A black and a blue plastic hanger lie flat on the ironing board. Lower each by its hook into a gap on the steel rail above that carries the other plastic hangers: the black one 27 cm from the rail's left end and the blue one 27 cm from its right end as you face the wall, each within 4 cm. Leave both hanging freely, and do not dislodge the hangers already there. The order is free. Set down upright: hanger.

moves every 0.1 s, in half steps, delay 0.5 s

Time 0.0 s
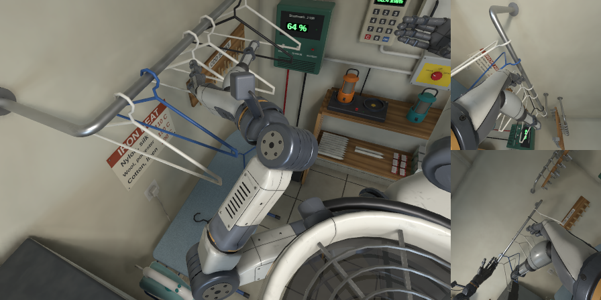C550 R601582388407485468469488594096t515488623i521606624m504606625r487607622l472604602e679655369 L492564354510483598592464484096t515512623i521394624m504394625r487393622l472396602e482619281

hold
Lm500502500
Li498500500m500519499r500511501l500502501
Li496500500m500544485r500542494l502524507
Li495500500m502556462r502564467l506554496
Lm502543456r503553448l507562468
Li498500500m502519468r502524454l504539454
Lr501504475l502513462
Lm500501494l500499484
Lm500500495r500500497l501500495
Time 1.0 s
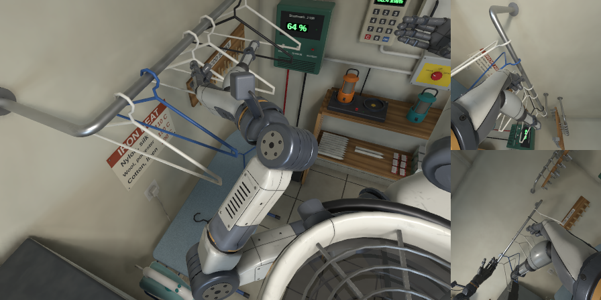C550 R601582388407485468469488594096t515488623i521606624m504606625r487607622l472604602e679655369 L492564354510483598592464484086t515512623i518395624m504426618r487421621l473409608e482619281

Lr500500498
Ll500500498
Ll500500499
hold
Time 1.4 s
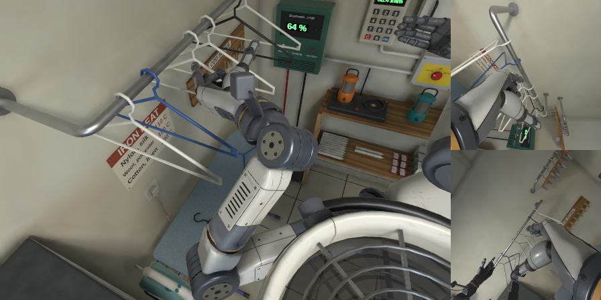C550 R601582388407485468469488594096t515488623i521606624m504606625r487607622l472604602e679655369 L492564354510483598592464484071t515512623i516395624m506456579r490460569l478461563e482619281

Le496504511
L499500498
Le497506524
L498502501e494506534
Le493506545
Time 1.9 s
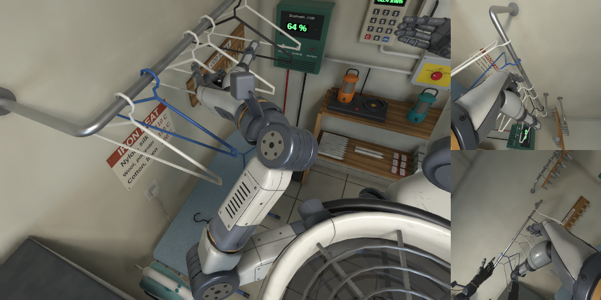C550 R601582388407485468469488594096t515488623i521606624m504606625r487607622l472604602e679655369 L492564354510483598592464484072t515512623i516395624m506456574r490460566l478461560e482619281

Le493506550
L504502499t500495501i499505501e496502551
L523502491t500488501i499511501e500490518
L543504479t500488501i500512501e502480490
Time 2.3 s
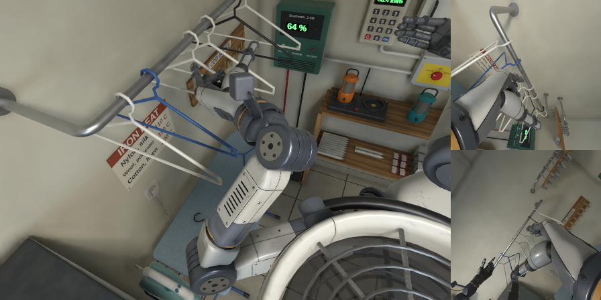C550 R601582388407485468469488594096t515488623i521606624m504606625r487607622l472604602e679655369 L492564353510483598592464484072t515512623i516395624m506456574r490460566l478461560e481620284

L543504474t500488499i500513495
L527502485t500490493i500513488
Lt500487486i501513483
Lt500489484i501511487
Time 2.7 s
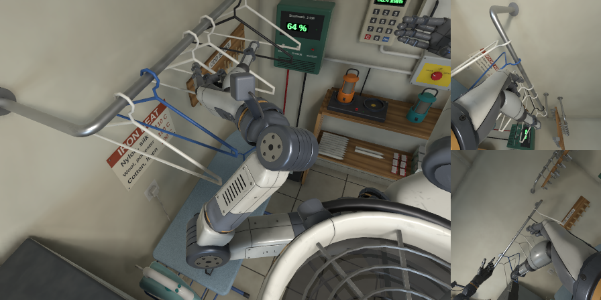C550 R601582389407485468469488594096t515488623i521606624m504606625r487607622l472604602e679655369 L494564353510483598592464484064t515507624i515400625m506456574r490460566l478461560e479621294

Lt501489488i502510494
Lt501488494i501510499
Lt501490498i500505500
Lt501491500i500505500
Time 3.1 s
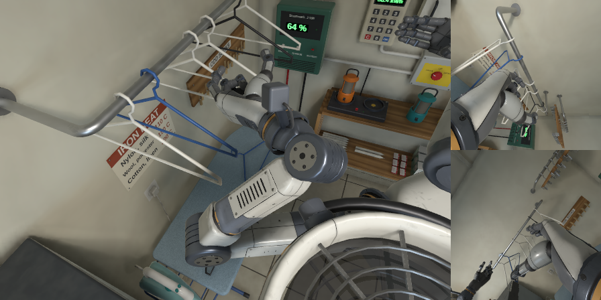C550 R601582388407485468469488594096t515488623i521606624m504606625r487607622l472604602e679655369 L500565349510483598592464485038t515491618i515419614m506456574r490460566l478461560e480617294

Lt500502500i501502499
Lt500498498i501508497m500500497r500499498l501500498
Lt500500499i500502500m501500500r500499500l501500500
R500502500 L499502498t501497500m500500501
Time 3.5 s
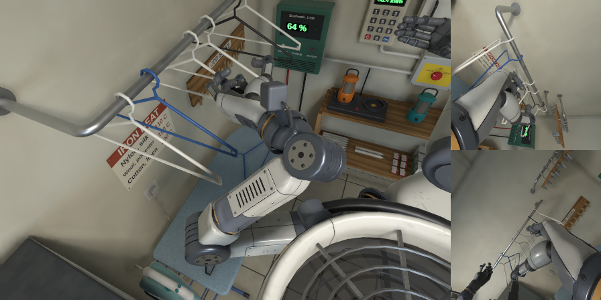C550 R601582388407485468469488594096t515488623i521606624m504606625r487607622l472604602e679655369 L500565350510483598592464484020t516479607i517430608m506456574r490460566l478461560e480617294

R500510500e500510500 L500510500t500500501i500500501m500500502r500500501e500510497
R500520500e500520500 L500520500t500494498i501507497m500500498r500500498l500500498e501518502
R500528500e501528502 L500530500t500500499i500501500m500499500r500501500l500500499e500528503
R500536500e500536500 L500536500t500499500i499498500m500500501l499500500e500536500
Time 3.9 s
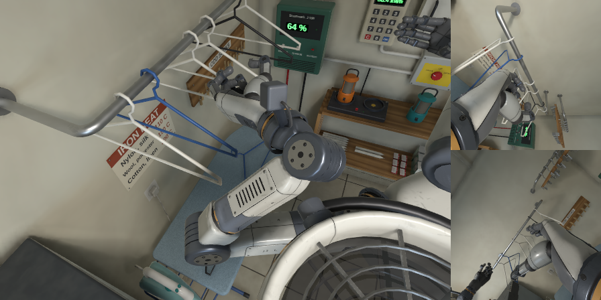C550 R601582388407485468469488594096t515488623i521606624m504606625r487607622l472604602e679655369 L500565350510483598592464484014t517475606i518435606m506456573r490460565l479461559e480617294

R500544500e499544498 L500544500i499496502r500500501l500500501e501544492
R500552500e496554495 L500552500e502552480
R500550500e497550497 L499550498e501550486
R500546500e499546498 L499546498e500544494
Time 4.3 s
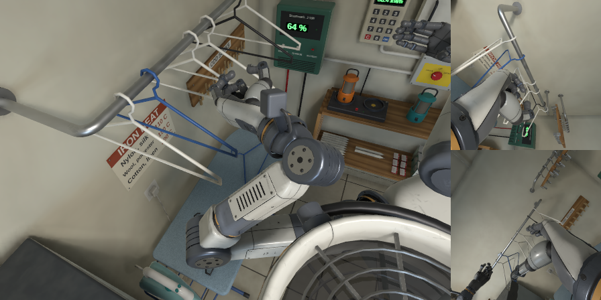C550 R601585388407485468469488594096t515488623i521606624m504606625r487607622l472604602e679657369 L500568350510483598592464485009t517471605i518438606m506457573r490460565l479461559e480620293

R500542500e500542500 L498544501e500542497
R500538500e501538502 L498538501e500538503
R500538500e501538502 L500538500e500536503
R500542500e500542500 L500542500e502542499
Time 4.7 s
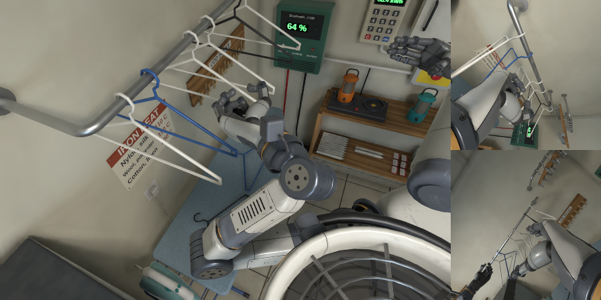C550 R601595388407484468469488594096t515488623i521606624m504606625r487607622l472604602e679667369 L500578350510483598592464485011t517472606i517434608m506457575r490460566l479461559e480629291

R500540500e500540500 L500542500e500540500
R500538500e500538500 L500538500e500538503
R500538500e500536500 L500536500e501536502
R500540500e500540500 L500540500e500538497
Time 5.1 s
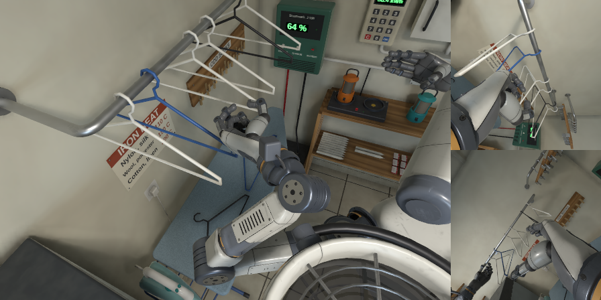C550 R601604388407485468469488594096t515488623i521606624m504606625r487607622l472604602e679676369 L500587350510483598592464484011t517472606i517434608m506457575r490460566l479461559e480639291

R500540500e500538500 L500540500e500540497
R500540500e500540500 L500542500e500540497
R500538500e500538500 L500538500e500538500
R500538500e501536502 L500536500e500536503
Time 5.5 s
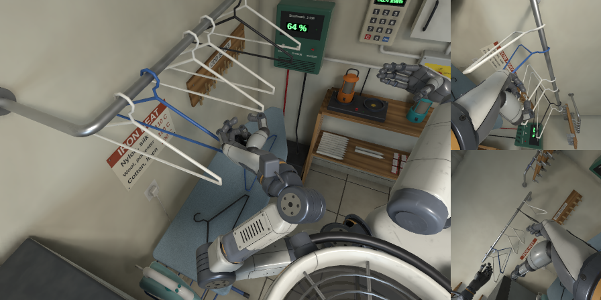C550 R601613388407485468469488594096t515488623i521606624m504606625r487607622l472604602e679685368 L500596350510483598592464484011t517472606i517434608m506457575r490460566l479461559e480648291

R500540500e500540500 L500540500e500540500
R500538500e500538500 L500540500e500540503
R500538500e500538500 L500538500e500538503
R500538500e500538500 L500538500e500538500
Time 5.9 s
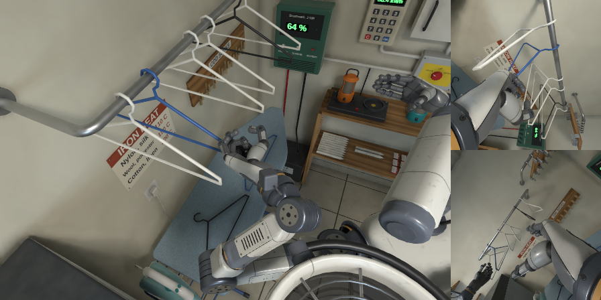C550 R601622388407485468469488594096t515488623i521606624m504606625r487607622l472604602e679694368 L500605350510483598592464485011t517472606i517434608m506457575r490460566l479461559e480657291

R500540500e500540500 L500540500e500540497
R500540500e500540500 L499540498e500540497
R500538500e501538502 L499538498e500538503
R500536500e501536502 L500538500e498536507
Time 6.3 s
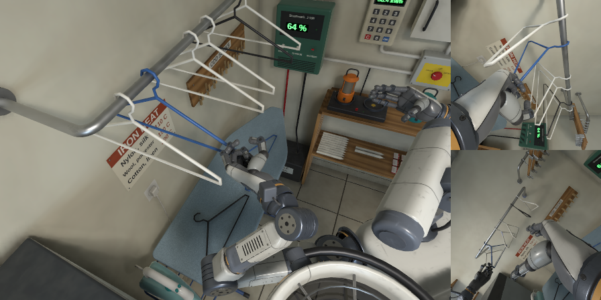C550 R601632388407485468469488594096t515488623i521606624m504606625r487607622l472604602e679705368 L500615350510483598592464484011t517472606i517434608m506457575r490460566l479461559e480667291

R500532500e503532503 L500532500e499532511
R500524500e504524505 L500524500e500524518
R500516500e504516505 L500516500e500516513
hold
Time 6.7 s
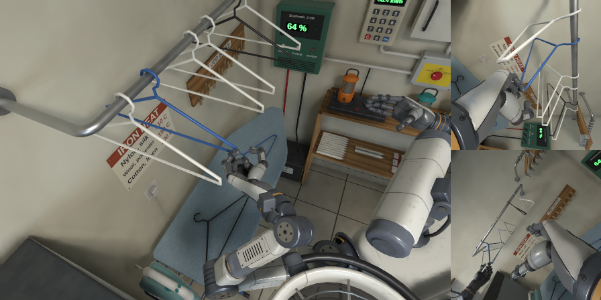C550 R601641388407485468469488594096t515488623i521606624m504606625r487607622l472604602e679714369 L500623349510483598592464485011t517472606i517434608m506457575r490460566l479461559e480676291

hold
hold
hold
hold
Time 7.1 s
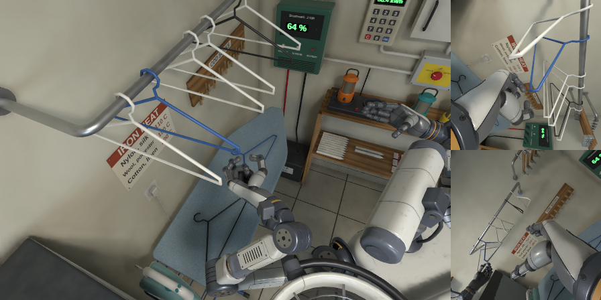C550 R601646388407485468469488594096t515488623i521606624m504606625r487607622l472604602e679718369 L500628349510483598592464484011t517472606i517434608m506457575r490460566l479461559e480681293

L503502503
L505502509500504497500
L511502517502510496500
L518502524503514495500
L526502531504518492500e498506510
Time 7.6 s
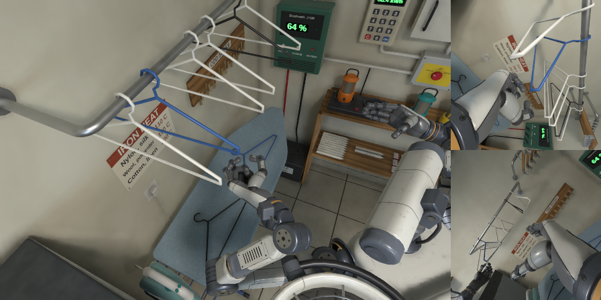C550 R601646388407485468469488594096t515488623i521606624m504606625r487607622l472604602e679719369 L500629350510483598592464485011t517472606i517434608m506457575r490460566l479461559e480682294

L532504538504522489500
L539508543504526486500
L544510546504532483500e498516520
L551512548505536478500e498520520
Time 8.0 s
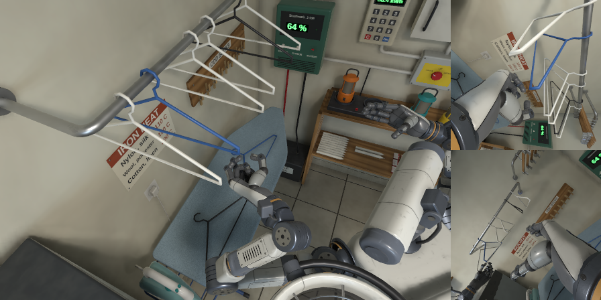C550 R601646388407485468469488594096t515488623i521606624m504606625r487607622l472604602e679719369 L502629352514482597590463480011t517472606i517434608m506457575r490460566l479461559e480682295

L557514546505538472500e499520524
L560514543503540466500e500526528
L563516541502544459500e502534530
L562516536503548453500e505540525
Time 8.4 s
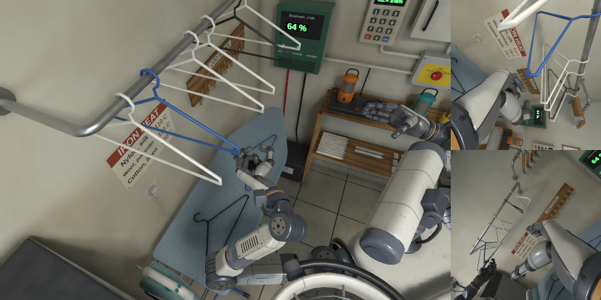C550 R601646388407485468469488594096t515488623i521606624m504606625r487607622l472604602e679719369 L509630359527478594583456466011t517472606i517434608m506457575r490460566l479461559e479684299

L561514529500550448500e506548526
L555512522497548440500e509550526
L548510517496550433500e514556522
L537504510495550429500e514560514
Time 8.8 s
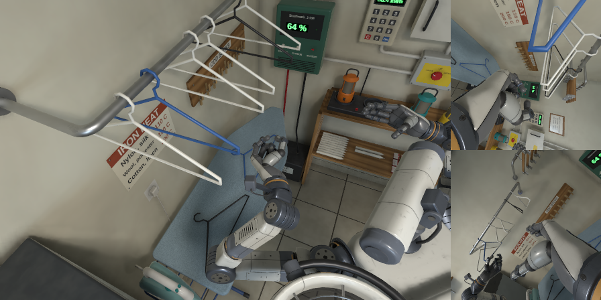C550 R601646388407485468469488594096t515488623i521606624m504606625r487607622l472604602e679719369 L522632369547467582559443443011t517472606i517434608m506457575r490460566l479461559e479688304

L522502505492550423500e520566512
L506500500490548417500e524570503
L487498500488546411500e527570498
L469500500489544410500e532570491
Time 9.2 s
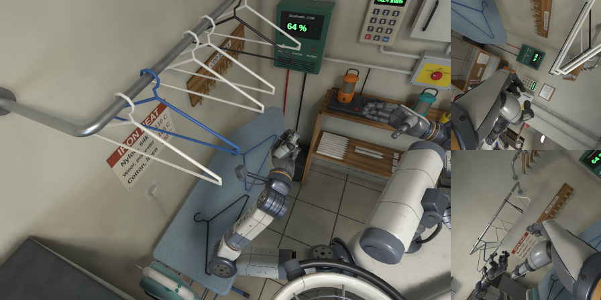C550 R601646388407485468469488594096t515488623i521606624m504606625r487607622l472604602e679719369 L536635375555446563509428431011t517472606i517434608m506457575r490460566l479461559e481698310

L450508503488542405500e538574483
L434522509485538405500e541570474
L422540516484534406500e541564465
L413558524482530408500e542556457
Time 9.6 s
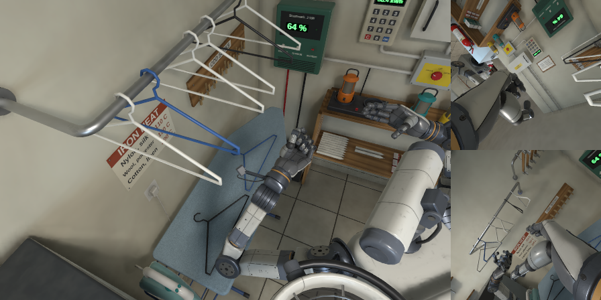C550 R601646388407485468469488594096t515488623i521606624m504606625r487607622l472604602e679719369 L541634376536421550443440445011t517472606i517434608m506457575r490460566l479461559e485712313

L404576526481524406500e542550451
L397594524480516405500e546544446
L396610520481508406500e545536441
L397630511481502406500
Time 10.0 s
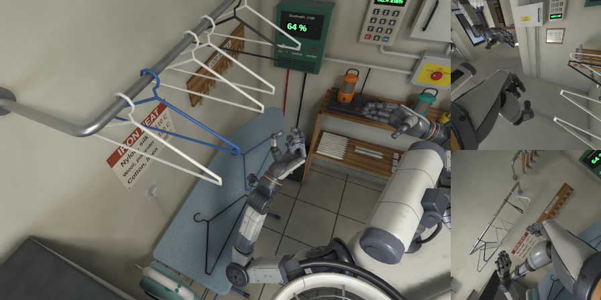C550 R601646388407485468469488594096t515488623i521606624m504606625r487607622l472604602e679719369 L526637377486418556403501478011t517472606i517434608m506457575r490460566l479461559e495731307

L405644502481496409500
L416654490479492413500e542514435
L427660478480486417500e538506436
L440662467480482423500e539502441
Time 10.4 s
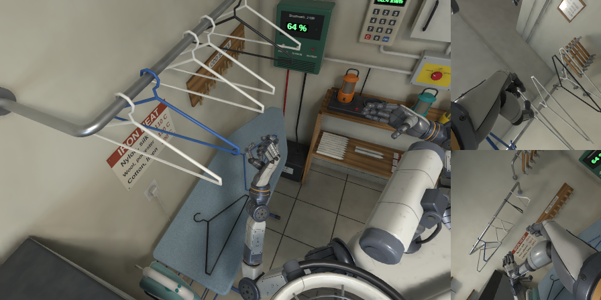C550 R601646388407485468469488594096t515488623i521606624m504606625r487607622l472604602e679719369 L504656383449453572424564488011t517472606i517434608m506457575r490460566l479461559e505741295

L454660455478478427500e540498442
L467652442477476436500e539492446
L476640434476474444500e534490450
L483628430477474451500e529488454
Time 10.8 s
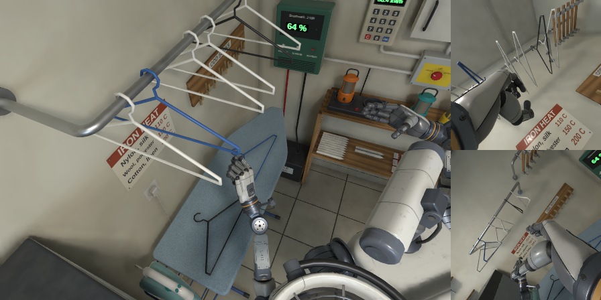C550 R601646388407485468469488594096t515488623i521606624m504606625r487607622l472604602e679719369 L485685383433500574474594477011t517472606i517434608m506457575r490460566l479461559e513744285

L493612430478476458500e526486460
L500602429477478464500e524486464
L504584434479480468500e520486470
L505568441482482473500e516486476
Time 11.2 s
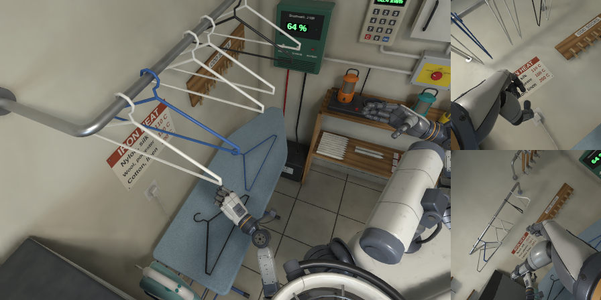C550 R601646388407485468469488594096t515488623i521606624m504606625r487607622l472604602e679719369 L474722373436548560530588462011t517472606i517434608m506457575r490460566l479461559e523744272

L507554450485486479500e514488480
L508542459487488485500e510492484
L507528471491492489500
L503518482495496494500
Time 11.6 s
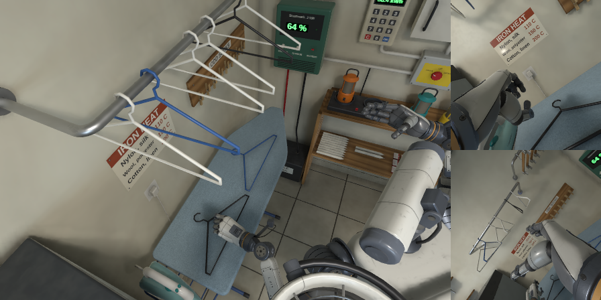C550 R601646388407485468469488594096t515488623i521606624m504606625r487607622l472604602e679719369 L472749357448576539563565458011t517472606i517434608m506457575r490460566l479461559e529741263

L499506493497498497500
hold
L501500502
L501500502
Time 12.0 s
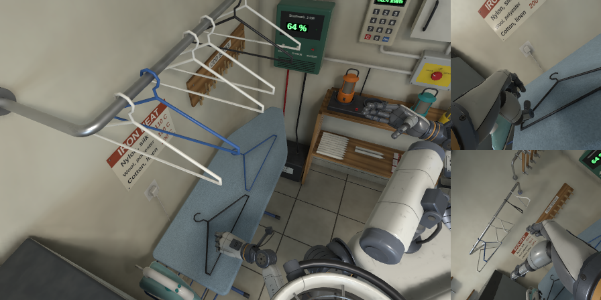C550 R601646388407485468469488594096t515488623i521606624m504606625r487607622l472604602e679719369 L474763344458588523578548460011t517472606i517434608m506457575r490460566l479461559e533738257

hold
L498504501499500496500
L495512504495500491500
L491524508491498484500
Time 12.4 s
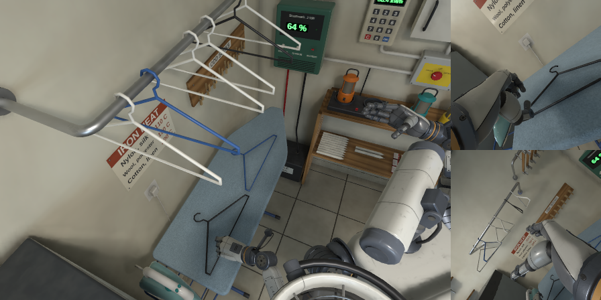C550 R601646388407485468469488594096t515488623i521606624m504606625r487607622l472604602e679719369 L474764343460589521580545460011t517472606i517434608m506457575r490460566l479461559e533738257

L486536512488498476500
L486542514485498473500
L486544514484500472500e446500532
L486544514485500470500e447496534
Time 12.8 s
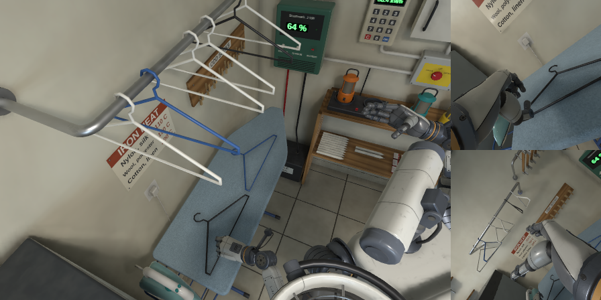C550 R601646388407485468469488594096t515488623i521606624m504606625r487607622l472604602e679719369 L474765343463591520581542459011t517472606i517434608m506457575r490460566l479461559e531738258

L486542512487498472500e454498536
L489540509488498479500
L491540508491500484500
L495536504495500491500
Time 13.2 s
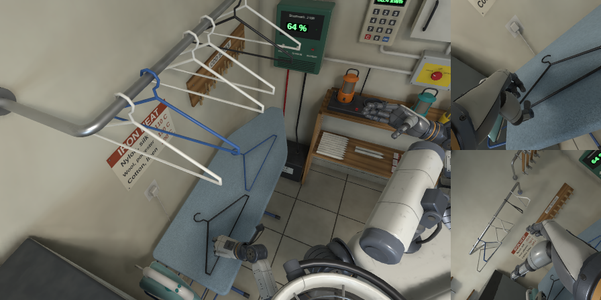C550 R601646388407485468469488594096t515488623i521606624m504606625r487607622l472604602e679719369 L472775346481598510588521457011t517472606i517434608m506457575r490460566l479461559e521739264

L498530501
L502524499
L500516500
L500510500
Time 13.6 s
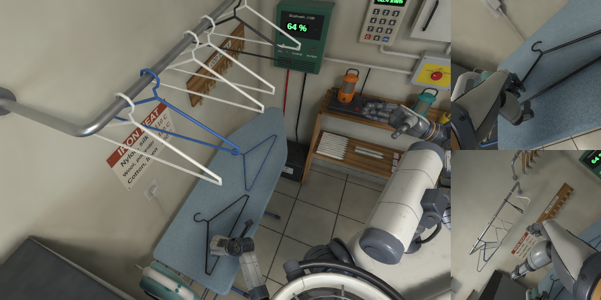C550 R601646388407485468469488594096t515488623i521606624m504606625r487607622l472604602e679719369 L470783348497600501590503456011t517472606i517434608m506457575r490460566l479461559e514739270

hold
hold
L500504500
L500508500
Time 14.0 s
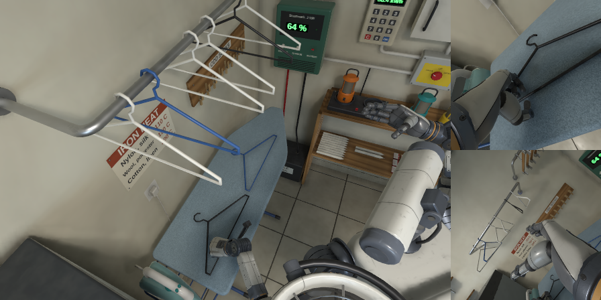C550 R601646388407485468469488594096t515488623i521606624m504606625r487607622l472604602e679719369 L470789348500600500590500456011t517472606i517434608m506457575r490460566l479461559e514740272

hold
hold
Li500499501
Li500498501
Lt500495500i500504501
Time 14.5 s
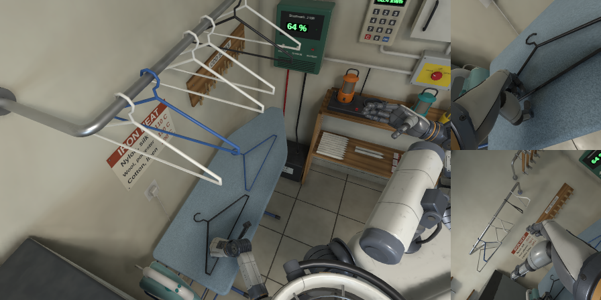C550 R601646388407485468469488594096t515488623i521606624m504606625r487607622l472604602e679719369 L470790348499600500590501456011t517472606i518435607m506457575r490460566l479461559e515741272

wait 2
Li500504500
Lt500499500i500504500
Lt500498500i500504500
Lt500498500i500504501
Lt500497500i500504501
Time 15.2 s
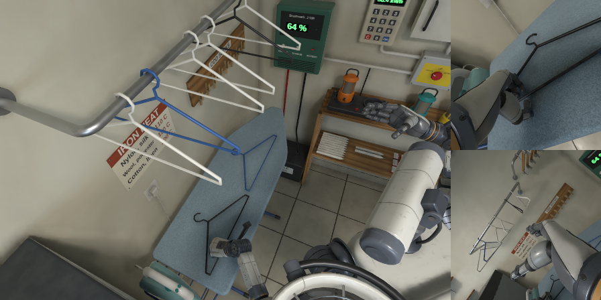C550 R601646388407485468469488594096t515488623i521606624m504606625r487607622l472604602e679719369 L470790348499600501590501456006t517468606i518437607m506457575r490460566l479461559e515741273

Li500504501
Lt500497500i500504500
Lt501501500i500501500
Lt501495497i501506497m500500498r500500499l500500499
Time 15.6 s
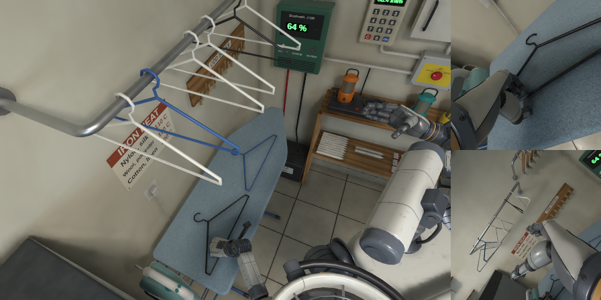C550 R601646388407485468469488594096t515488623i521606624m504606625r487607622l472604602e679719369 L470790348499600501590501456002t517466606i518441607m506457575r490460566l479461559e515741273

Lt502488493i502511493m500500497r500500497l501500497
Lt502484489i503515490m500500497
Lt502485491m500500497r500500497
L502502499499500498500t502484491i500515491m500500497r500500497l501500497
L500500497t503485492m500500497
L500494497m500500497r500500497
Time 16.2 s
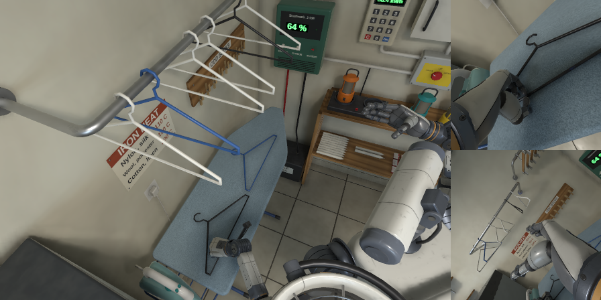C550 R601646388407485468469488594096t515488623i521606624m504606625r487607622l472604602e679719369 L469790348499600501590501456000t518464606i519445607m506457574r490460565l479461559e515741273

L500486497500500500500i503515490m500500497r500500497l500500498
L502472499502500506500
L504462499505500512500m500500497r500499498l500499498
L507452496508500519500
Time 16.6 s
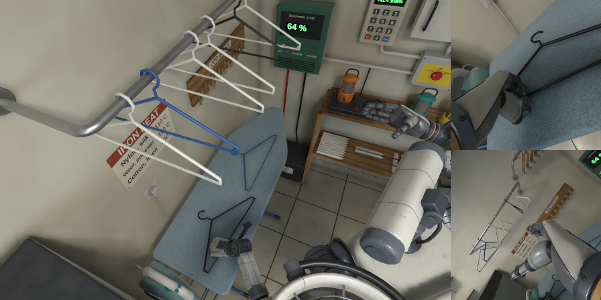C550 R601646388407485468469488594096t515488623i521606624m504606625r487607622l472604602e679719369 L470790348500600500590500456000t516462605i519445607m506457570r490460561l479461555e515741273

L510442497513500525500
L510436497513500528500i503515489m500499498r499499499l500499499
L510438497513500528500
L509444498513500525500e525496477
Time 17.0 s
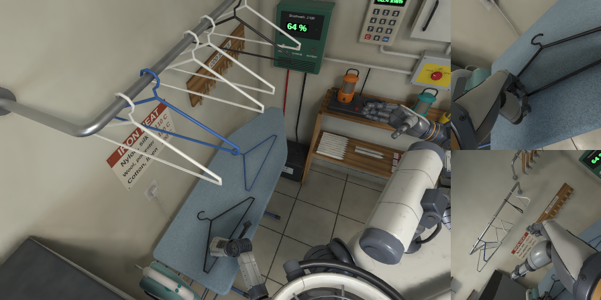C550 R601646388407485468469488594096t515488623i521606624m504606625r487607622l472604602e679719369 L470787348498600501590502456000t516462605i519446608m506456567r491460559l479461553e515740271

L507454496510500521500m500499499r500499499l500499499
L504474499505500512500
hold
Lr500498499
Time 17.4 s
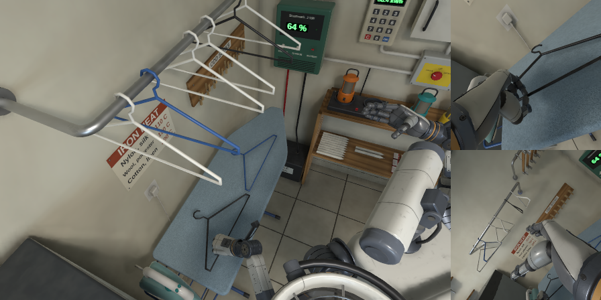C550 R601646388407485468469488594096t515488623i521606624m504606625r487607622l472604602e679719369 L471775347481598509588521457000t517462605i519446608m506456564r490459558l479460552e520740266

hold
hold
hold
E500492
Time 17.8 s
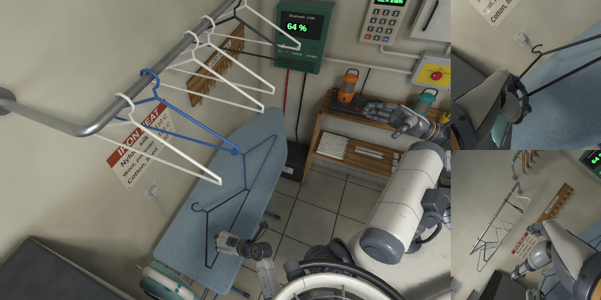C550 R601646388407485468469488594096t515488623i521606624m504606625r487607622l472604602e679719369 L472765347466593516584537460000t517462605i519446608m506455563r490458556l478458551e524739263

E502468
E504435
E505404
E506385
E506382
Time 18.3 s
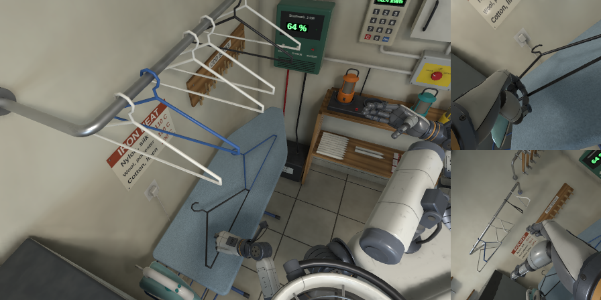C550 R601646388407485468469488594096t515488623i521606624m504606625r487607622l472604602e679719369 L472765347466593516584537460000t517462605i519446608m506455563r490457556l478458551e524739263

E506398
E504429
hold
Lt503485492i503516488
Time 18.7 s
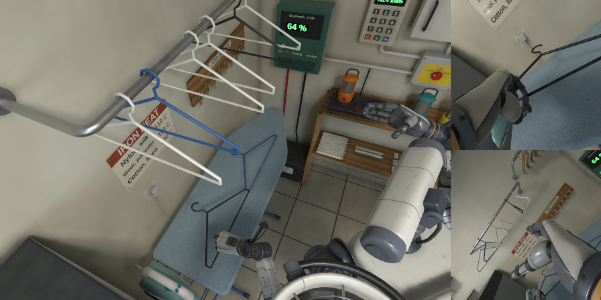C550 R601646388407485468469488594096t515488623i521606624m504606625r487607622l472604602e679719369 L472765347466593516584537460000t517462605i519446608m506455563r490457556l478458551e524739263

hold
hold
hold
hold
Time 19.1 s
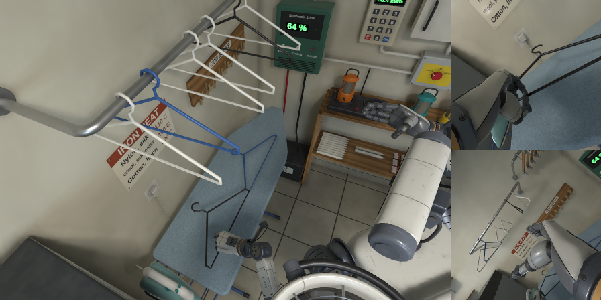C550 R601646388407485468469488594096t515488623i521606624m504606625r487607622l472604602e679719369 L472765347466593516584537460000t517462605i519446608m506455563r490457556l478458551e524739263

L499498498501500502500
L493494501501496504500
L486486505499492511500
L477476510496488518500
L469466512496482524500
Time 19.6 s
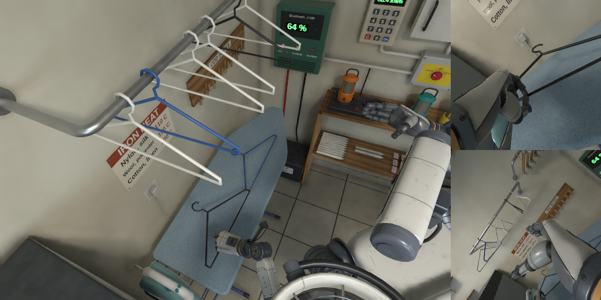C550 R601646388407485468469488594096t515488623i521606624m504606625r487607622l472604602e679719369 L472765347466593516584537460000t517462605i519446608m506455563r490457556l478458551e524739263

L463462514497480528500
L463460514495478529500
L469456512495478529500
L476452508495480529500e484510545
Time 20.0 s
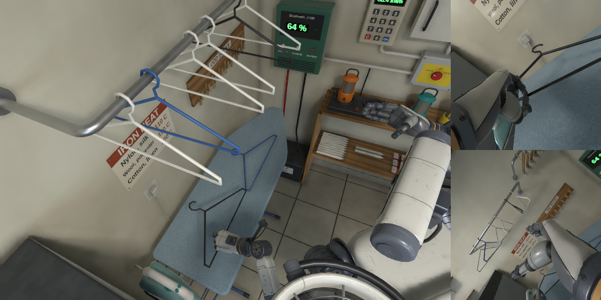C550 R601646388407485468469488594096t515488623i521606624m504606625r487607622l472604602e679719369 L469762348458590513582543464000t517462605i519446608m506455563r490457556l478458551e524742267

L484448505495480529500e485506542
L488442504495478529500e486506544
L492442503497478528500
L495442504495480529500
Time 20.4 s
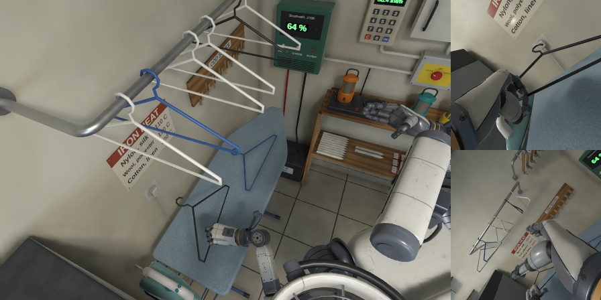C550 R601646388407485468469488594096t515488623i521606624m504606625r487607622l472604602e679719369 L461754350441581503578557474000t517462605i519446608m506455563r490457556l478458551e522746275

L500442503495480529500
L506440501495478529500i503516487
L513440500497478528500t504486493
L517436502495480529500
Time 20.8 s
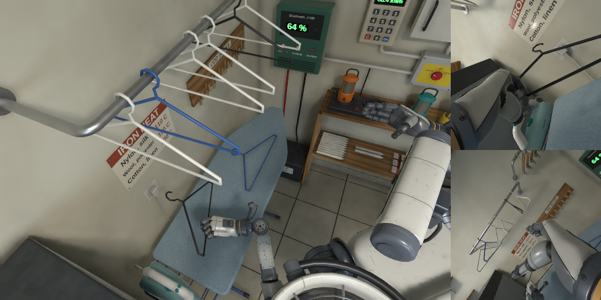C550 R601646388407485468469488594096t515488623i521606624m504606625r487607622l472604602e679719369 L457742350426566489567572483000t517462605i519446608m506455563r490457556l478458551e519747285

L518438501495480529500
L520440502495478529500
L525442506497478528500e506502543
L530442509497480528500e507500545
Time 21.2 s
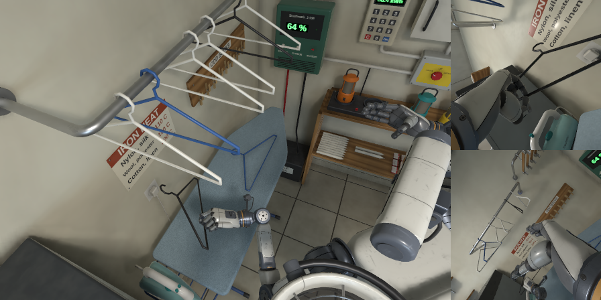C550 R601646388407485468469488594096t515488623i521606624m504606625r487607622l472604602e679719369 L457728350416548474552585490000t517462605i519446608m506455563r490457556l478458551e517748294

L534446511494480528500e505498542
L534446511494478528500e513498543
L535448513495480529500e509496541
L541450516495480529500
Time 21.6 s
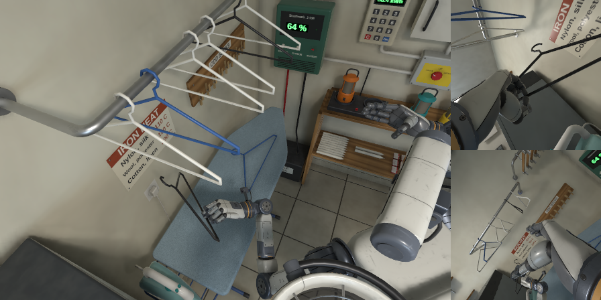C550 R601646388407485468469488594096t515488623i521606624m504606625r487607622l472604602e679719369 L462714350413528459534594494000t517462606i519446608m506455563r490457556l478458551e515747303

L546452520495480529500
L549454520495478529500
L552458521495478529500
L553460522497480528500
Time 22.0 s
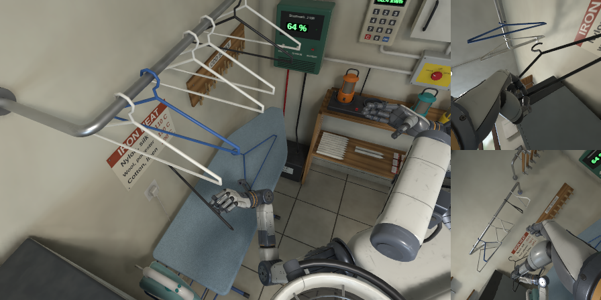C550 R601646388407485468469488594096t515488623i521606624m504606625r487607622l472604602e679719369 L469701352417509444515599494000t517462606i519446608m506455563r490457556l478458551e518747313

L547462522497482525500
L539468518496484521500
L523482510497490512500
hold
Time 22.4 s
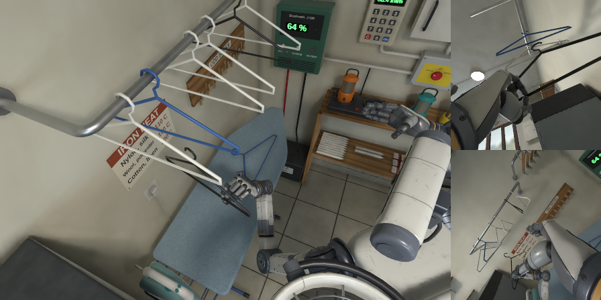C550 R601646388407485468469488594096t515488623i521606624m504606625r487607622l472604602e679719369 L480690356428489432494599491000t517462606i519446608m506455563r490457556l478458551e517745322

hold
hold
hold
L502476493499502498500
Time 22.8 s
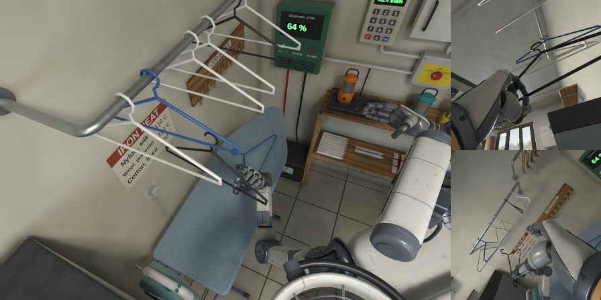C550 R601646388407485468469488594096t515488623i521606624m504606625r487607622l472604602e679719369 L490682359440476424479597486000t517462606i519446608m506455563r490457556l478458551e516741329

L506450488498502497500
L510424480498502494500
L512404476498502491500
L508394478498502491500
L503394485498502494500
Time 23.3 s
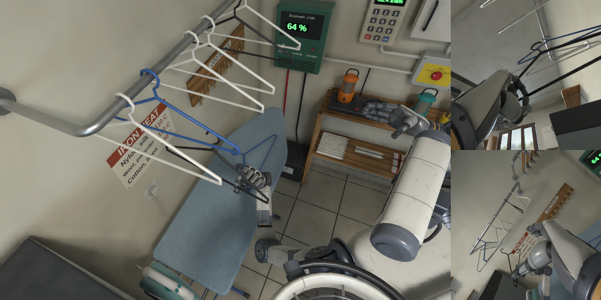C550 R601646388407485468469488594096t515488623i521606624m504606625r487607622l472604602e679719369 L490680359440475424478597485000t517462606i519446608m506455563r490457556l478458551e515740329

L495394496498502497500
L487398510
L485398517i504516486
L485402517
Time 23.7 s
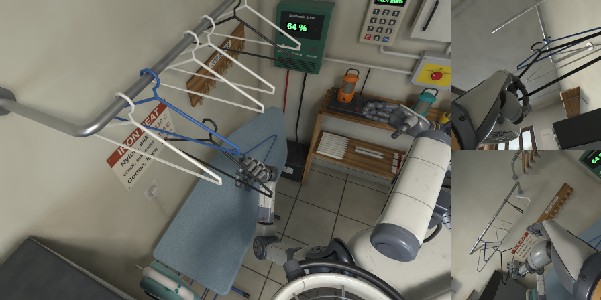C550 R601646388407485468469488594096t515488623i521606624m504606625r487607622l472604602e679719369 L492660354438478425484597485000t517462606i519446608m506455563r490457556l478458551e514737334

L491412515
L497420512
L500428513
L501438512
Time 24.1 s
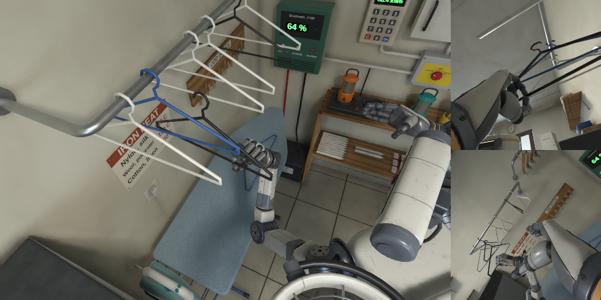C550 R601646388407485468469488594096t515488623i521606624m504606625r487607622l472604602e679719369 L491640355437479426485598484000t518462606i519446608m506455563r490457556l478458551e513728342

L501462507
hold
hold
hold
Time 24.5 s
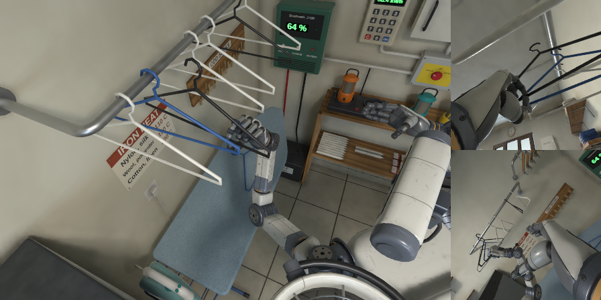C550 R601646388407485468469488594096t515488623i521606624m504606625r487607622l472604602e679719369 L489621358437478426485598484000t518462605i519446608m506455563r490457556l478458551e512714352

L491502507499502498500
L478506514t503487494
L469508519499502498500
L466508521498502497500
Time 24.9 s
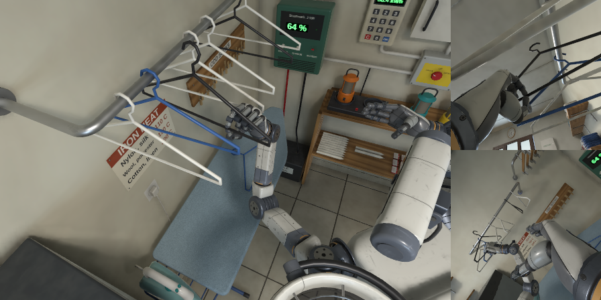C550 R601646388407485468469488594096t515488623i521606624m504606625r487607622l472604602e679719369 L489614359437478426485598484000t518462605i519446608m506455563r490457556l478458551e513707356

L470508521
L478508517
L483506514
L486508511502500499500
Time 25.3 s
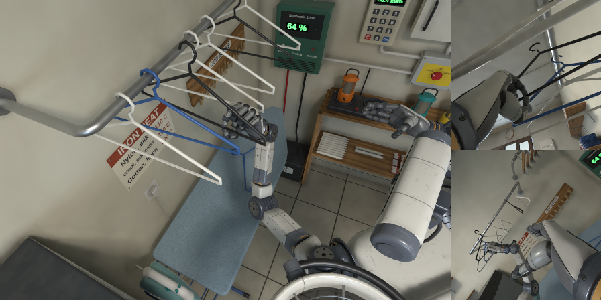C550 R601646388407485468469488594096t515488623i521606624m504606625r487607622l472604602e679719369 L486615362436478427486597483000t518462605i519446608m506455563r490457556l478458551e513707355

L487510510
L489510511502500499500
L489512511
L490512510502500499500
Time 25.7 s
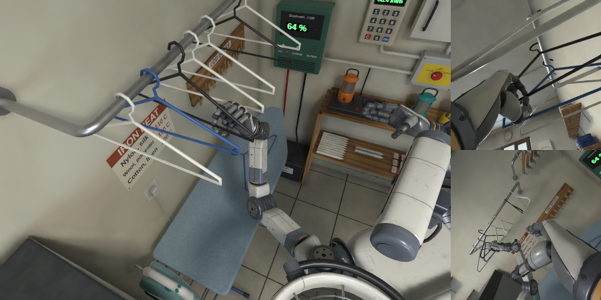C550 R601646388407485468469488594096t515488623i521606624m504606625r487607622l472604602e679719369 L480617366435478427487598482000t518462605i519446608m506455562r490457556l478458551e511705355

L495514509503500498500
L499514508506500498500
L503514508506498498500
L505514506503498498500
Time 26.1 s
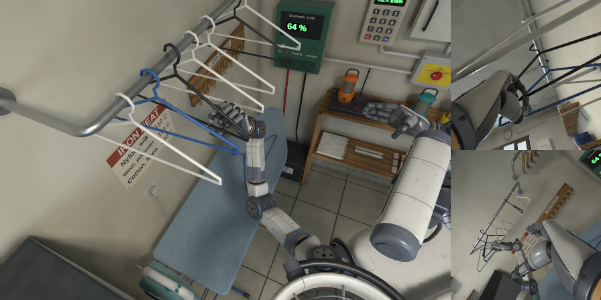C550 R601646388407485468469488594096t515488623i521606624m504606625r487607622l472604602e679719369 L477620369435479427488598483000t518462605i519446608m506455562r490457556l478458551e511705355

L504508505
L501506502502500499500
hold
hold
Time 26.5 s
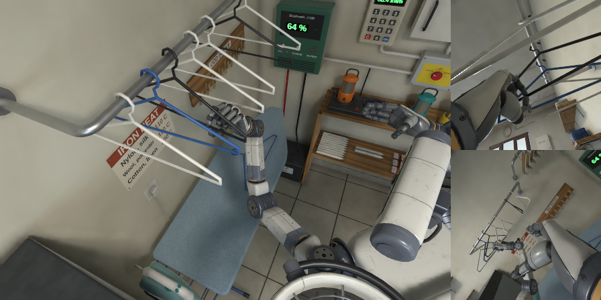C550 R601646388407485468469488594096t515488623i521606624m504606625r487607622l472604602e679719369 L477623370435483426489599486000t518462605i519446608m506455562r490457556l478458551e512704356

Lt502491496i503514489
Lt501497499i501505497
Lt500501500i500499500
Lt500504501i499497500
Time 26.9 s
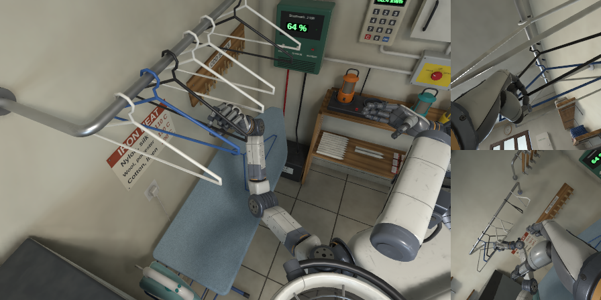C550 R601646388407485468469488594096t515488623i521606624m504606625r487607622l472604602e679719369 L477624371435484426490599487000t518461606i519445608m506455562r490457556l478458551e513704356

Lt500506501i499496499
Lt500509501i499491499m500501505r500502504l500502504
Lt499506500i499493500m500502507l500501503
Lm500501508r500502507l501502506
Lm500500506l500501503
L500500500495500504500m500500505
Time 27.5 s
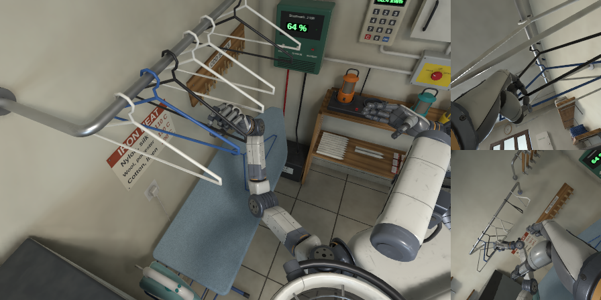C550 R601646388407485468469488594096t515488623i521606624m504606625r487607622l472604602e679719369 L477624371435484426490599487000t518463606i518443608m506455563r490457556l478458551e513704356

L500500500486500508500r500500502l500500502
L498502501478500514500r500500502
L497502500474500518500
L499500498472498519500r500500502l500500502
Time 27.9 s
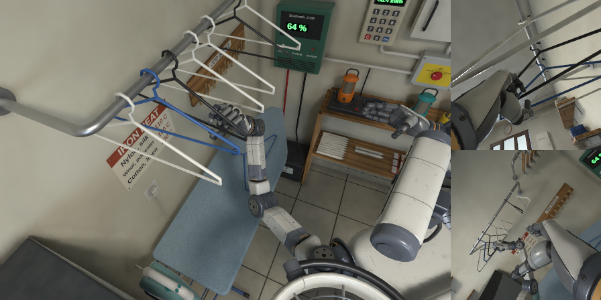C550 R601646388407485468469488594096t515488623i521606624m504606625r487607622l472604602e679719369 L477624371435484426490599487009t518470606i517435608m506457569r490459560l478460554e513704356

L499498498473494521500r500501501
L499498498474490522500r500501501
L498498497474488522500
L498498497477486523500l501500500
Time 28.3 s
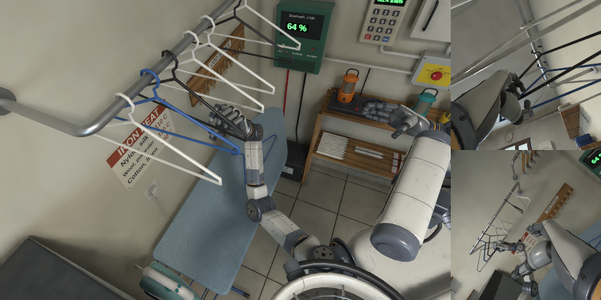C550 R601646388407485468469488594096t515488623i521606624m504606625r487607622l472604602e679719369 L477624371436473428484596478009t517470606i517435608m506457574r490459564l478461558e509708353

L500496497477486523500
L508498504473490521500
L517498509472494519500
L521500511472496519500
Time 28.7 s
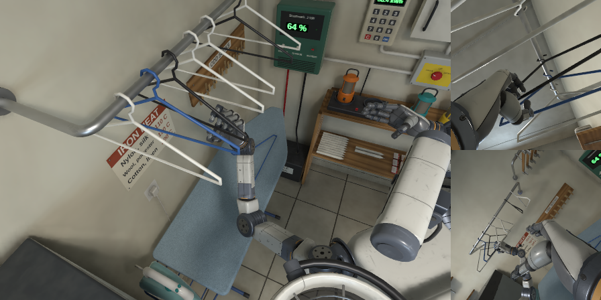C550 R601646388407485468469488594096t515488623i521606624m504606625r487607622l472604602e679719369 L477623371445449433471586458010t517470606i517435608m506457574r490460566l478461559e501714343

L523504513474496518500t500501500
L520518512478496514500
L516532508486498508500
L520550500
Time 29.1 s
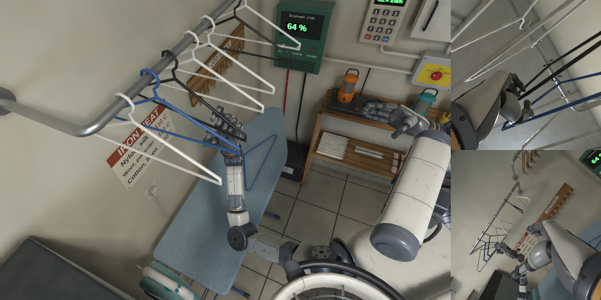C550 R601646388407485468469488594096t515488623i521606624m504606625r487607622l472604602e679719369 L479621372463427443461568438010t517471606i517435608m506457574r490460566l479461559e492715329

L527564492
L532572485
L532564483
L520538490
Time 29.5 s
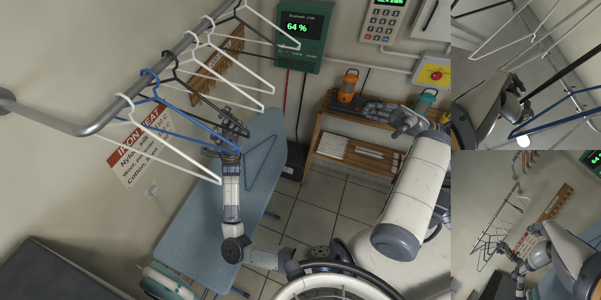C550 R601646388407485468469488594096t515488623i521606624m504606625r487607622l472604602e679719369 L484623375473415455456553427010t517471606i517435608m506457574r490460566l479461559e489714322

L506512495
hold
L500500500
hold
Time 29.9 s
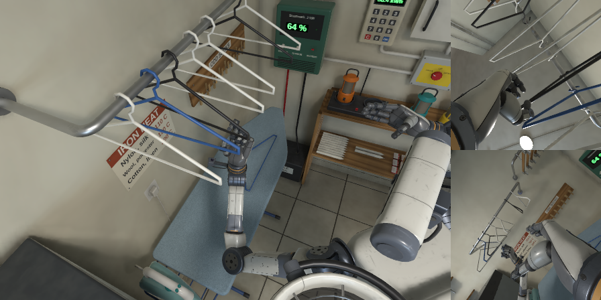C550 R601646388407485468469488594096t515488623i521606624m504606625r487607622l472604602e679719369 L489636373474413457456550425010t517471606i517435608m506457574r490460566l479461559e490721315

L494502502500502497500
L485506507501510489500
L471516512503520478500
L458528520504528466500
L445542530507536454500e524522527
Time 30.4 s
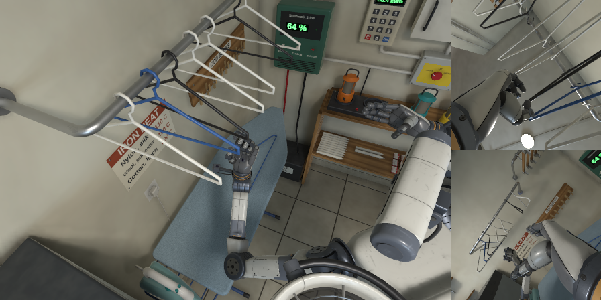C550 R601646388407485468469488594096t515488623i521606624m504606625r487607622l472604602e679719369 L492641372474414457456550426010t517471606i517435608m506457574r490460566l479461559e491723313

L438560541511542443500e529522533
L437582556514548433500e537526537
L444602569516552426500e543528542
L457622579520552421500e547526544
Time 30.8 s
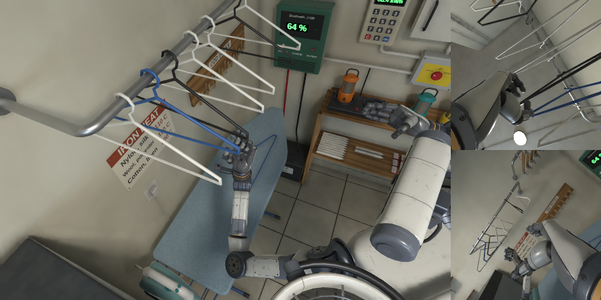C550 R601646388407485468469488594096t515488623i521606624m504606625r487607622l472604602e679719369 L487643374460418459455557431010t517471606i517435608m506457574r490460566l479461559e493726315

L478640588522550414500e554524547
L507650593521546410500e557520547
L535658597520542408500e561516546
L564658595518536410500e562514543
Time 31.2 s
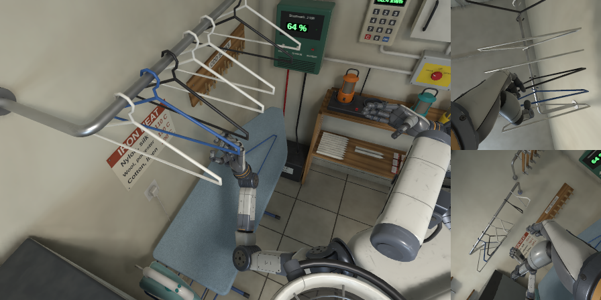C550 R601646388407485468469488594096t515488623i521606624m504606625r487607622l472604602e679719369 L473656383423444471463577448010t517471606i517435608m506457574r490460566l479461559e498730321

L588650586515530412500e562510540
L605636573509524417500e558506536
L614616558503520426500e553502529
L614596543501516436500e547500524
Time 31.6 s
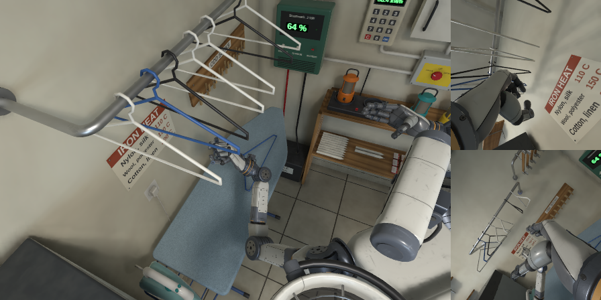C550 R601646388407485468469488594096t515488623i521606624m504606625r487607622l472604602e679719369 L468688403400505502504595469010t517471606i517435608m506457574r490460566l479461559e509735331

L605574530499512447500e540498519
L584554520498508458500e531496514
L563538512497506470500e523498510
L536520505496504482500e512500506
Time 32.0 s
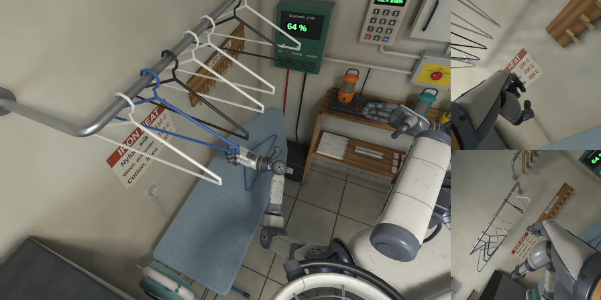C550 R601646388407485468469488594096t515488623i521606624m504606625r487607622l472604602e679719369 L486723423427562527556578472010t517471606i517435608m506457574r490460566l479461559e523737340

L515508503
hold
hold
L499500498
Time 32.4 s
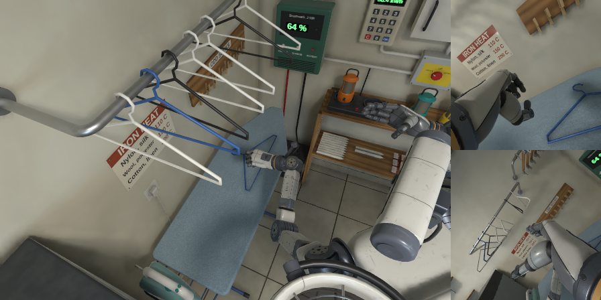C550 R601646388407485468469488594096t515488623i521606624m504606625r487607622l472604602e679719369 L510741431460586533580550466010t517471606i517435608m506457574r490460566l479461559e532737344

hold
R500508500e500508500 L499508498e499508498
R500524500e500524500 L500522500e499522498
R500538500e499540498 L500538500e499538498
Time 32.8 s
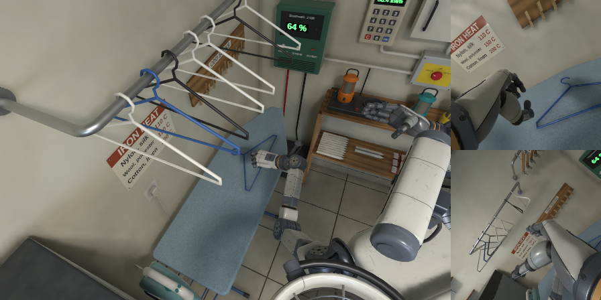C550 R601646388407485468469488594096t515488623i521606624m504606625r487607622l472604602e679719369 L516744431468589532583543464010t517471606i517435608m506457574r490460566l479461559e534737345

R500550500e498550497 L500550500e500546497
R500552500e496554495 L500554500e502546496
R500546500e498546497 L500546500e500542497
R500540500e500540500 L500538500e500540500
R500538500e501538502 L498536501e500540500
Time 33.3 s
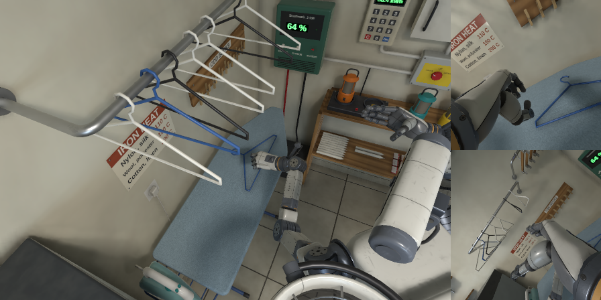C550 R601650388407485468469488594096t515488623i521606624m504606625r487607622l472604602e679721369 L516748431468589532583543464010t517471606i517435608m506457574r490460566l479461559e534739345

R500530500e504528505 L498530501e500538503
R500516500e505516506 L500516500e498526504
hold
hold
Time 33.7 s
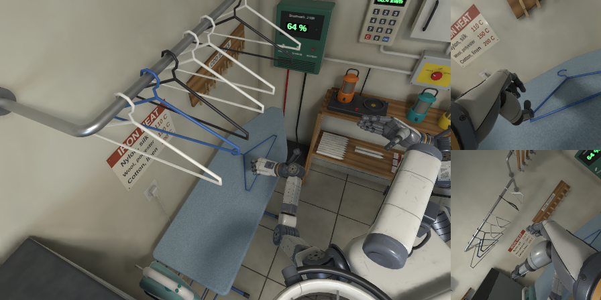C550 R601662388407484468469488594096t515488623i521606624m504606625r487607622l472604602e679735368 L516760431468589532583543464010t517471606i517435608m506457574r490460566l479461559e534751344

hold
hold
L500510503496500495500
L496518505493500491500
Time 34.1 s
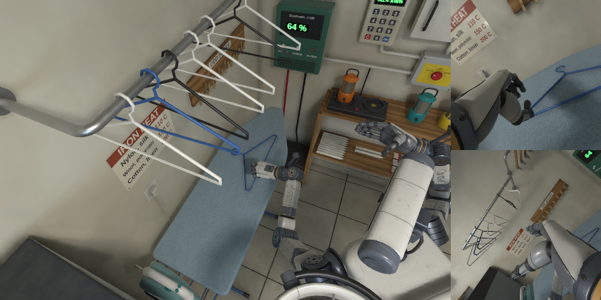C550 R601666388407485468469488594096t515488623i521606624m504606625r487607622l472604602e679739369 L516763431468589532583543464010t517471606i517435608m506457574r490460566l479461559e534756345

L493530511486500485500
L490540513480500480500
L491544515477500477500
L489546516477500477500e495468526
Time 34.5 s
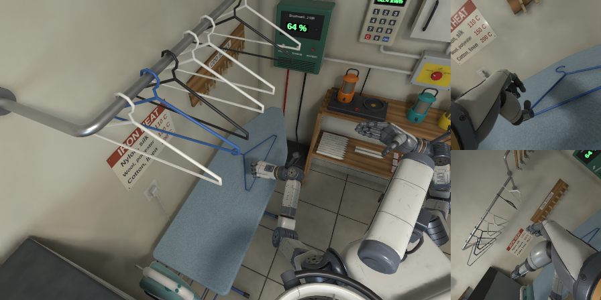C550 R601666388407485468469488594096t515488623i521606624m504606625r487607622l472604602e679738369 L516764431468589532583543463010t517471606i517435608m506457574r490460566l479461559e534756345

L489548516479500476500e487460528
L488546514480500478500e492460529
L493544511484500482500e496464524
L496542508489500489500e495472516
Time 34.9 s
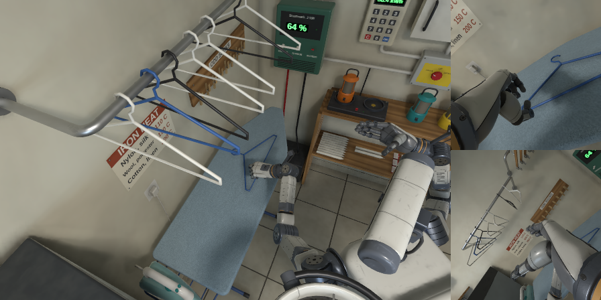C550 R601666388407485468469488594096t515488623i521606624m504606625r487607622l472604602e679738369 L514773434482597518588524459010t517471606i517435608m506457574r490460566l479461559e535752349

L495536504
L497528500499500498500
L500522500
L500516500
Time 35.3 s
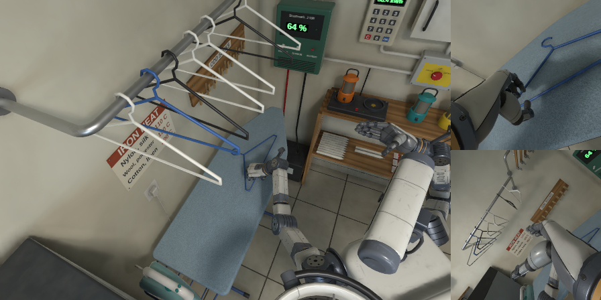C550 R601666388407485468469488594096t515488623i521606624m504606625r487607622l472604602e679738369 L513783436498600503590503456010t517471606i517435608m506457574r490460566l479461559e533744356

L500508500
Li500499500
hold
Li500499501
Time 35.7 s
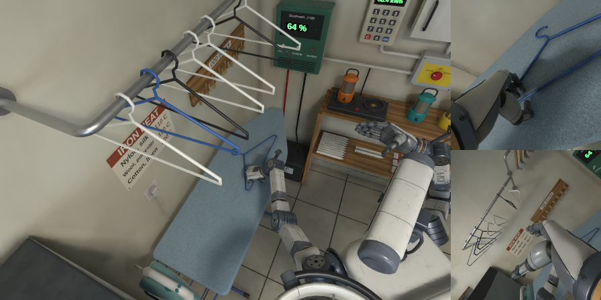C550 R601666388407485468469488594096t515488623i521606624m504606625r487607622l472604602e679738369 L513790437500600500590500456010t517471606i517435608m506457574r490460566l479461559e533742357

Lt500495500i500504501
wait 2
Li500505500
Lt500499500
Lt500499500i500505500
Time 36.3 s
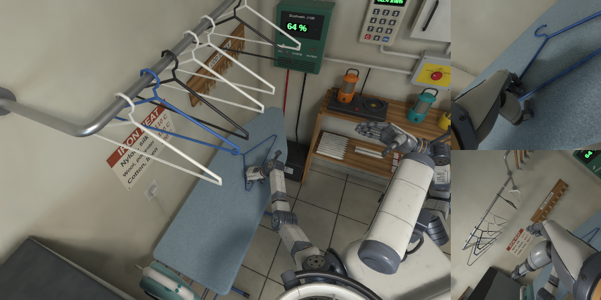C550 R601666388407485468469488594096t515488623i521606624m504606625r487607622l472604602e679738369 L513790437500600500590500456010t517471606i518435607m506457574r490460566l479461559e533742357

Lt500498500i500504500
Lt500497500i500504501
Lt500497500i500504501
Lt500499500i500499500
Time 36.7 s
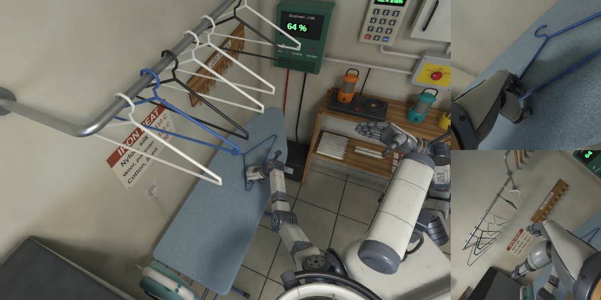C550 R601666388407485468469488594096t515488623i521606624m504606625r487607622l472604602e679738369 L512790437500600501590500456003t517466606i518440607m506457574r490460566l479461559e533742357

Lt501495497i501505497m500500499r500500499l500500499
Lt502489493i503511493m500500497r500500497l500500497
Lt502484490i503515490
L499500496t502486491m500500497r500500497
L498498491t502485491i504516490m500500497r500500497l501499498
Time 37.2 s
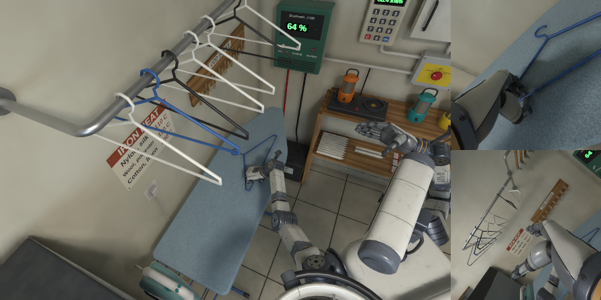C550 R601666388407485468469488594096t515488623i521606624m504606625r487607622l472604602e679738369 L512790437500600501590500456000t517464607i519444608m507457574r490460566l479461559e533742357

L491494479t502486492i503516490m500500497l501499498e478518482
L482490464m500500497r500500497l501499498
L470494442m500500497r500500497l500500498
L465498426
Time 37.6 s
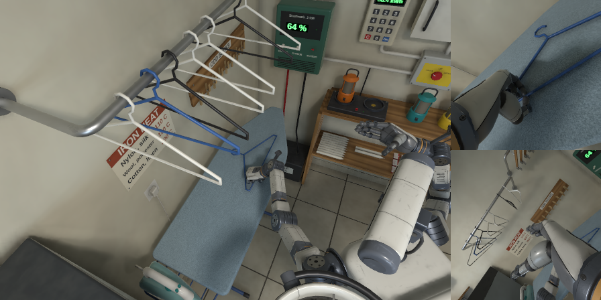C550 R601666388407485468469488594096t515488623i521606624m504606625r487607622l472604602e679738369 L512790437500600501590500456000t518462605i519445607m507456571r490460563l479461557e533742357

L462500418m500500497r500499497l500500498
L460500417
L460500417
L462500418m500499498r499499499l500499499
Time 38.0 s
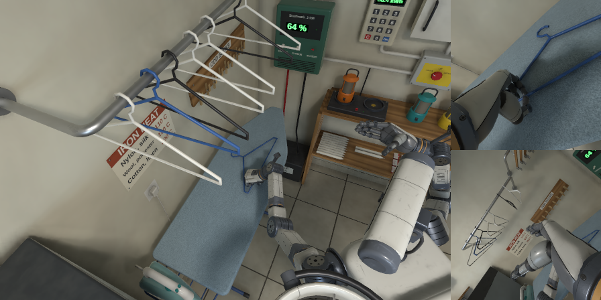C550 R601666388407485468469488594096t515488623i521606624m504606625r487607622l472604602e679738369 L510789431500600501590500456000t518462605i519446608m507456568r491460560l479460554e529746352

L460502420
L461502421
L467502432i503515489r500498499l500499499
L474504447e475500448
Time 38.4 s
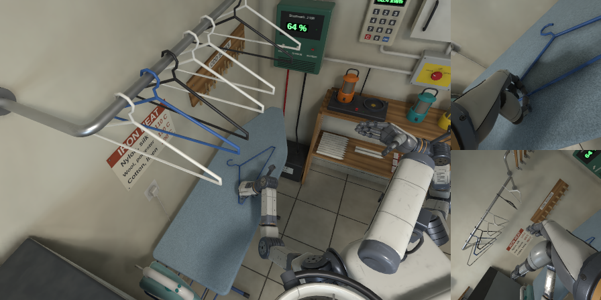C550 R601666388407485468469488594096t515488623i521606624m504606625r487607622l472604602e679738369 L501789413500600501590501456000t518462605i519446608m507456564r491459557l479460552e520757337

L482506464
L488506474t501489495i502512492
Lt501496498i501505497
Lt500501500i500499500r500501500
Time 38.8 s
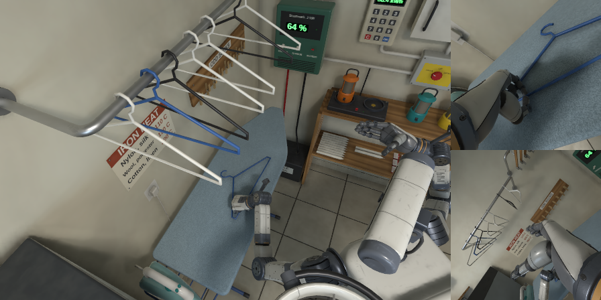C550 R601666388407485468469488594096t515488623i521606624m504606625r487607622l472604602e679738369 L493789395500600501590501456000t518462605i519446608m507455563r490459557l478459552e512762320

L500500500t500504501i499497500
Lt500505501i499495500
Lt500508499i498489500m500501505r500502503l500500503
Lt500507502i499491500m500502507r500501506l500501504
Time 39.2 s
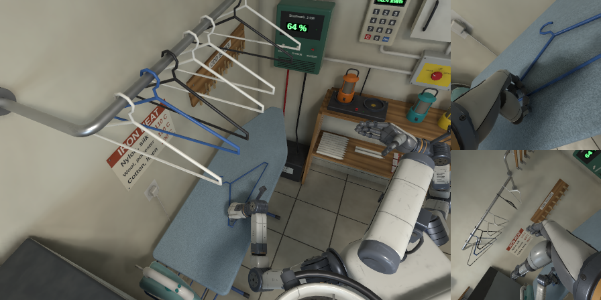C550 R601666388407485468469488594096t515488623i521606624m504606625r487607622l472604602e679738369 L489790387500600501590500456000t518462605i520446608m507455563r490457556l478458551e509762311

Lt500504500m500502508r500501505l501502506
Li500499500m500500506l500502503
Lm500499504r500500502l500501502
Lm500499503r500500502l500500502
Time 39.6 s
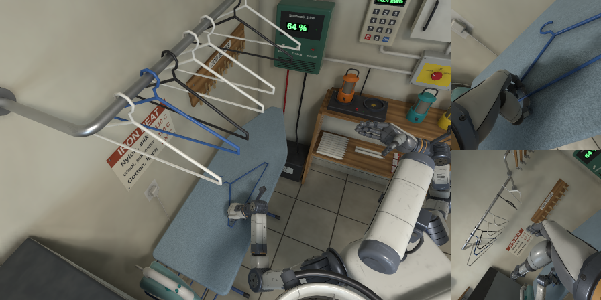C550 R601666388407485468469488594096t515488623i521606624m504606625r487607622l472604602e679738369 L489790387500600500590500456003t518466606i519442608m507455563r490458556l478458551e509762311

hold
Lr500500502
L500498500r500500502l500500501
L500492500r500500502
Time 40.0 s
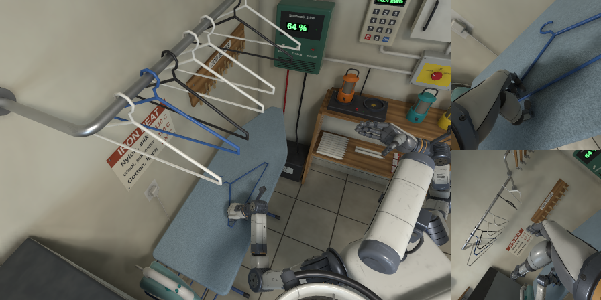C550 R601666388407485468469488594096t515488623i521606624m504606625r487607622l472604602e679738369 L489790387500600500590500456011t518471606i518434608m507457572r490459561l478460556e509762311

L500484503r500500502
L503474510l501501501
L512470521
L524476547
L532484571
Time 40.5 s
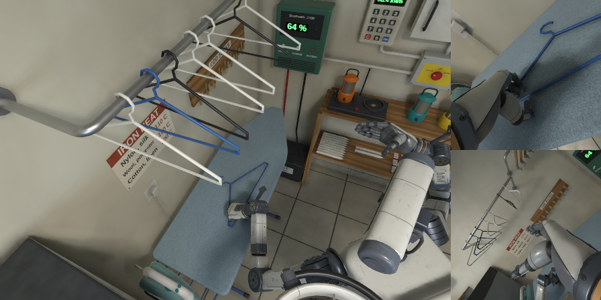C550 R601666388407485468469488594096t515488623i521606624m504606625r487607622l472604602e679738369 L489790387500600500590500456011t518471606i518434608m507457574r490460564l478460558e509762311

L540488583
L543488588
L543490591
L543490591
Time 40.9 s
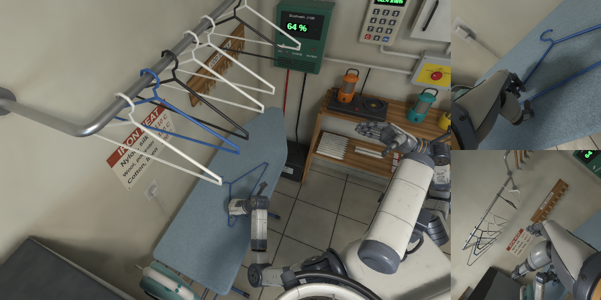C550 R601666388407485468469488594096t515488623i521606624m504606625r487607622l472604602e679738369 L492784393500600500590500456011t518471606i518434608m507457574r490460566l479461559e509761318

L542488589
L542488589
L541490585
L532492571
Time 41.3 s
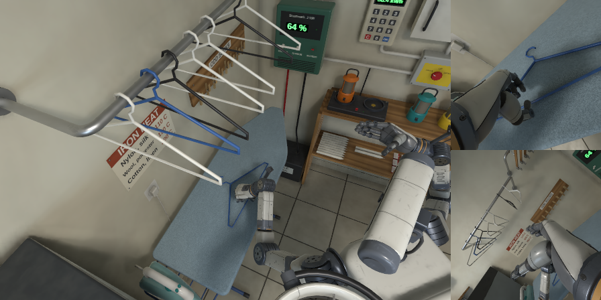C550 R601666388407485468469488594096t515488623i521606624m504606625r487607622l472604602e679738369 L499782409500600500590500456011t518471606i518434608m507457574r490460566l479461559e515758332

L520496542
hold
hold
hold
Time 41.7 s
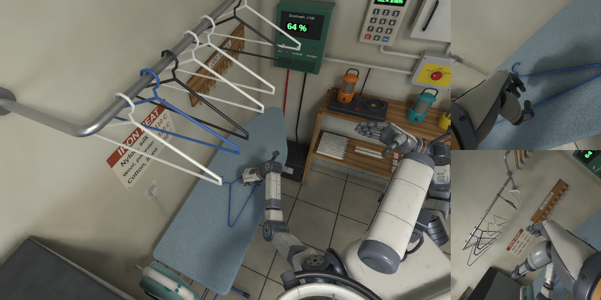C550 R601666388407485468469488594096t515488623i521606624m504606625r487607622l472604602e679738369 L509779429500600499590500456011t518471606i518434608m507457574r490460566l479461559e525748350

L500500500
hold
L503506498
L510516490500504500500
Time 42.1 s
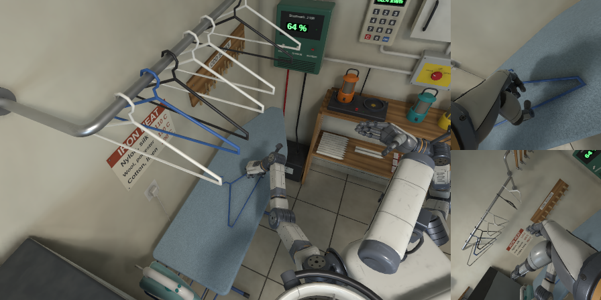C550 R601666388407485468469488594096t515488623i521606624m504606625r487607622l472604602e679738369 L513778437500600500590500456011t518471606i518434608m507457574r490460566l479461559e531739358

L515528483500508500500
L515540481500508500500
L512542483500506500500
L505536491
L502528499
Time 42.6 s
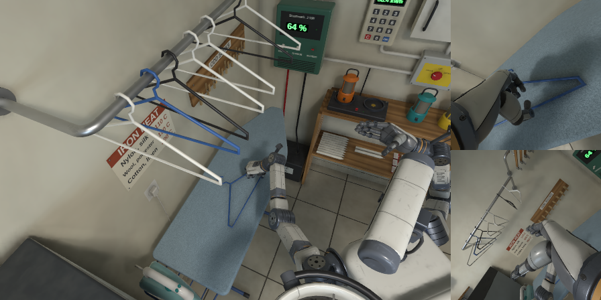C550 R601666388407485468469488594096t515488623i521606624m504606625r487607622l472604602e679738369 L513779437500600500590500456011t518471606i518434608m507457574r490460566l479461559e531740357

L500520500
L502514499
hold
L502506499
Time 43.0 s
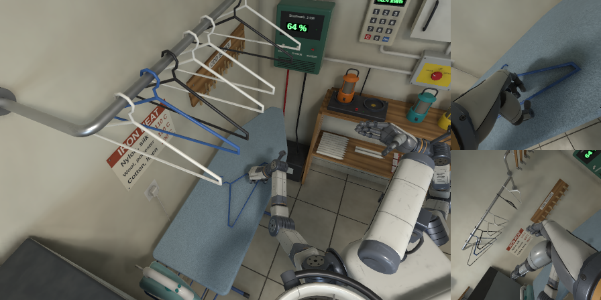C550 R601666388407485468469488594096t515488623i521606624m504606625r487607622l472604602e679738369 L516787433500600500587500451011t518471606i518434608m507457574r490460566l479461559e531748352

hold
hold
Lt500495501i500504501
hold
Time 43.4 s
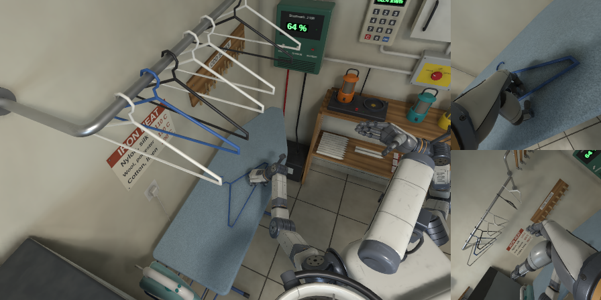C550 R601666388407485468469488594096t515488623i521606624m504606625r487607622l472604602e679738369 L516790433500600501587501451011t518471606i518435607m507457574r490460566l479461559e531748352

Lt500496500
Lt500498500i501505501
hold
Lt500503500i501505500
Lt500504500i500505500
Li500505500
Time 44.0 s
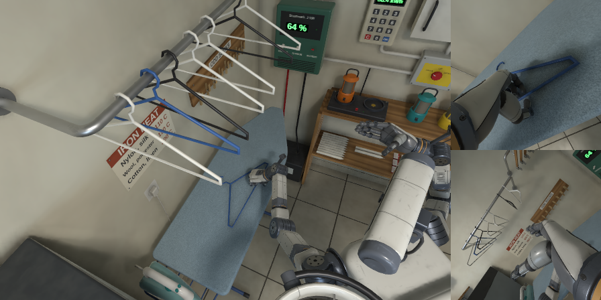C550 R601666388407485468469488594096t515488623i521606624m504606625r487607622l472604602e679738369 L516790433500600501587501451005t518468607i518438608m507457574r490460566l479461559e531748352

Li500504501
Li500504500
Lt500497499i500502499
Lt501489496i502508495m500500498r500500498l500500498
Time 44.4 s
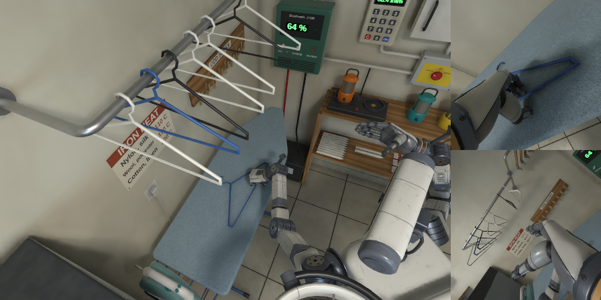C550 R601666388407485468469488594096t515488623i521606624m504606625r487607622l472604602e679738369 L516790433500600501587501451003t517468606i519442608m507457574r490460566l479461559e531748352

Lt502483492i503512491m500500497r500500497
Lt502483491i503514491m500500497l501500497
Lt502484492i502515491m500500497r500500497
L499500498m500500497r500500497l501499498
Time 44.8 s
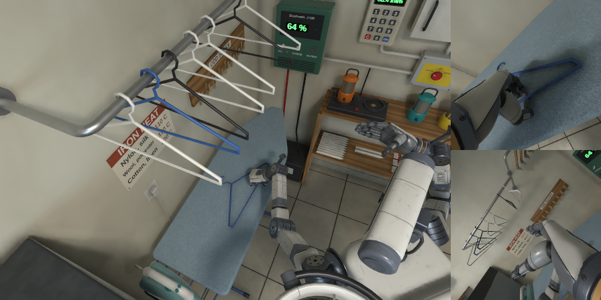C550 R601666388407485468469488594096t515488623i521606624m504606625r487607622l472604602e679738369 L516790433500600501587501451003t517470606i519447607m507457574r490460566l479461559e531748352

L499496498m500500497l500500498
L499490498i503515489m500500497r500500497l500500498
L502480499501500502500
L503468498505500509500m500500497r500500497l500499498
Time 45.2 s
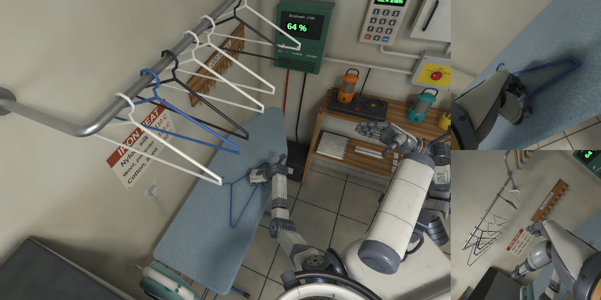C550 R601666388407485468469488594096t515488623i521606624m504606625r487607622l472604602e679738369 L516790433500600501587501451000t518464605i519448607m507456571r490460563l479461557e531748352

L506456498508500517500e491502495
L508446497512500521500m500500497r499499498l500499498
L509438495514500525500
L511436494514500527500
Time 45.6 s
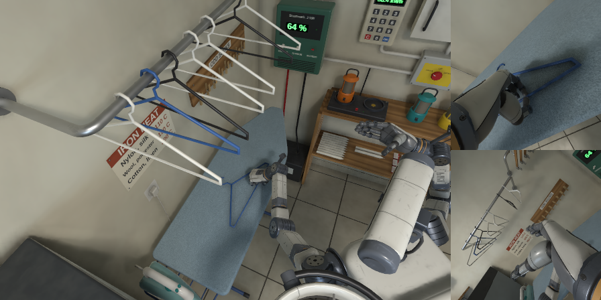C550 R601666388407485468469488594096t515488623i521606624m504606625r487607622l472604602e679738369 L516788433500600501587501451000t518464605i519448608m507456567r491460560l479460554e531748352

L512440496514500527500t502486493i503516488m500499499r500499499l500499499
L510448497513500523500
L506464498508500517500
Li503516487r500499499
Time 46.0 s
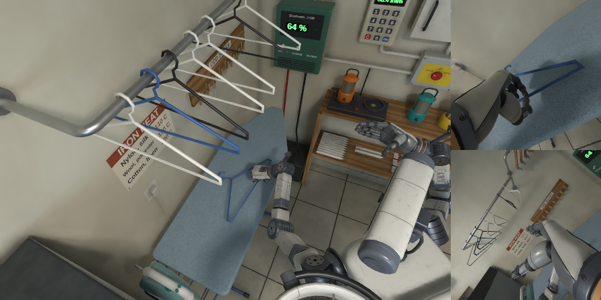C550 R601666388407485468469488594096t515488623i521606624m504606625r487607622l472604602e679738369 L517778432487599508586515452000t517464605i519448608m507456564r490459558l479459552e530749351

L500498500
hold
L500500500
R500498500 L500498500
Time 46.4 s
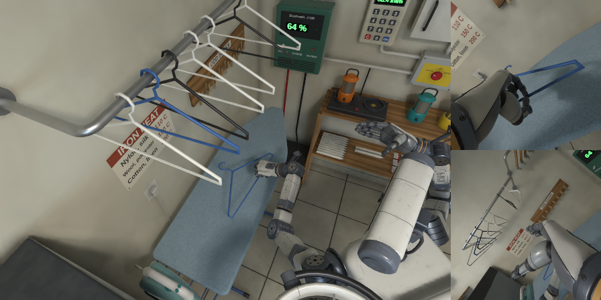C550 R601666388407485468469488594096t515488623i521606624m504606625r487607622l472604602e679738369 L519766431469593518582536454000t517464605i519448608m507455563r490458557l478458551e529750350

R500490500e500490500 L500490500e497490500
R500480500e499480498 L500478500e496478498
R500470500e499470498 L500468500e499468498
R500462500e500460500 L500462500e499462498
R500452500e504450502 L500454500e500458500
R500450500e502448503 L500450500e498456501
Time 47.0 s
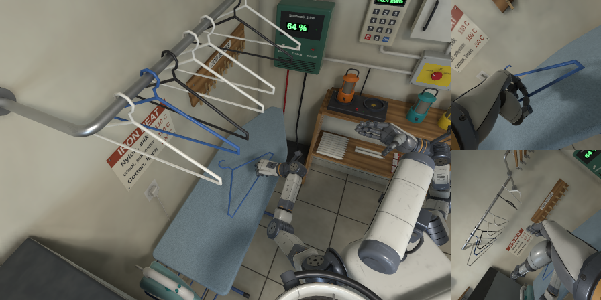C550 R601665388407485468469488594096t515488623i521606624m504606625r487607622l472604602e679738369 L519764431467593518581537455000t517464605i520448608m507455563r490458556l478458551e529749350

R500454500e502452503 L500452500e498458501
R500460500e500460500 L500460500e499462498
R500462500e500462500 L500462500e500462497
R500464500e499464498 L500464500e500462497
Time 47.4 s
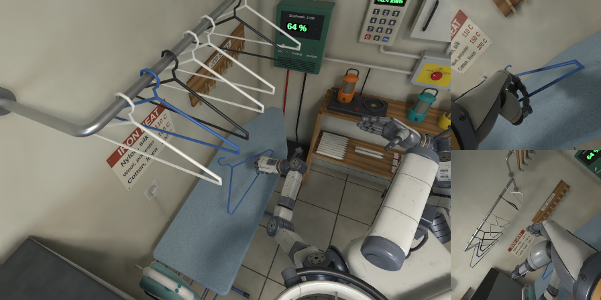C550 R601659388407485468469488594096t515488623i521606624m504606625r487607622l472604602e679732369 L519758431468593518581537455000t517464605i520448608m507455563r490458556l478458551e529743350

R500462500e500462500 L500462500e499462498
R500460500e500462500 L500462500e499462498
R500460500e500460500 L500460500t502487494i504516486r500499500e499462498
R500460500e500462500 L500460500e499462498
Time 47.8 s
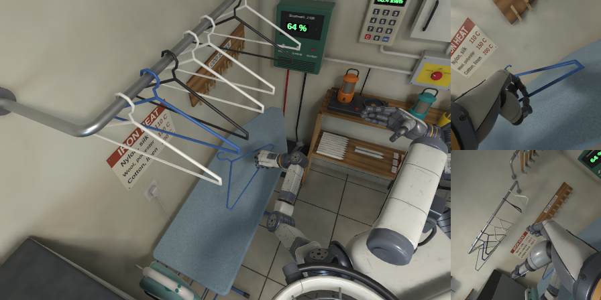C550 R601649388407485468469488594096t515488623i521606624m504606625r487607622l472604602e680721370 L519748431467593518581537455000t517464605i520448608m507455563r490458556l478458551e529734351

R500464500e499464498 L500462500e499464498
R500462500e500462500 L500462500e499462498
R500464500e499464498 L500464500e500462497
R500460500e500462500 L500460500e500462497
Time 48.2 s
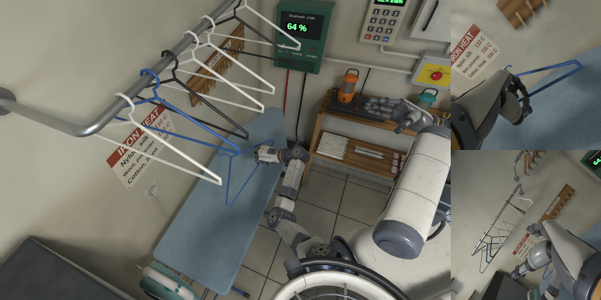C550 R601640388407485468469488594096t515488623i521606624m504606625r487607622l472604602e680713370 L519739431467593518581537455000t517464605i520448608m507455563r490458556l478458551e529725350

R500460500e500460500 L500460500e500462500
R500464500e499464498 L500462500e499462498
R500462500e499464498 L500462500e499462498
R500458500e500458500 L500460500e499460498
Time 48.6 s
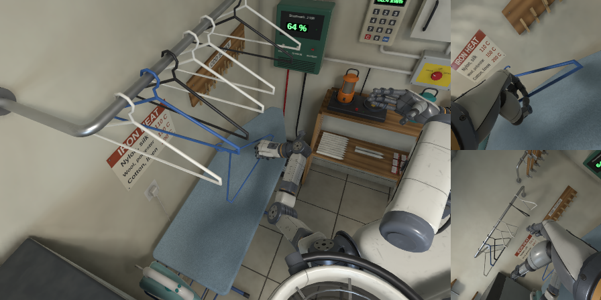C550 R601630388407485468469488594096t515488623i521606624m504606625r487607622l472604602e680702370 L519729431467593518581537455000t517464605i519448608m507455563r490457556l478458551e529714350

R500460500e500460500 L500460500e499460498
R500466500e498468497 L500466500e500462497
R500478500e495480494 L500476500e501470494
R500488500e496488495 L500488500e500482497
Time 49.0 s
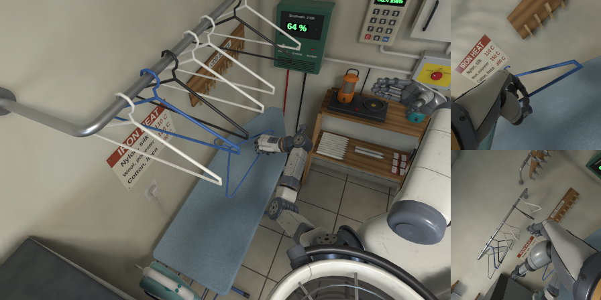C550 R601623388407485468469488594096t515488623i521606624m504606625r487607622l472604602e680696370 L519722431467593518581537455000t517464605i519448608m507455563r490457556l478458551e529708350

Lt502487495i504517485
hold
hold
hold
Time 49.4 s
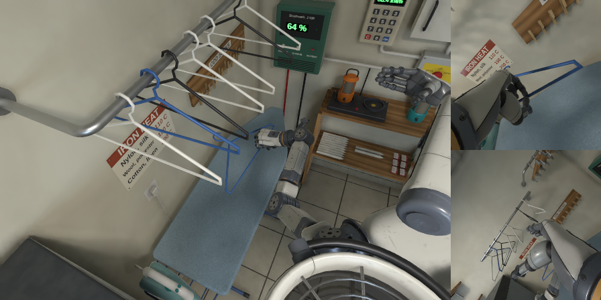C550 R601615388407485468469488594096t515488623i521606624m504606625r487607622l472604602e680687370 L519714431467593518581537455000t517464605i519448608m507455563r490457556l478458551e529699350

hold
L501498512504508499500
L504500525506514498500
L506504541509522498500
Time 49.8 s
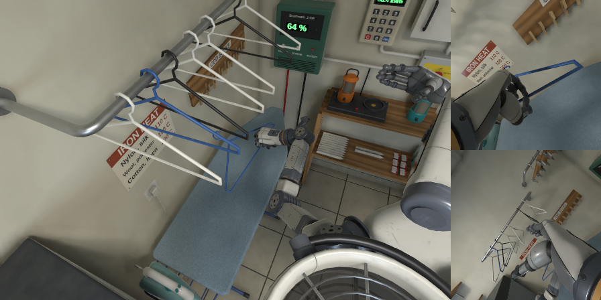C550 R601613388407485468469488594096t515488623i521606624m504606625r487607622l472604602e679686369 L519713431467593518581537455000t517464605i519448608m507455563r490457556l478458551e529697350

L508504552513530497500
L509504557518534496500
L510502555518534496500
L513498553520534497500
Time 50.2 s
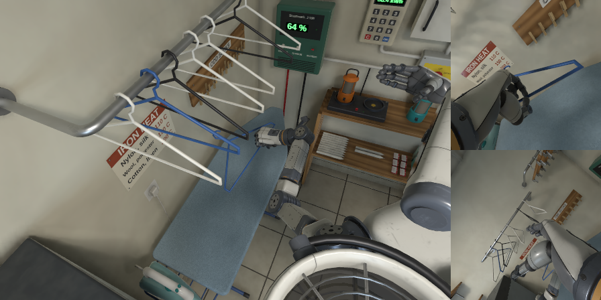C550 R601613388407485468469488594096t515488623i521606624m504606625r487607622l472604602e679686369 L519712433469593521579538452000t517464605i519448608m507455563r490457556l478458551e528697350

L515494549522532498500
L517494545523532497500
L516490541523532497500t502488495i504517484
L516486533524530499500
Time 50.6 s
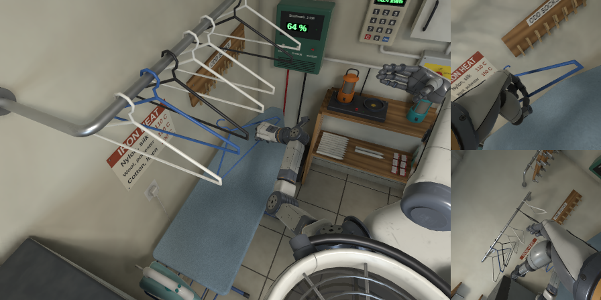C550 R601613388407485468469488594096t515488623i521606624m504606625r487607622l472604602e679686369 L521713445477590537568542440000t517464605i519448608m507455563r490457556l478458551e526697349

L516482531527528499500
L515480526529528498500
L514478522529526498500
L514474515530524499500
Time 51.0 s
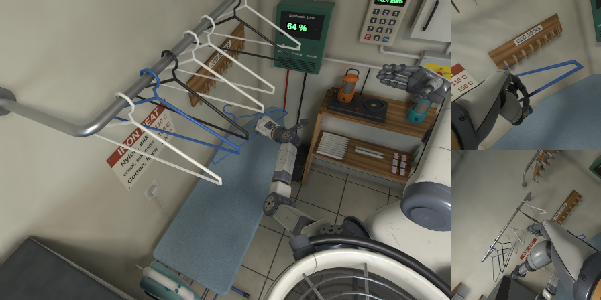C550 R601613388407485468469488594096t515488623i521606624m504606625r487607622l472604602e679686369 L525712456489583554554551433000t517464605i519448608m507455563r490457556l478458551e523697348

L513472510530522499500
L511470504532522498500
L512470499533522500500
L509468493533520500500
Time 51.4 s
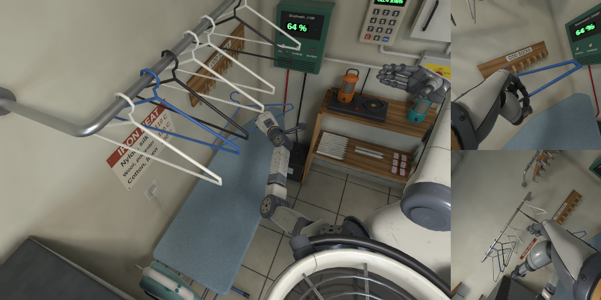C550 R601613388407485468469488594096t515488623i521606624m504606625r487607622l472604602e679686369 L529708462502573569541562433000t518465605i519448608m507455563r490457556l478458551e522697347

L507468487533518500500
L504468482536516500500
L500466477536514500500
L496466472537512502500
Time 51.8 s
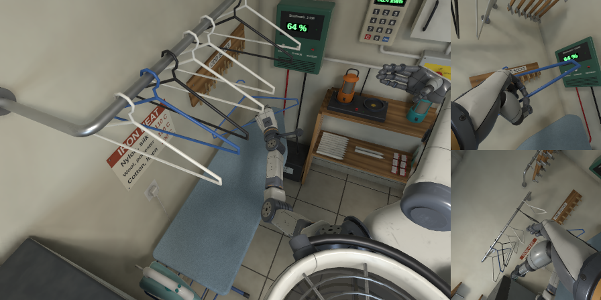C550 R601613388407485468469488594096t515488623i521606624m504606625r487607622l472604602e679686369 L532701465515555582531576443000t518465605i519448608m507455563r490457556l478458551e523700345

L494466466538510501500
L493468462537508499500
L491468459537508502500
L489472453537506502500t500488496i504517483
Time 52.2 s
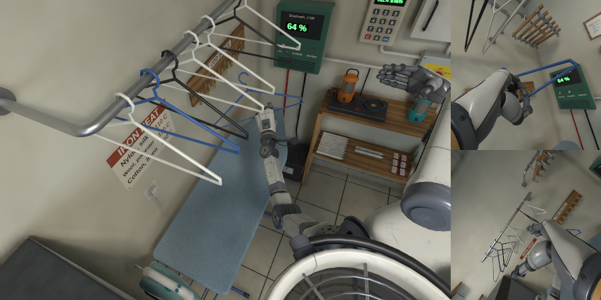C550 R601613388407485468469488594096t515488623i521606624m504606625r487607622l472604602e679686369 L533693462527533590524589460000t518465605i519448608m507455563r490457556l478458551e532704344

L486474450538504501500
L489478453534504501500
L489480460528504501500
L493490478516502501500
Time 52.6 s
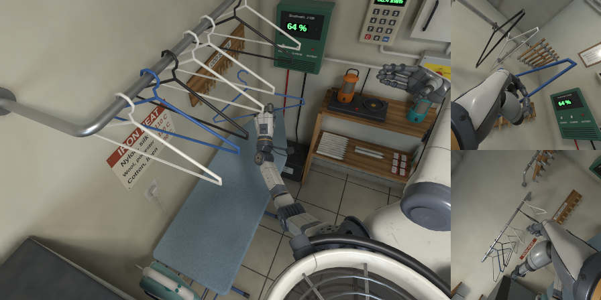C550 R601613388407485468469488594096t515488623i521606624m504606625r487607622l472604602e679686369 L532684454534504594522597488000t519465606i519448607m507455563r490457556l478458551e535705343

L497496492506502501500
hold
hold
hold
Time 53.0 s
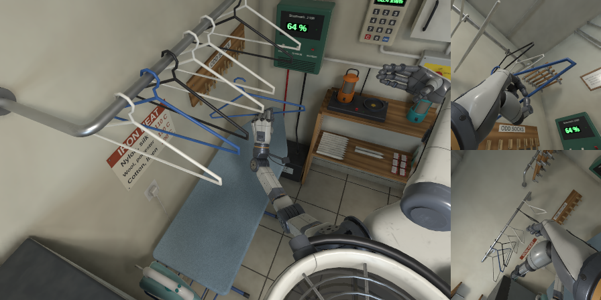C550 R601613388407485468469488594096t515488623i521606624m504606625r487607622l472604602e679686369 L529678443536480591521597513000t519465606i520449607m507455563r490457556l478458551e535706343

hold
E500508
E500529
E500554
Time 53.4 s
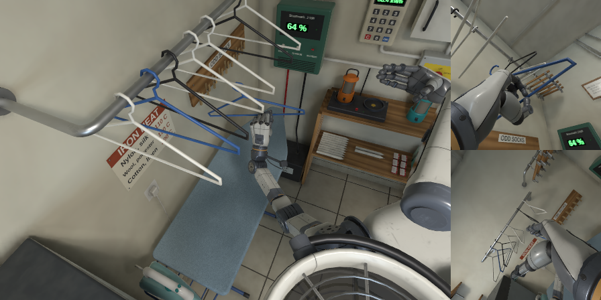C550 R601613388407485468469488594096t515488623i521606624m504606625r487607622l472604602e679686369 L528677441537475590521596518000t519465606i520449607m507455563r490457556l478458551e534706343

E500566
E500556
hold
hold
hold
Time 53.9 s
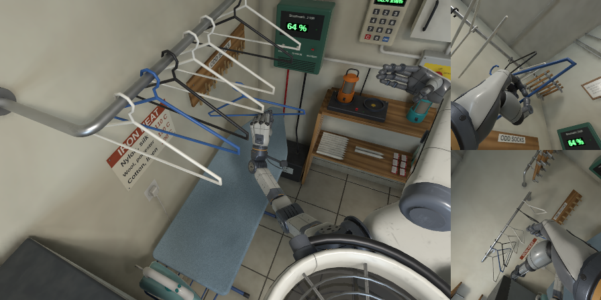C550 R601613388407485468469488594096t515488623i521606624m504606625r487607622l472604602e679686369 L528677441537476590521596518000t519465606i520449607m507455563r490457556l478458551e534706343

hold
hold
hold
hold
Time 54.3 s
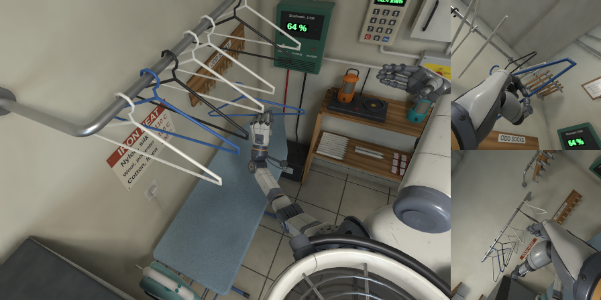C550 R601613388407485468469488594096t515488623i521606624m504606625r487607622l472604602e679686369 L528677441537476590521596518000t519465606i520449607m507455563r490457556l478458551e534706343

L488482504
L475462510500504500500
L458442515502506499500
L445426517502508499500
L438416518500508500500
L439416517500508500500
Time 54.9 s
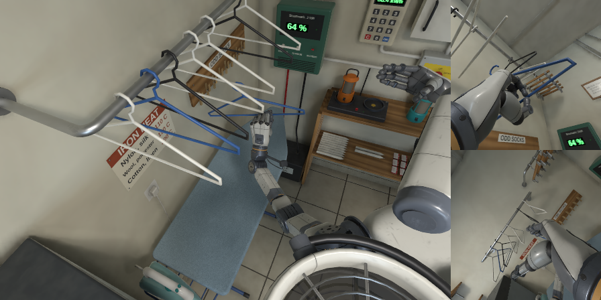C550 R601613388407485468469488594096t515488623i521606624m504606625r487607622l472604602e679686369 L528677441537476590521596517000t519465606i520449607m507455563r490457556l478458551e534706343

L447414516500506500500
L457412516500504500500
L470406513
L480404510
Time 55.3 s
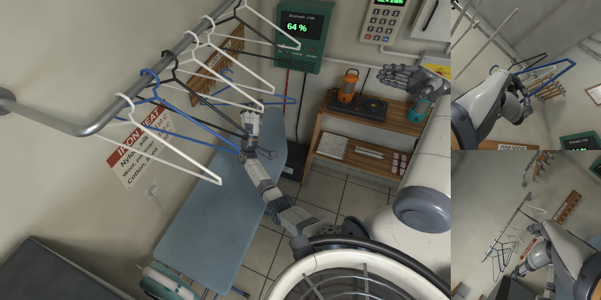C550 R601613388407485468469488594096t515488623i521606624m504606625r487607622l472604602e679686369 L517661445543475587522596517000t519465606i520449607m507455563r490457556l478458551e524696349

L489406509
L492410506
L495414506
L498424504
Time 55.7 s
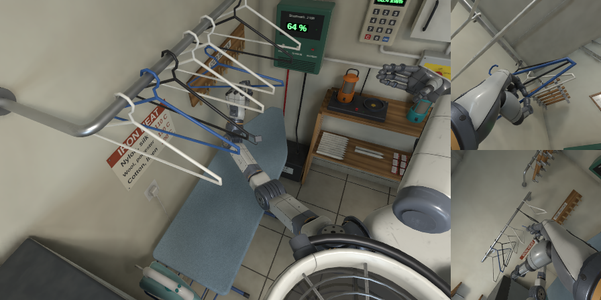C550 R601613388407485468469488594096t515488623i521606624m504606625r487607622l472604602e679686369 L508641448546475585523596516000t519465606i520449607m507455563r490457556l478458551e517682354

L500432503
L501444502
L501466502
L500488500
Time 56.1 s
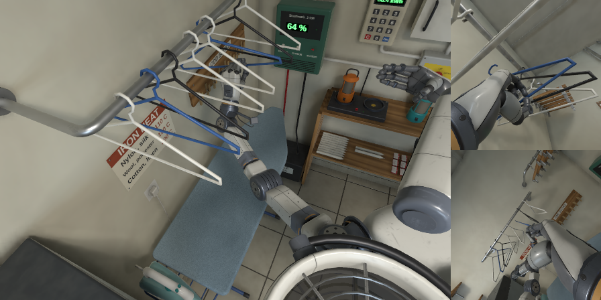C550 R601613388407485468469488594096t515488623i521606624m504606625r487607622l472604602e679686369 L506621450546475585522596516000t519466606i520449607m507455563r490457556l478458551e514672357

hold
hold
L511500504
L525502509501502502500
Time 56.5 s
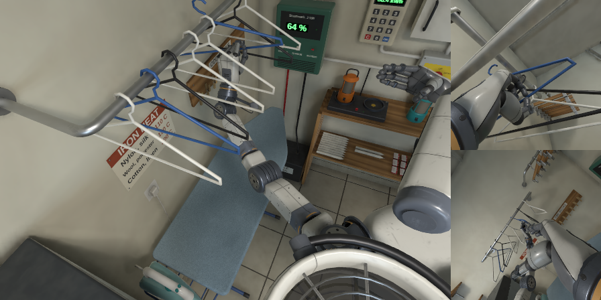C550 R601613388407485468469488594096t515488623i521606624m504606625r487607622l472604602e679686369 L506609450546475585522596516000t519466606i520449607m507455563r490457556l478458551e513665358

L533502507502502506500
L534502501502500509500
L528506496499498508500
L519510492498498507500
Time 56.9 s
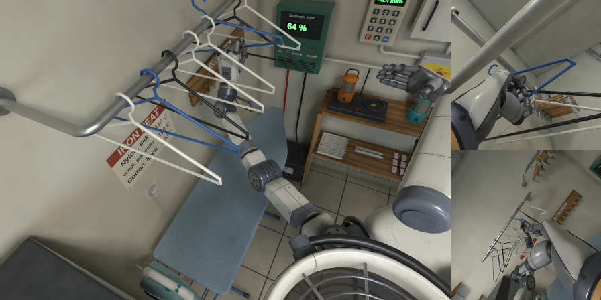C550 R601613388407485468469488594096t515488623i521606624m504606625r487607622l472604602e679686369 L506609450546475585522596516000t519466606i520449607m507455563r490457556l478458551e513665358

L514510492498498507500
L512512493498498507500
L509512493498500507500
L507514492498500507500t499487495
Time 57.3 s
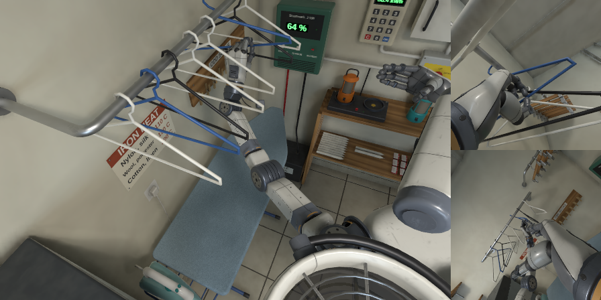C550 R601613388407485468469488594096t515488623i521606624m504606625r487607622l472604602e679686369 L513610451548476585518597517000t519466606i520449607m507455563r490457556l478458551e515666359

L502514493496500508500
L499514493496500508500
L495514494496498508500
L489514496495498509500
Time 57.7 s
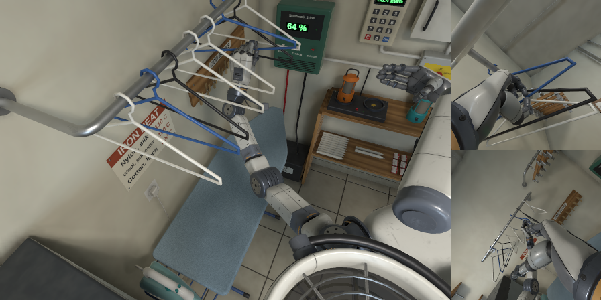C550 R601613388407485468469488594096t515488623i521606624m504606625r487607622l472604602e679686369 L516613449547481586513598515000t519466606i520449607m507455563r490457556l478458551e514673357

L488512497496500511500
L486512495497500510500
L491512495496498508500
L489512496496498508500
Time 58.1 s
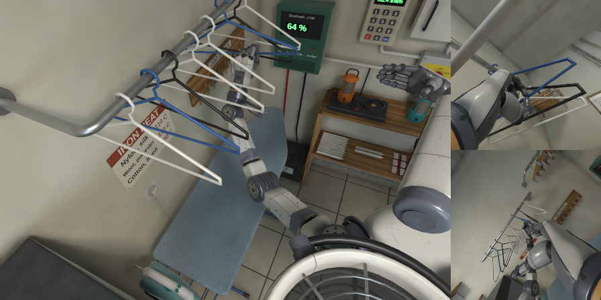C550 R601613388407485468469488594096t515488623i521606624m504606625r487607622l472604602e679686369 L517616448548485587507599513000t518466606i520449607m507455563r490457556l478458551e513675355

L493508498
hold
hold
hold
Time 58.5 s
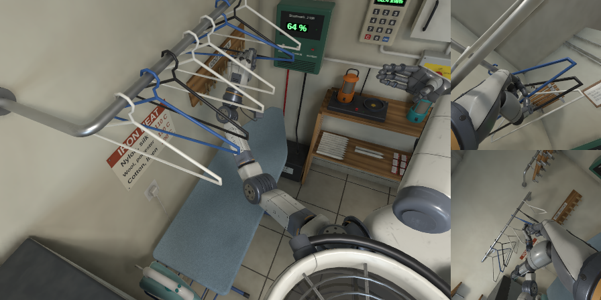C550 R601613388407485468469488594096t515488623i521606624m504606625r487607622l472604602e679686369 L514619447548492588500600509000t518466606i520449607m507455563r490457556l478458551e509674352

Lt499493498i502510492
Lt501500500i500501500
Lt500502500i500498500
Lt500504500i500496500
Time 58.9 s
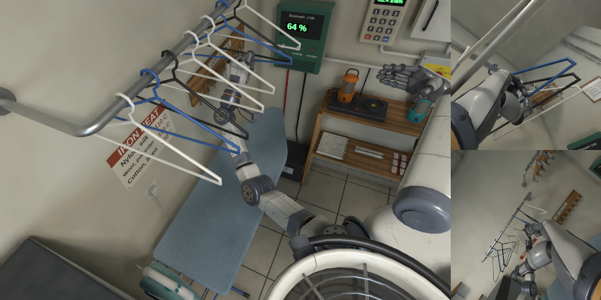C550 R601613388407485468469488594096t515488623i521606624m504606625r487607622l472604602e679686369 L513621447548494588497600508000t518466606i520449607m507455563r490457556l478458551e508674352

Lt499506498i499487500m500501503r500501502l500501501
Lt498508500i498487500m500500506r500500504l500502504
Lt499504500i498492500m500500506r500501504l500501503
Lt500499500i499498500m499500506r500503504l501501505
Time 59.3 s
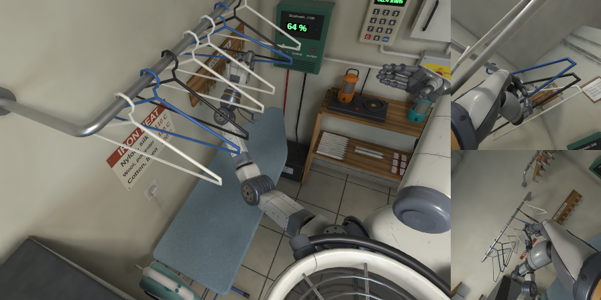C550 R601613388407485468469488594096t515488623i521606624m504606625r487607622l472604602e679686369 L513621447548494588497600508000t519467607i519448608m507455563r490457556l478458551e508674352

L499500498503500498500t500496500m499501505r500503504l501501504
L500502497507500492500t500497499m500501504r500502504l501501504
L499504496515500486500t500498500m500500502l500500502
L499506493522498480500m500500502r500500502l500500502
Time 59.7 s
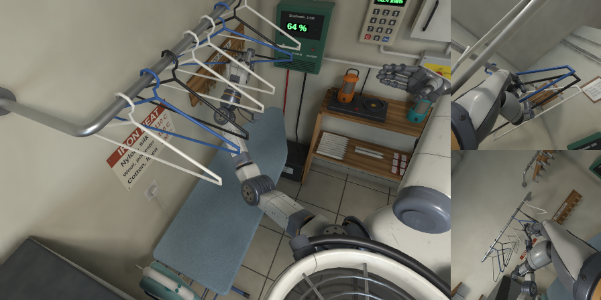C550 R601613388407485468469488594096t515488623i521606624m504606625r487607622l472604602e679686369 L513620447548494588497600508014t517474606i518435607m507456568r490458560l478460554e508674352

L499506493526498475500
L501504494526496475500r500499501
L500502497526496475500r500499501
L500502497528494473500
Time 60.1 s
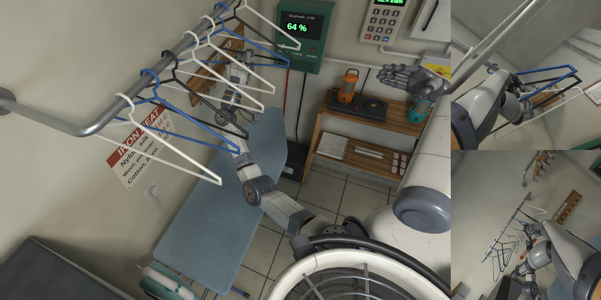C550 R601613388407485468469488594096t515488623i521606624m504606625r487607622l472604602e679686369 L513620446547486587503599514010t517471606i518435608m506457573r490461564l479461559e510676353

L502500499528492473500
L504500499526492475500
L502498496524494476500
L499498488522496476500
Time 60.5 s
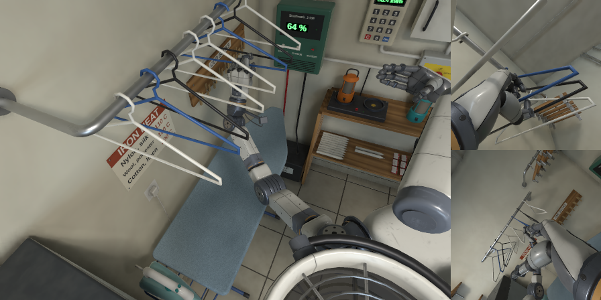C550 R601613388407485468469488594096t515488623i521606624m504606625r487607622l472604602e679686369 L512620444540464584519593531009t518470606i518435608m506457574r490460565l479461560e518680356

L495498481519496475500e518502506
L493500475516498475500e518522496
L493510472514500479500t500501500i500499500e521530491
L499522473509500485500e516538488
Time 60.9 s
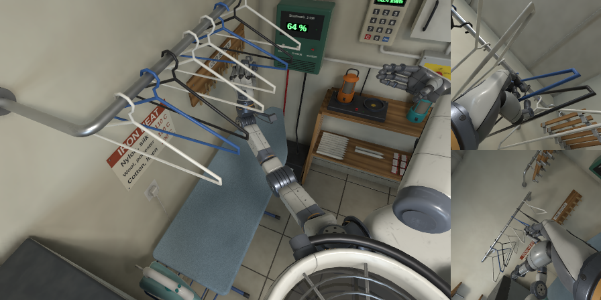C550 R601613388407485468469488594096t515488623i521606624m504606625r487607622l472604602e679686369 L511620444526440576534579550009t518470606i518435608m506457574r490460566l479461560e527678361

L509540473507500492500e508548478
L522560476t500501500e502554470
L534574476499500498500t499511501i499489500e505562464
L548580473496500495500t497516509i497479513e511568456
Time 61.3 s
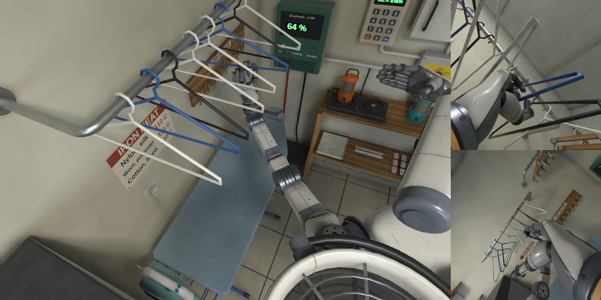C550 R601613388407485468469488594096t515488623i521606624m504606625r487607622l472604602e679686369 L509620438511426566548562562009t518470606i518435608m506457574r490460566l479461560e533679362

L558578467495500491500t498520515i498479516e522570450
L569578464492502483500t499516515e535572440
L575572462487502477500e541566435
L575570459486500475500t500504503i500499501e539554436
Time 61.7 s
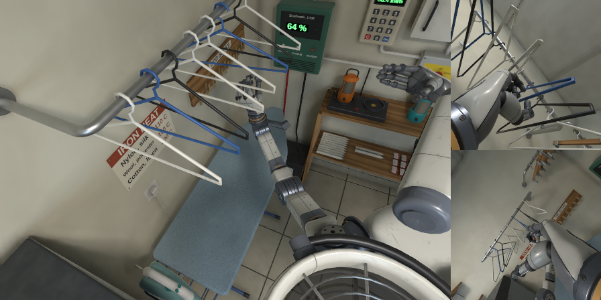C550 R601613388407485468469488594096t515488623i521606624m504606625r487607622l472604602e679686369 L513632432507424565550559563013t517473607i517432608m506457574r490460566l479461560e535692355

L573568461487500477500e534542443
L569564464488500479500e524530453
L549546475492500483500e515518471
L521522488
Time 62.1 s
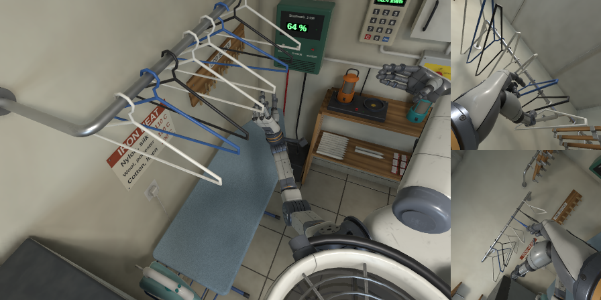C550 R601613388407485468469488594096t515488623i521606624m504606625r487607622l472604602e679686369 L527649425498429570558556559046t516495623i515411624m506457574r490460566l479461560e541707343

hold
hold
L500498500
hold
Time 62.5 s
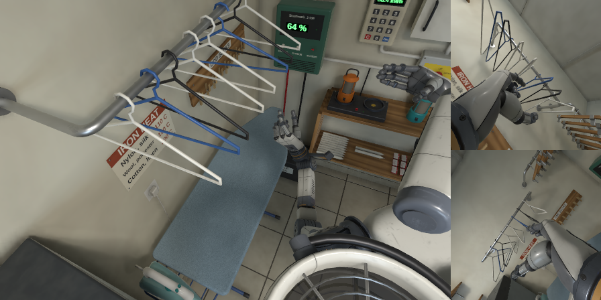C550 R601613388407485468469488594096t515488623i521606624m504606625r487607622l472604602e679686369 L539662418488436576566552554047t515495624i515410624m506457574r490460566l479461560e547714333

hold
hold
hold
hold
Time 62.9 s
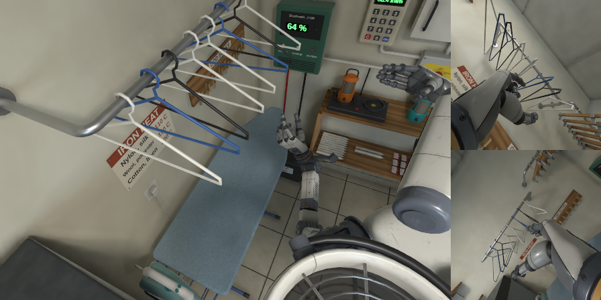C550 R601613388407485468469488594096t515488623i521606624m504606625r487607622l472604602e679686369 L541663417487437576567551554047t515496623i515410624m506457574r490460566l479461560e548714332

hold
hold
hold
hold
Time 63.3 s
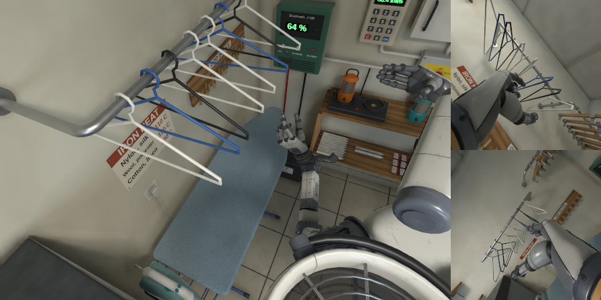C550 R601613388407485468469488594096t515488623i521606624m504606625r487607622l472604602e679686369 L541663417487437576567551554047t515496623i515410624m506457574r490460566l479461560e547714332

hold
hold
hold
hold
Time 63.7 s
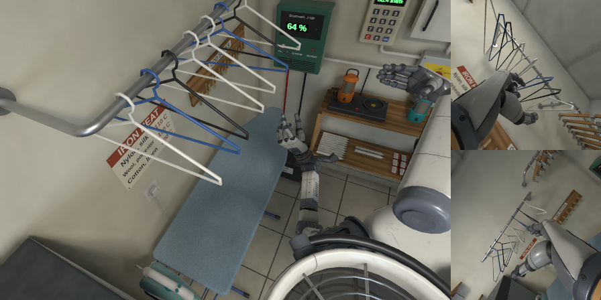C550 R601613388407485468469488594096t515488623i521606624m504606625r487607622l472604602e679686369 L541663417487437576567551554047t515496623i515410624m506457574r490460566l479461560e547714332

done
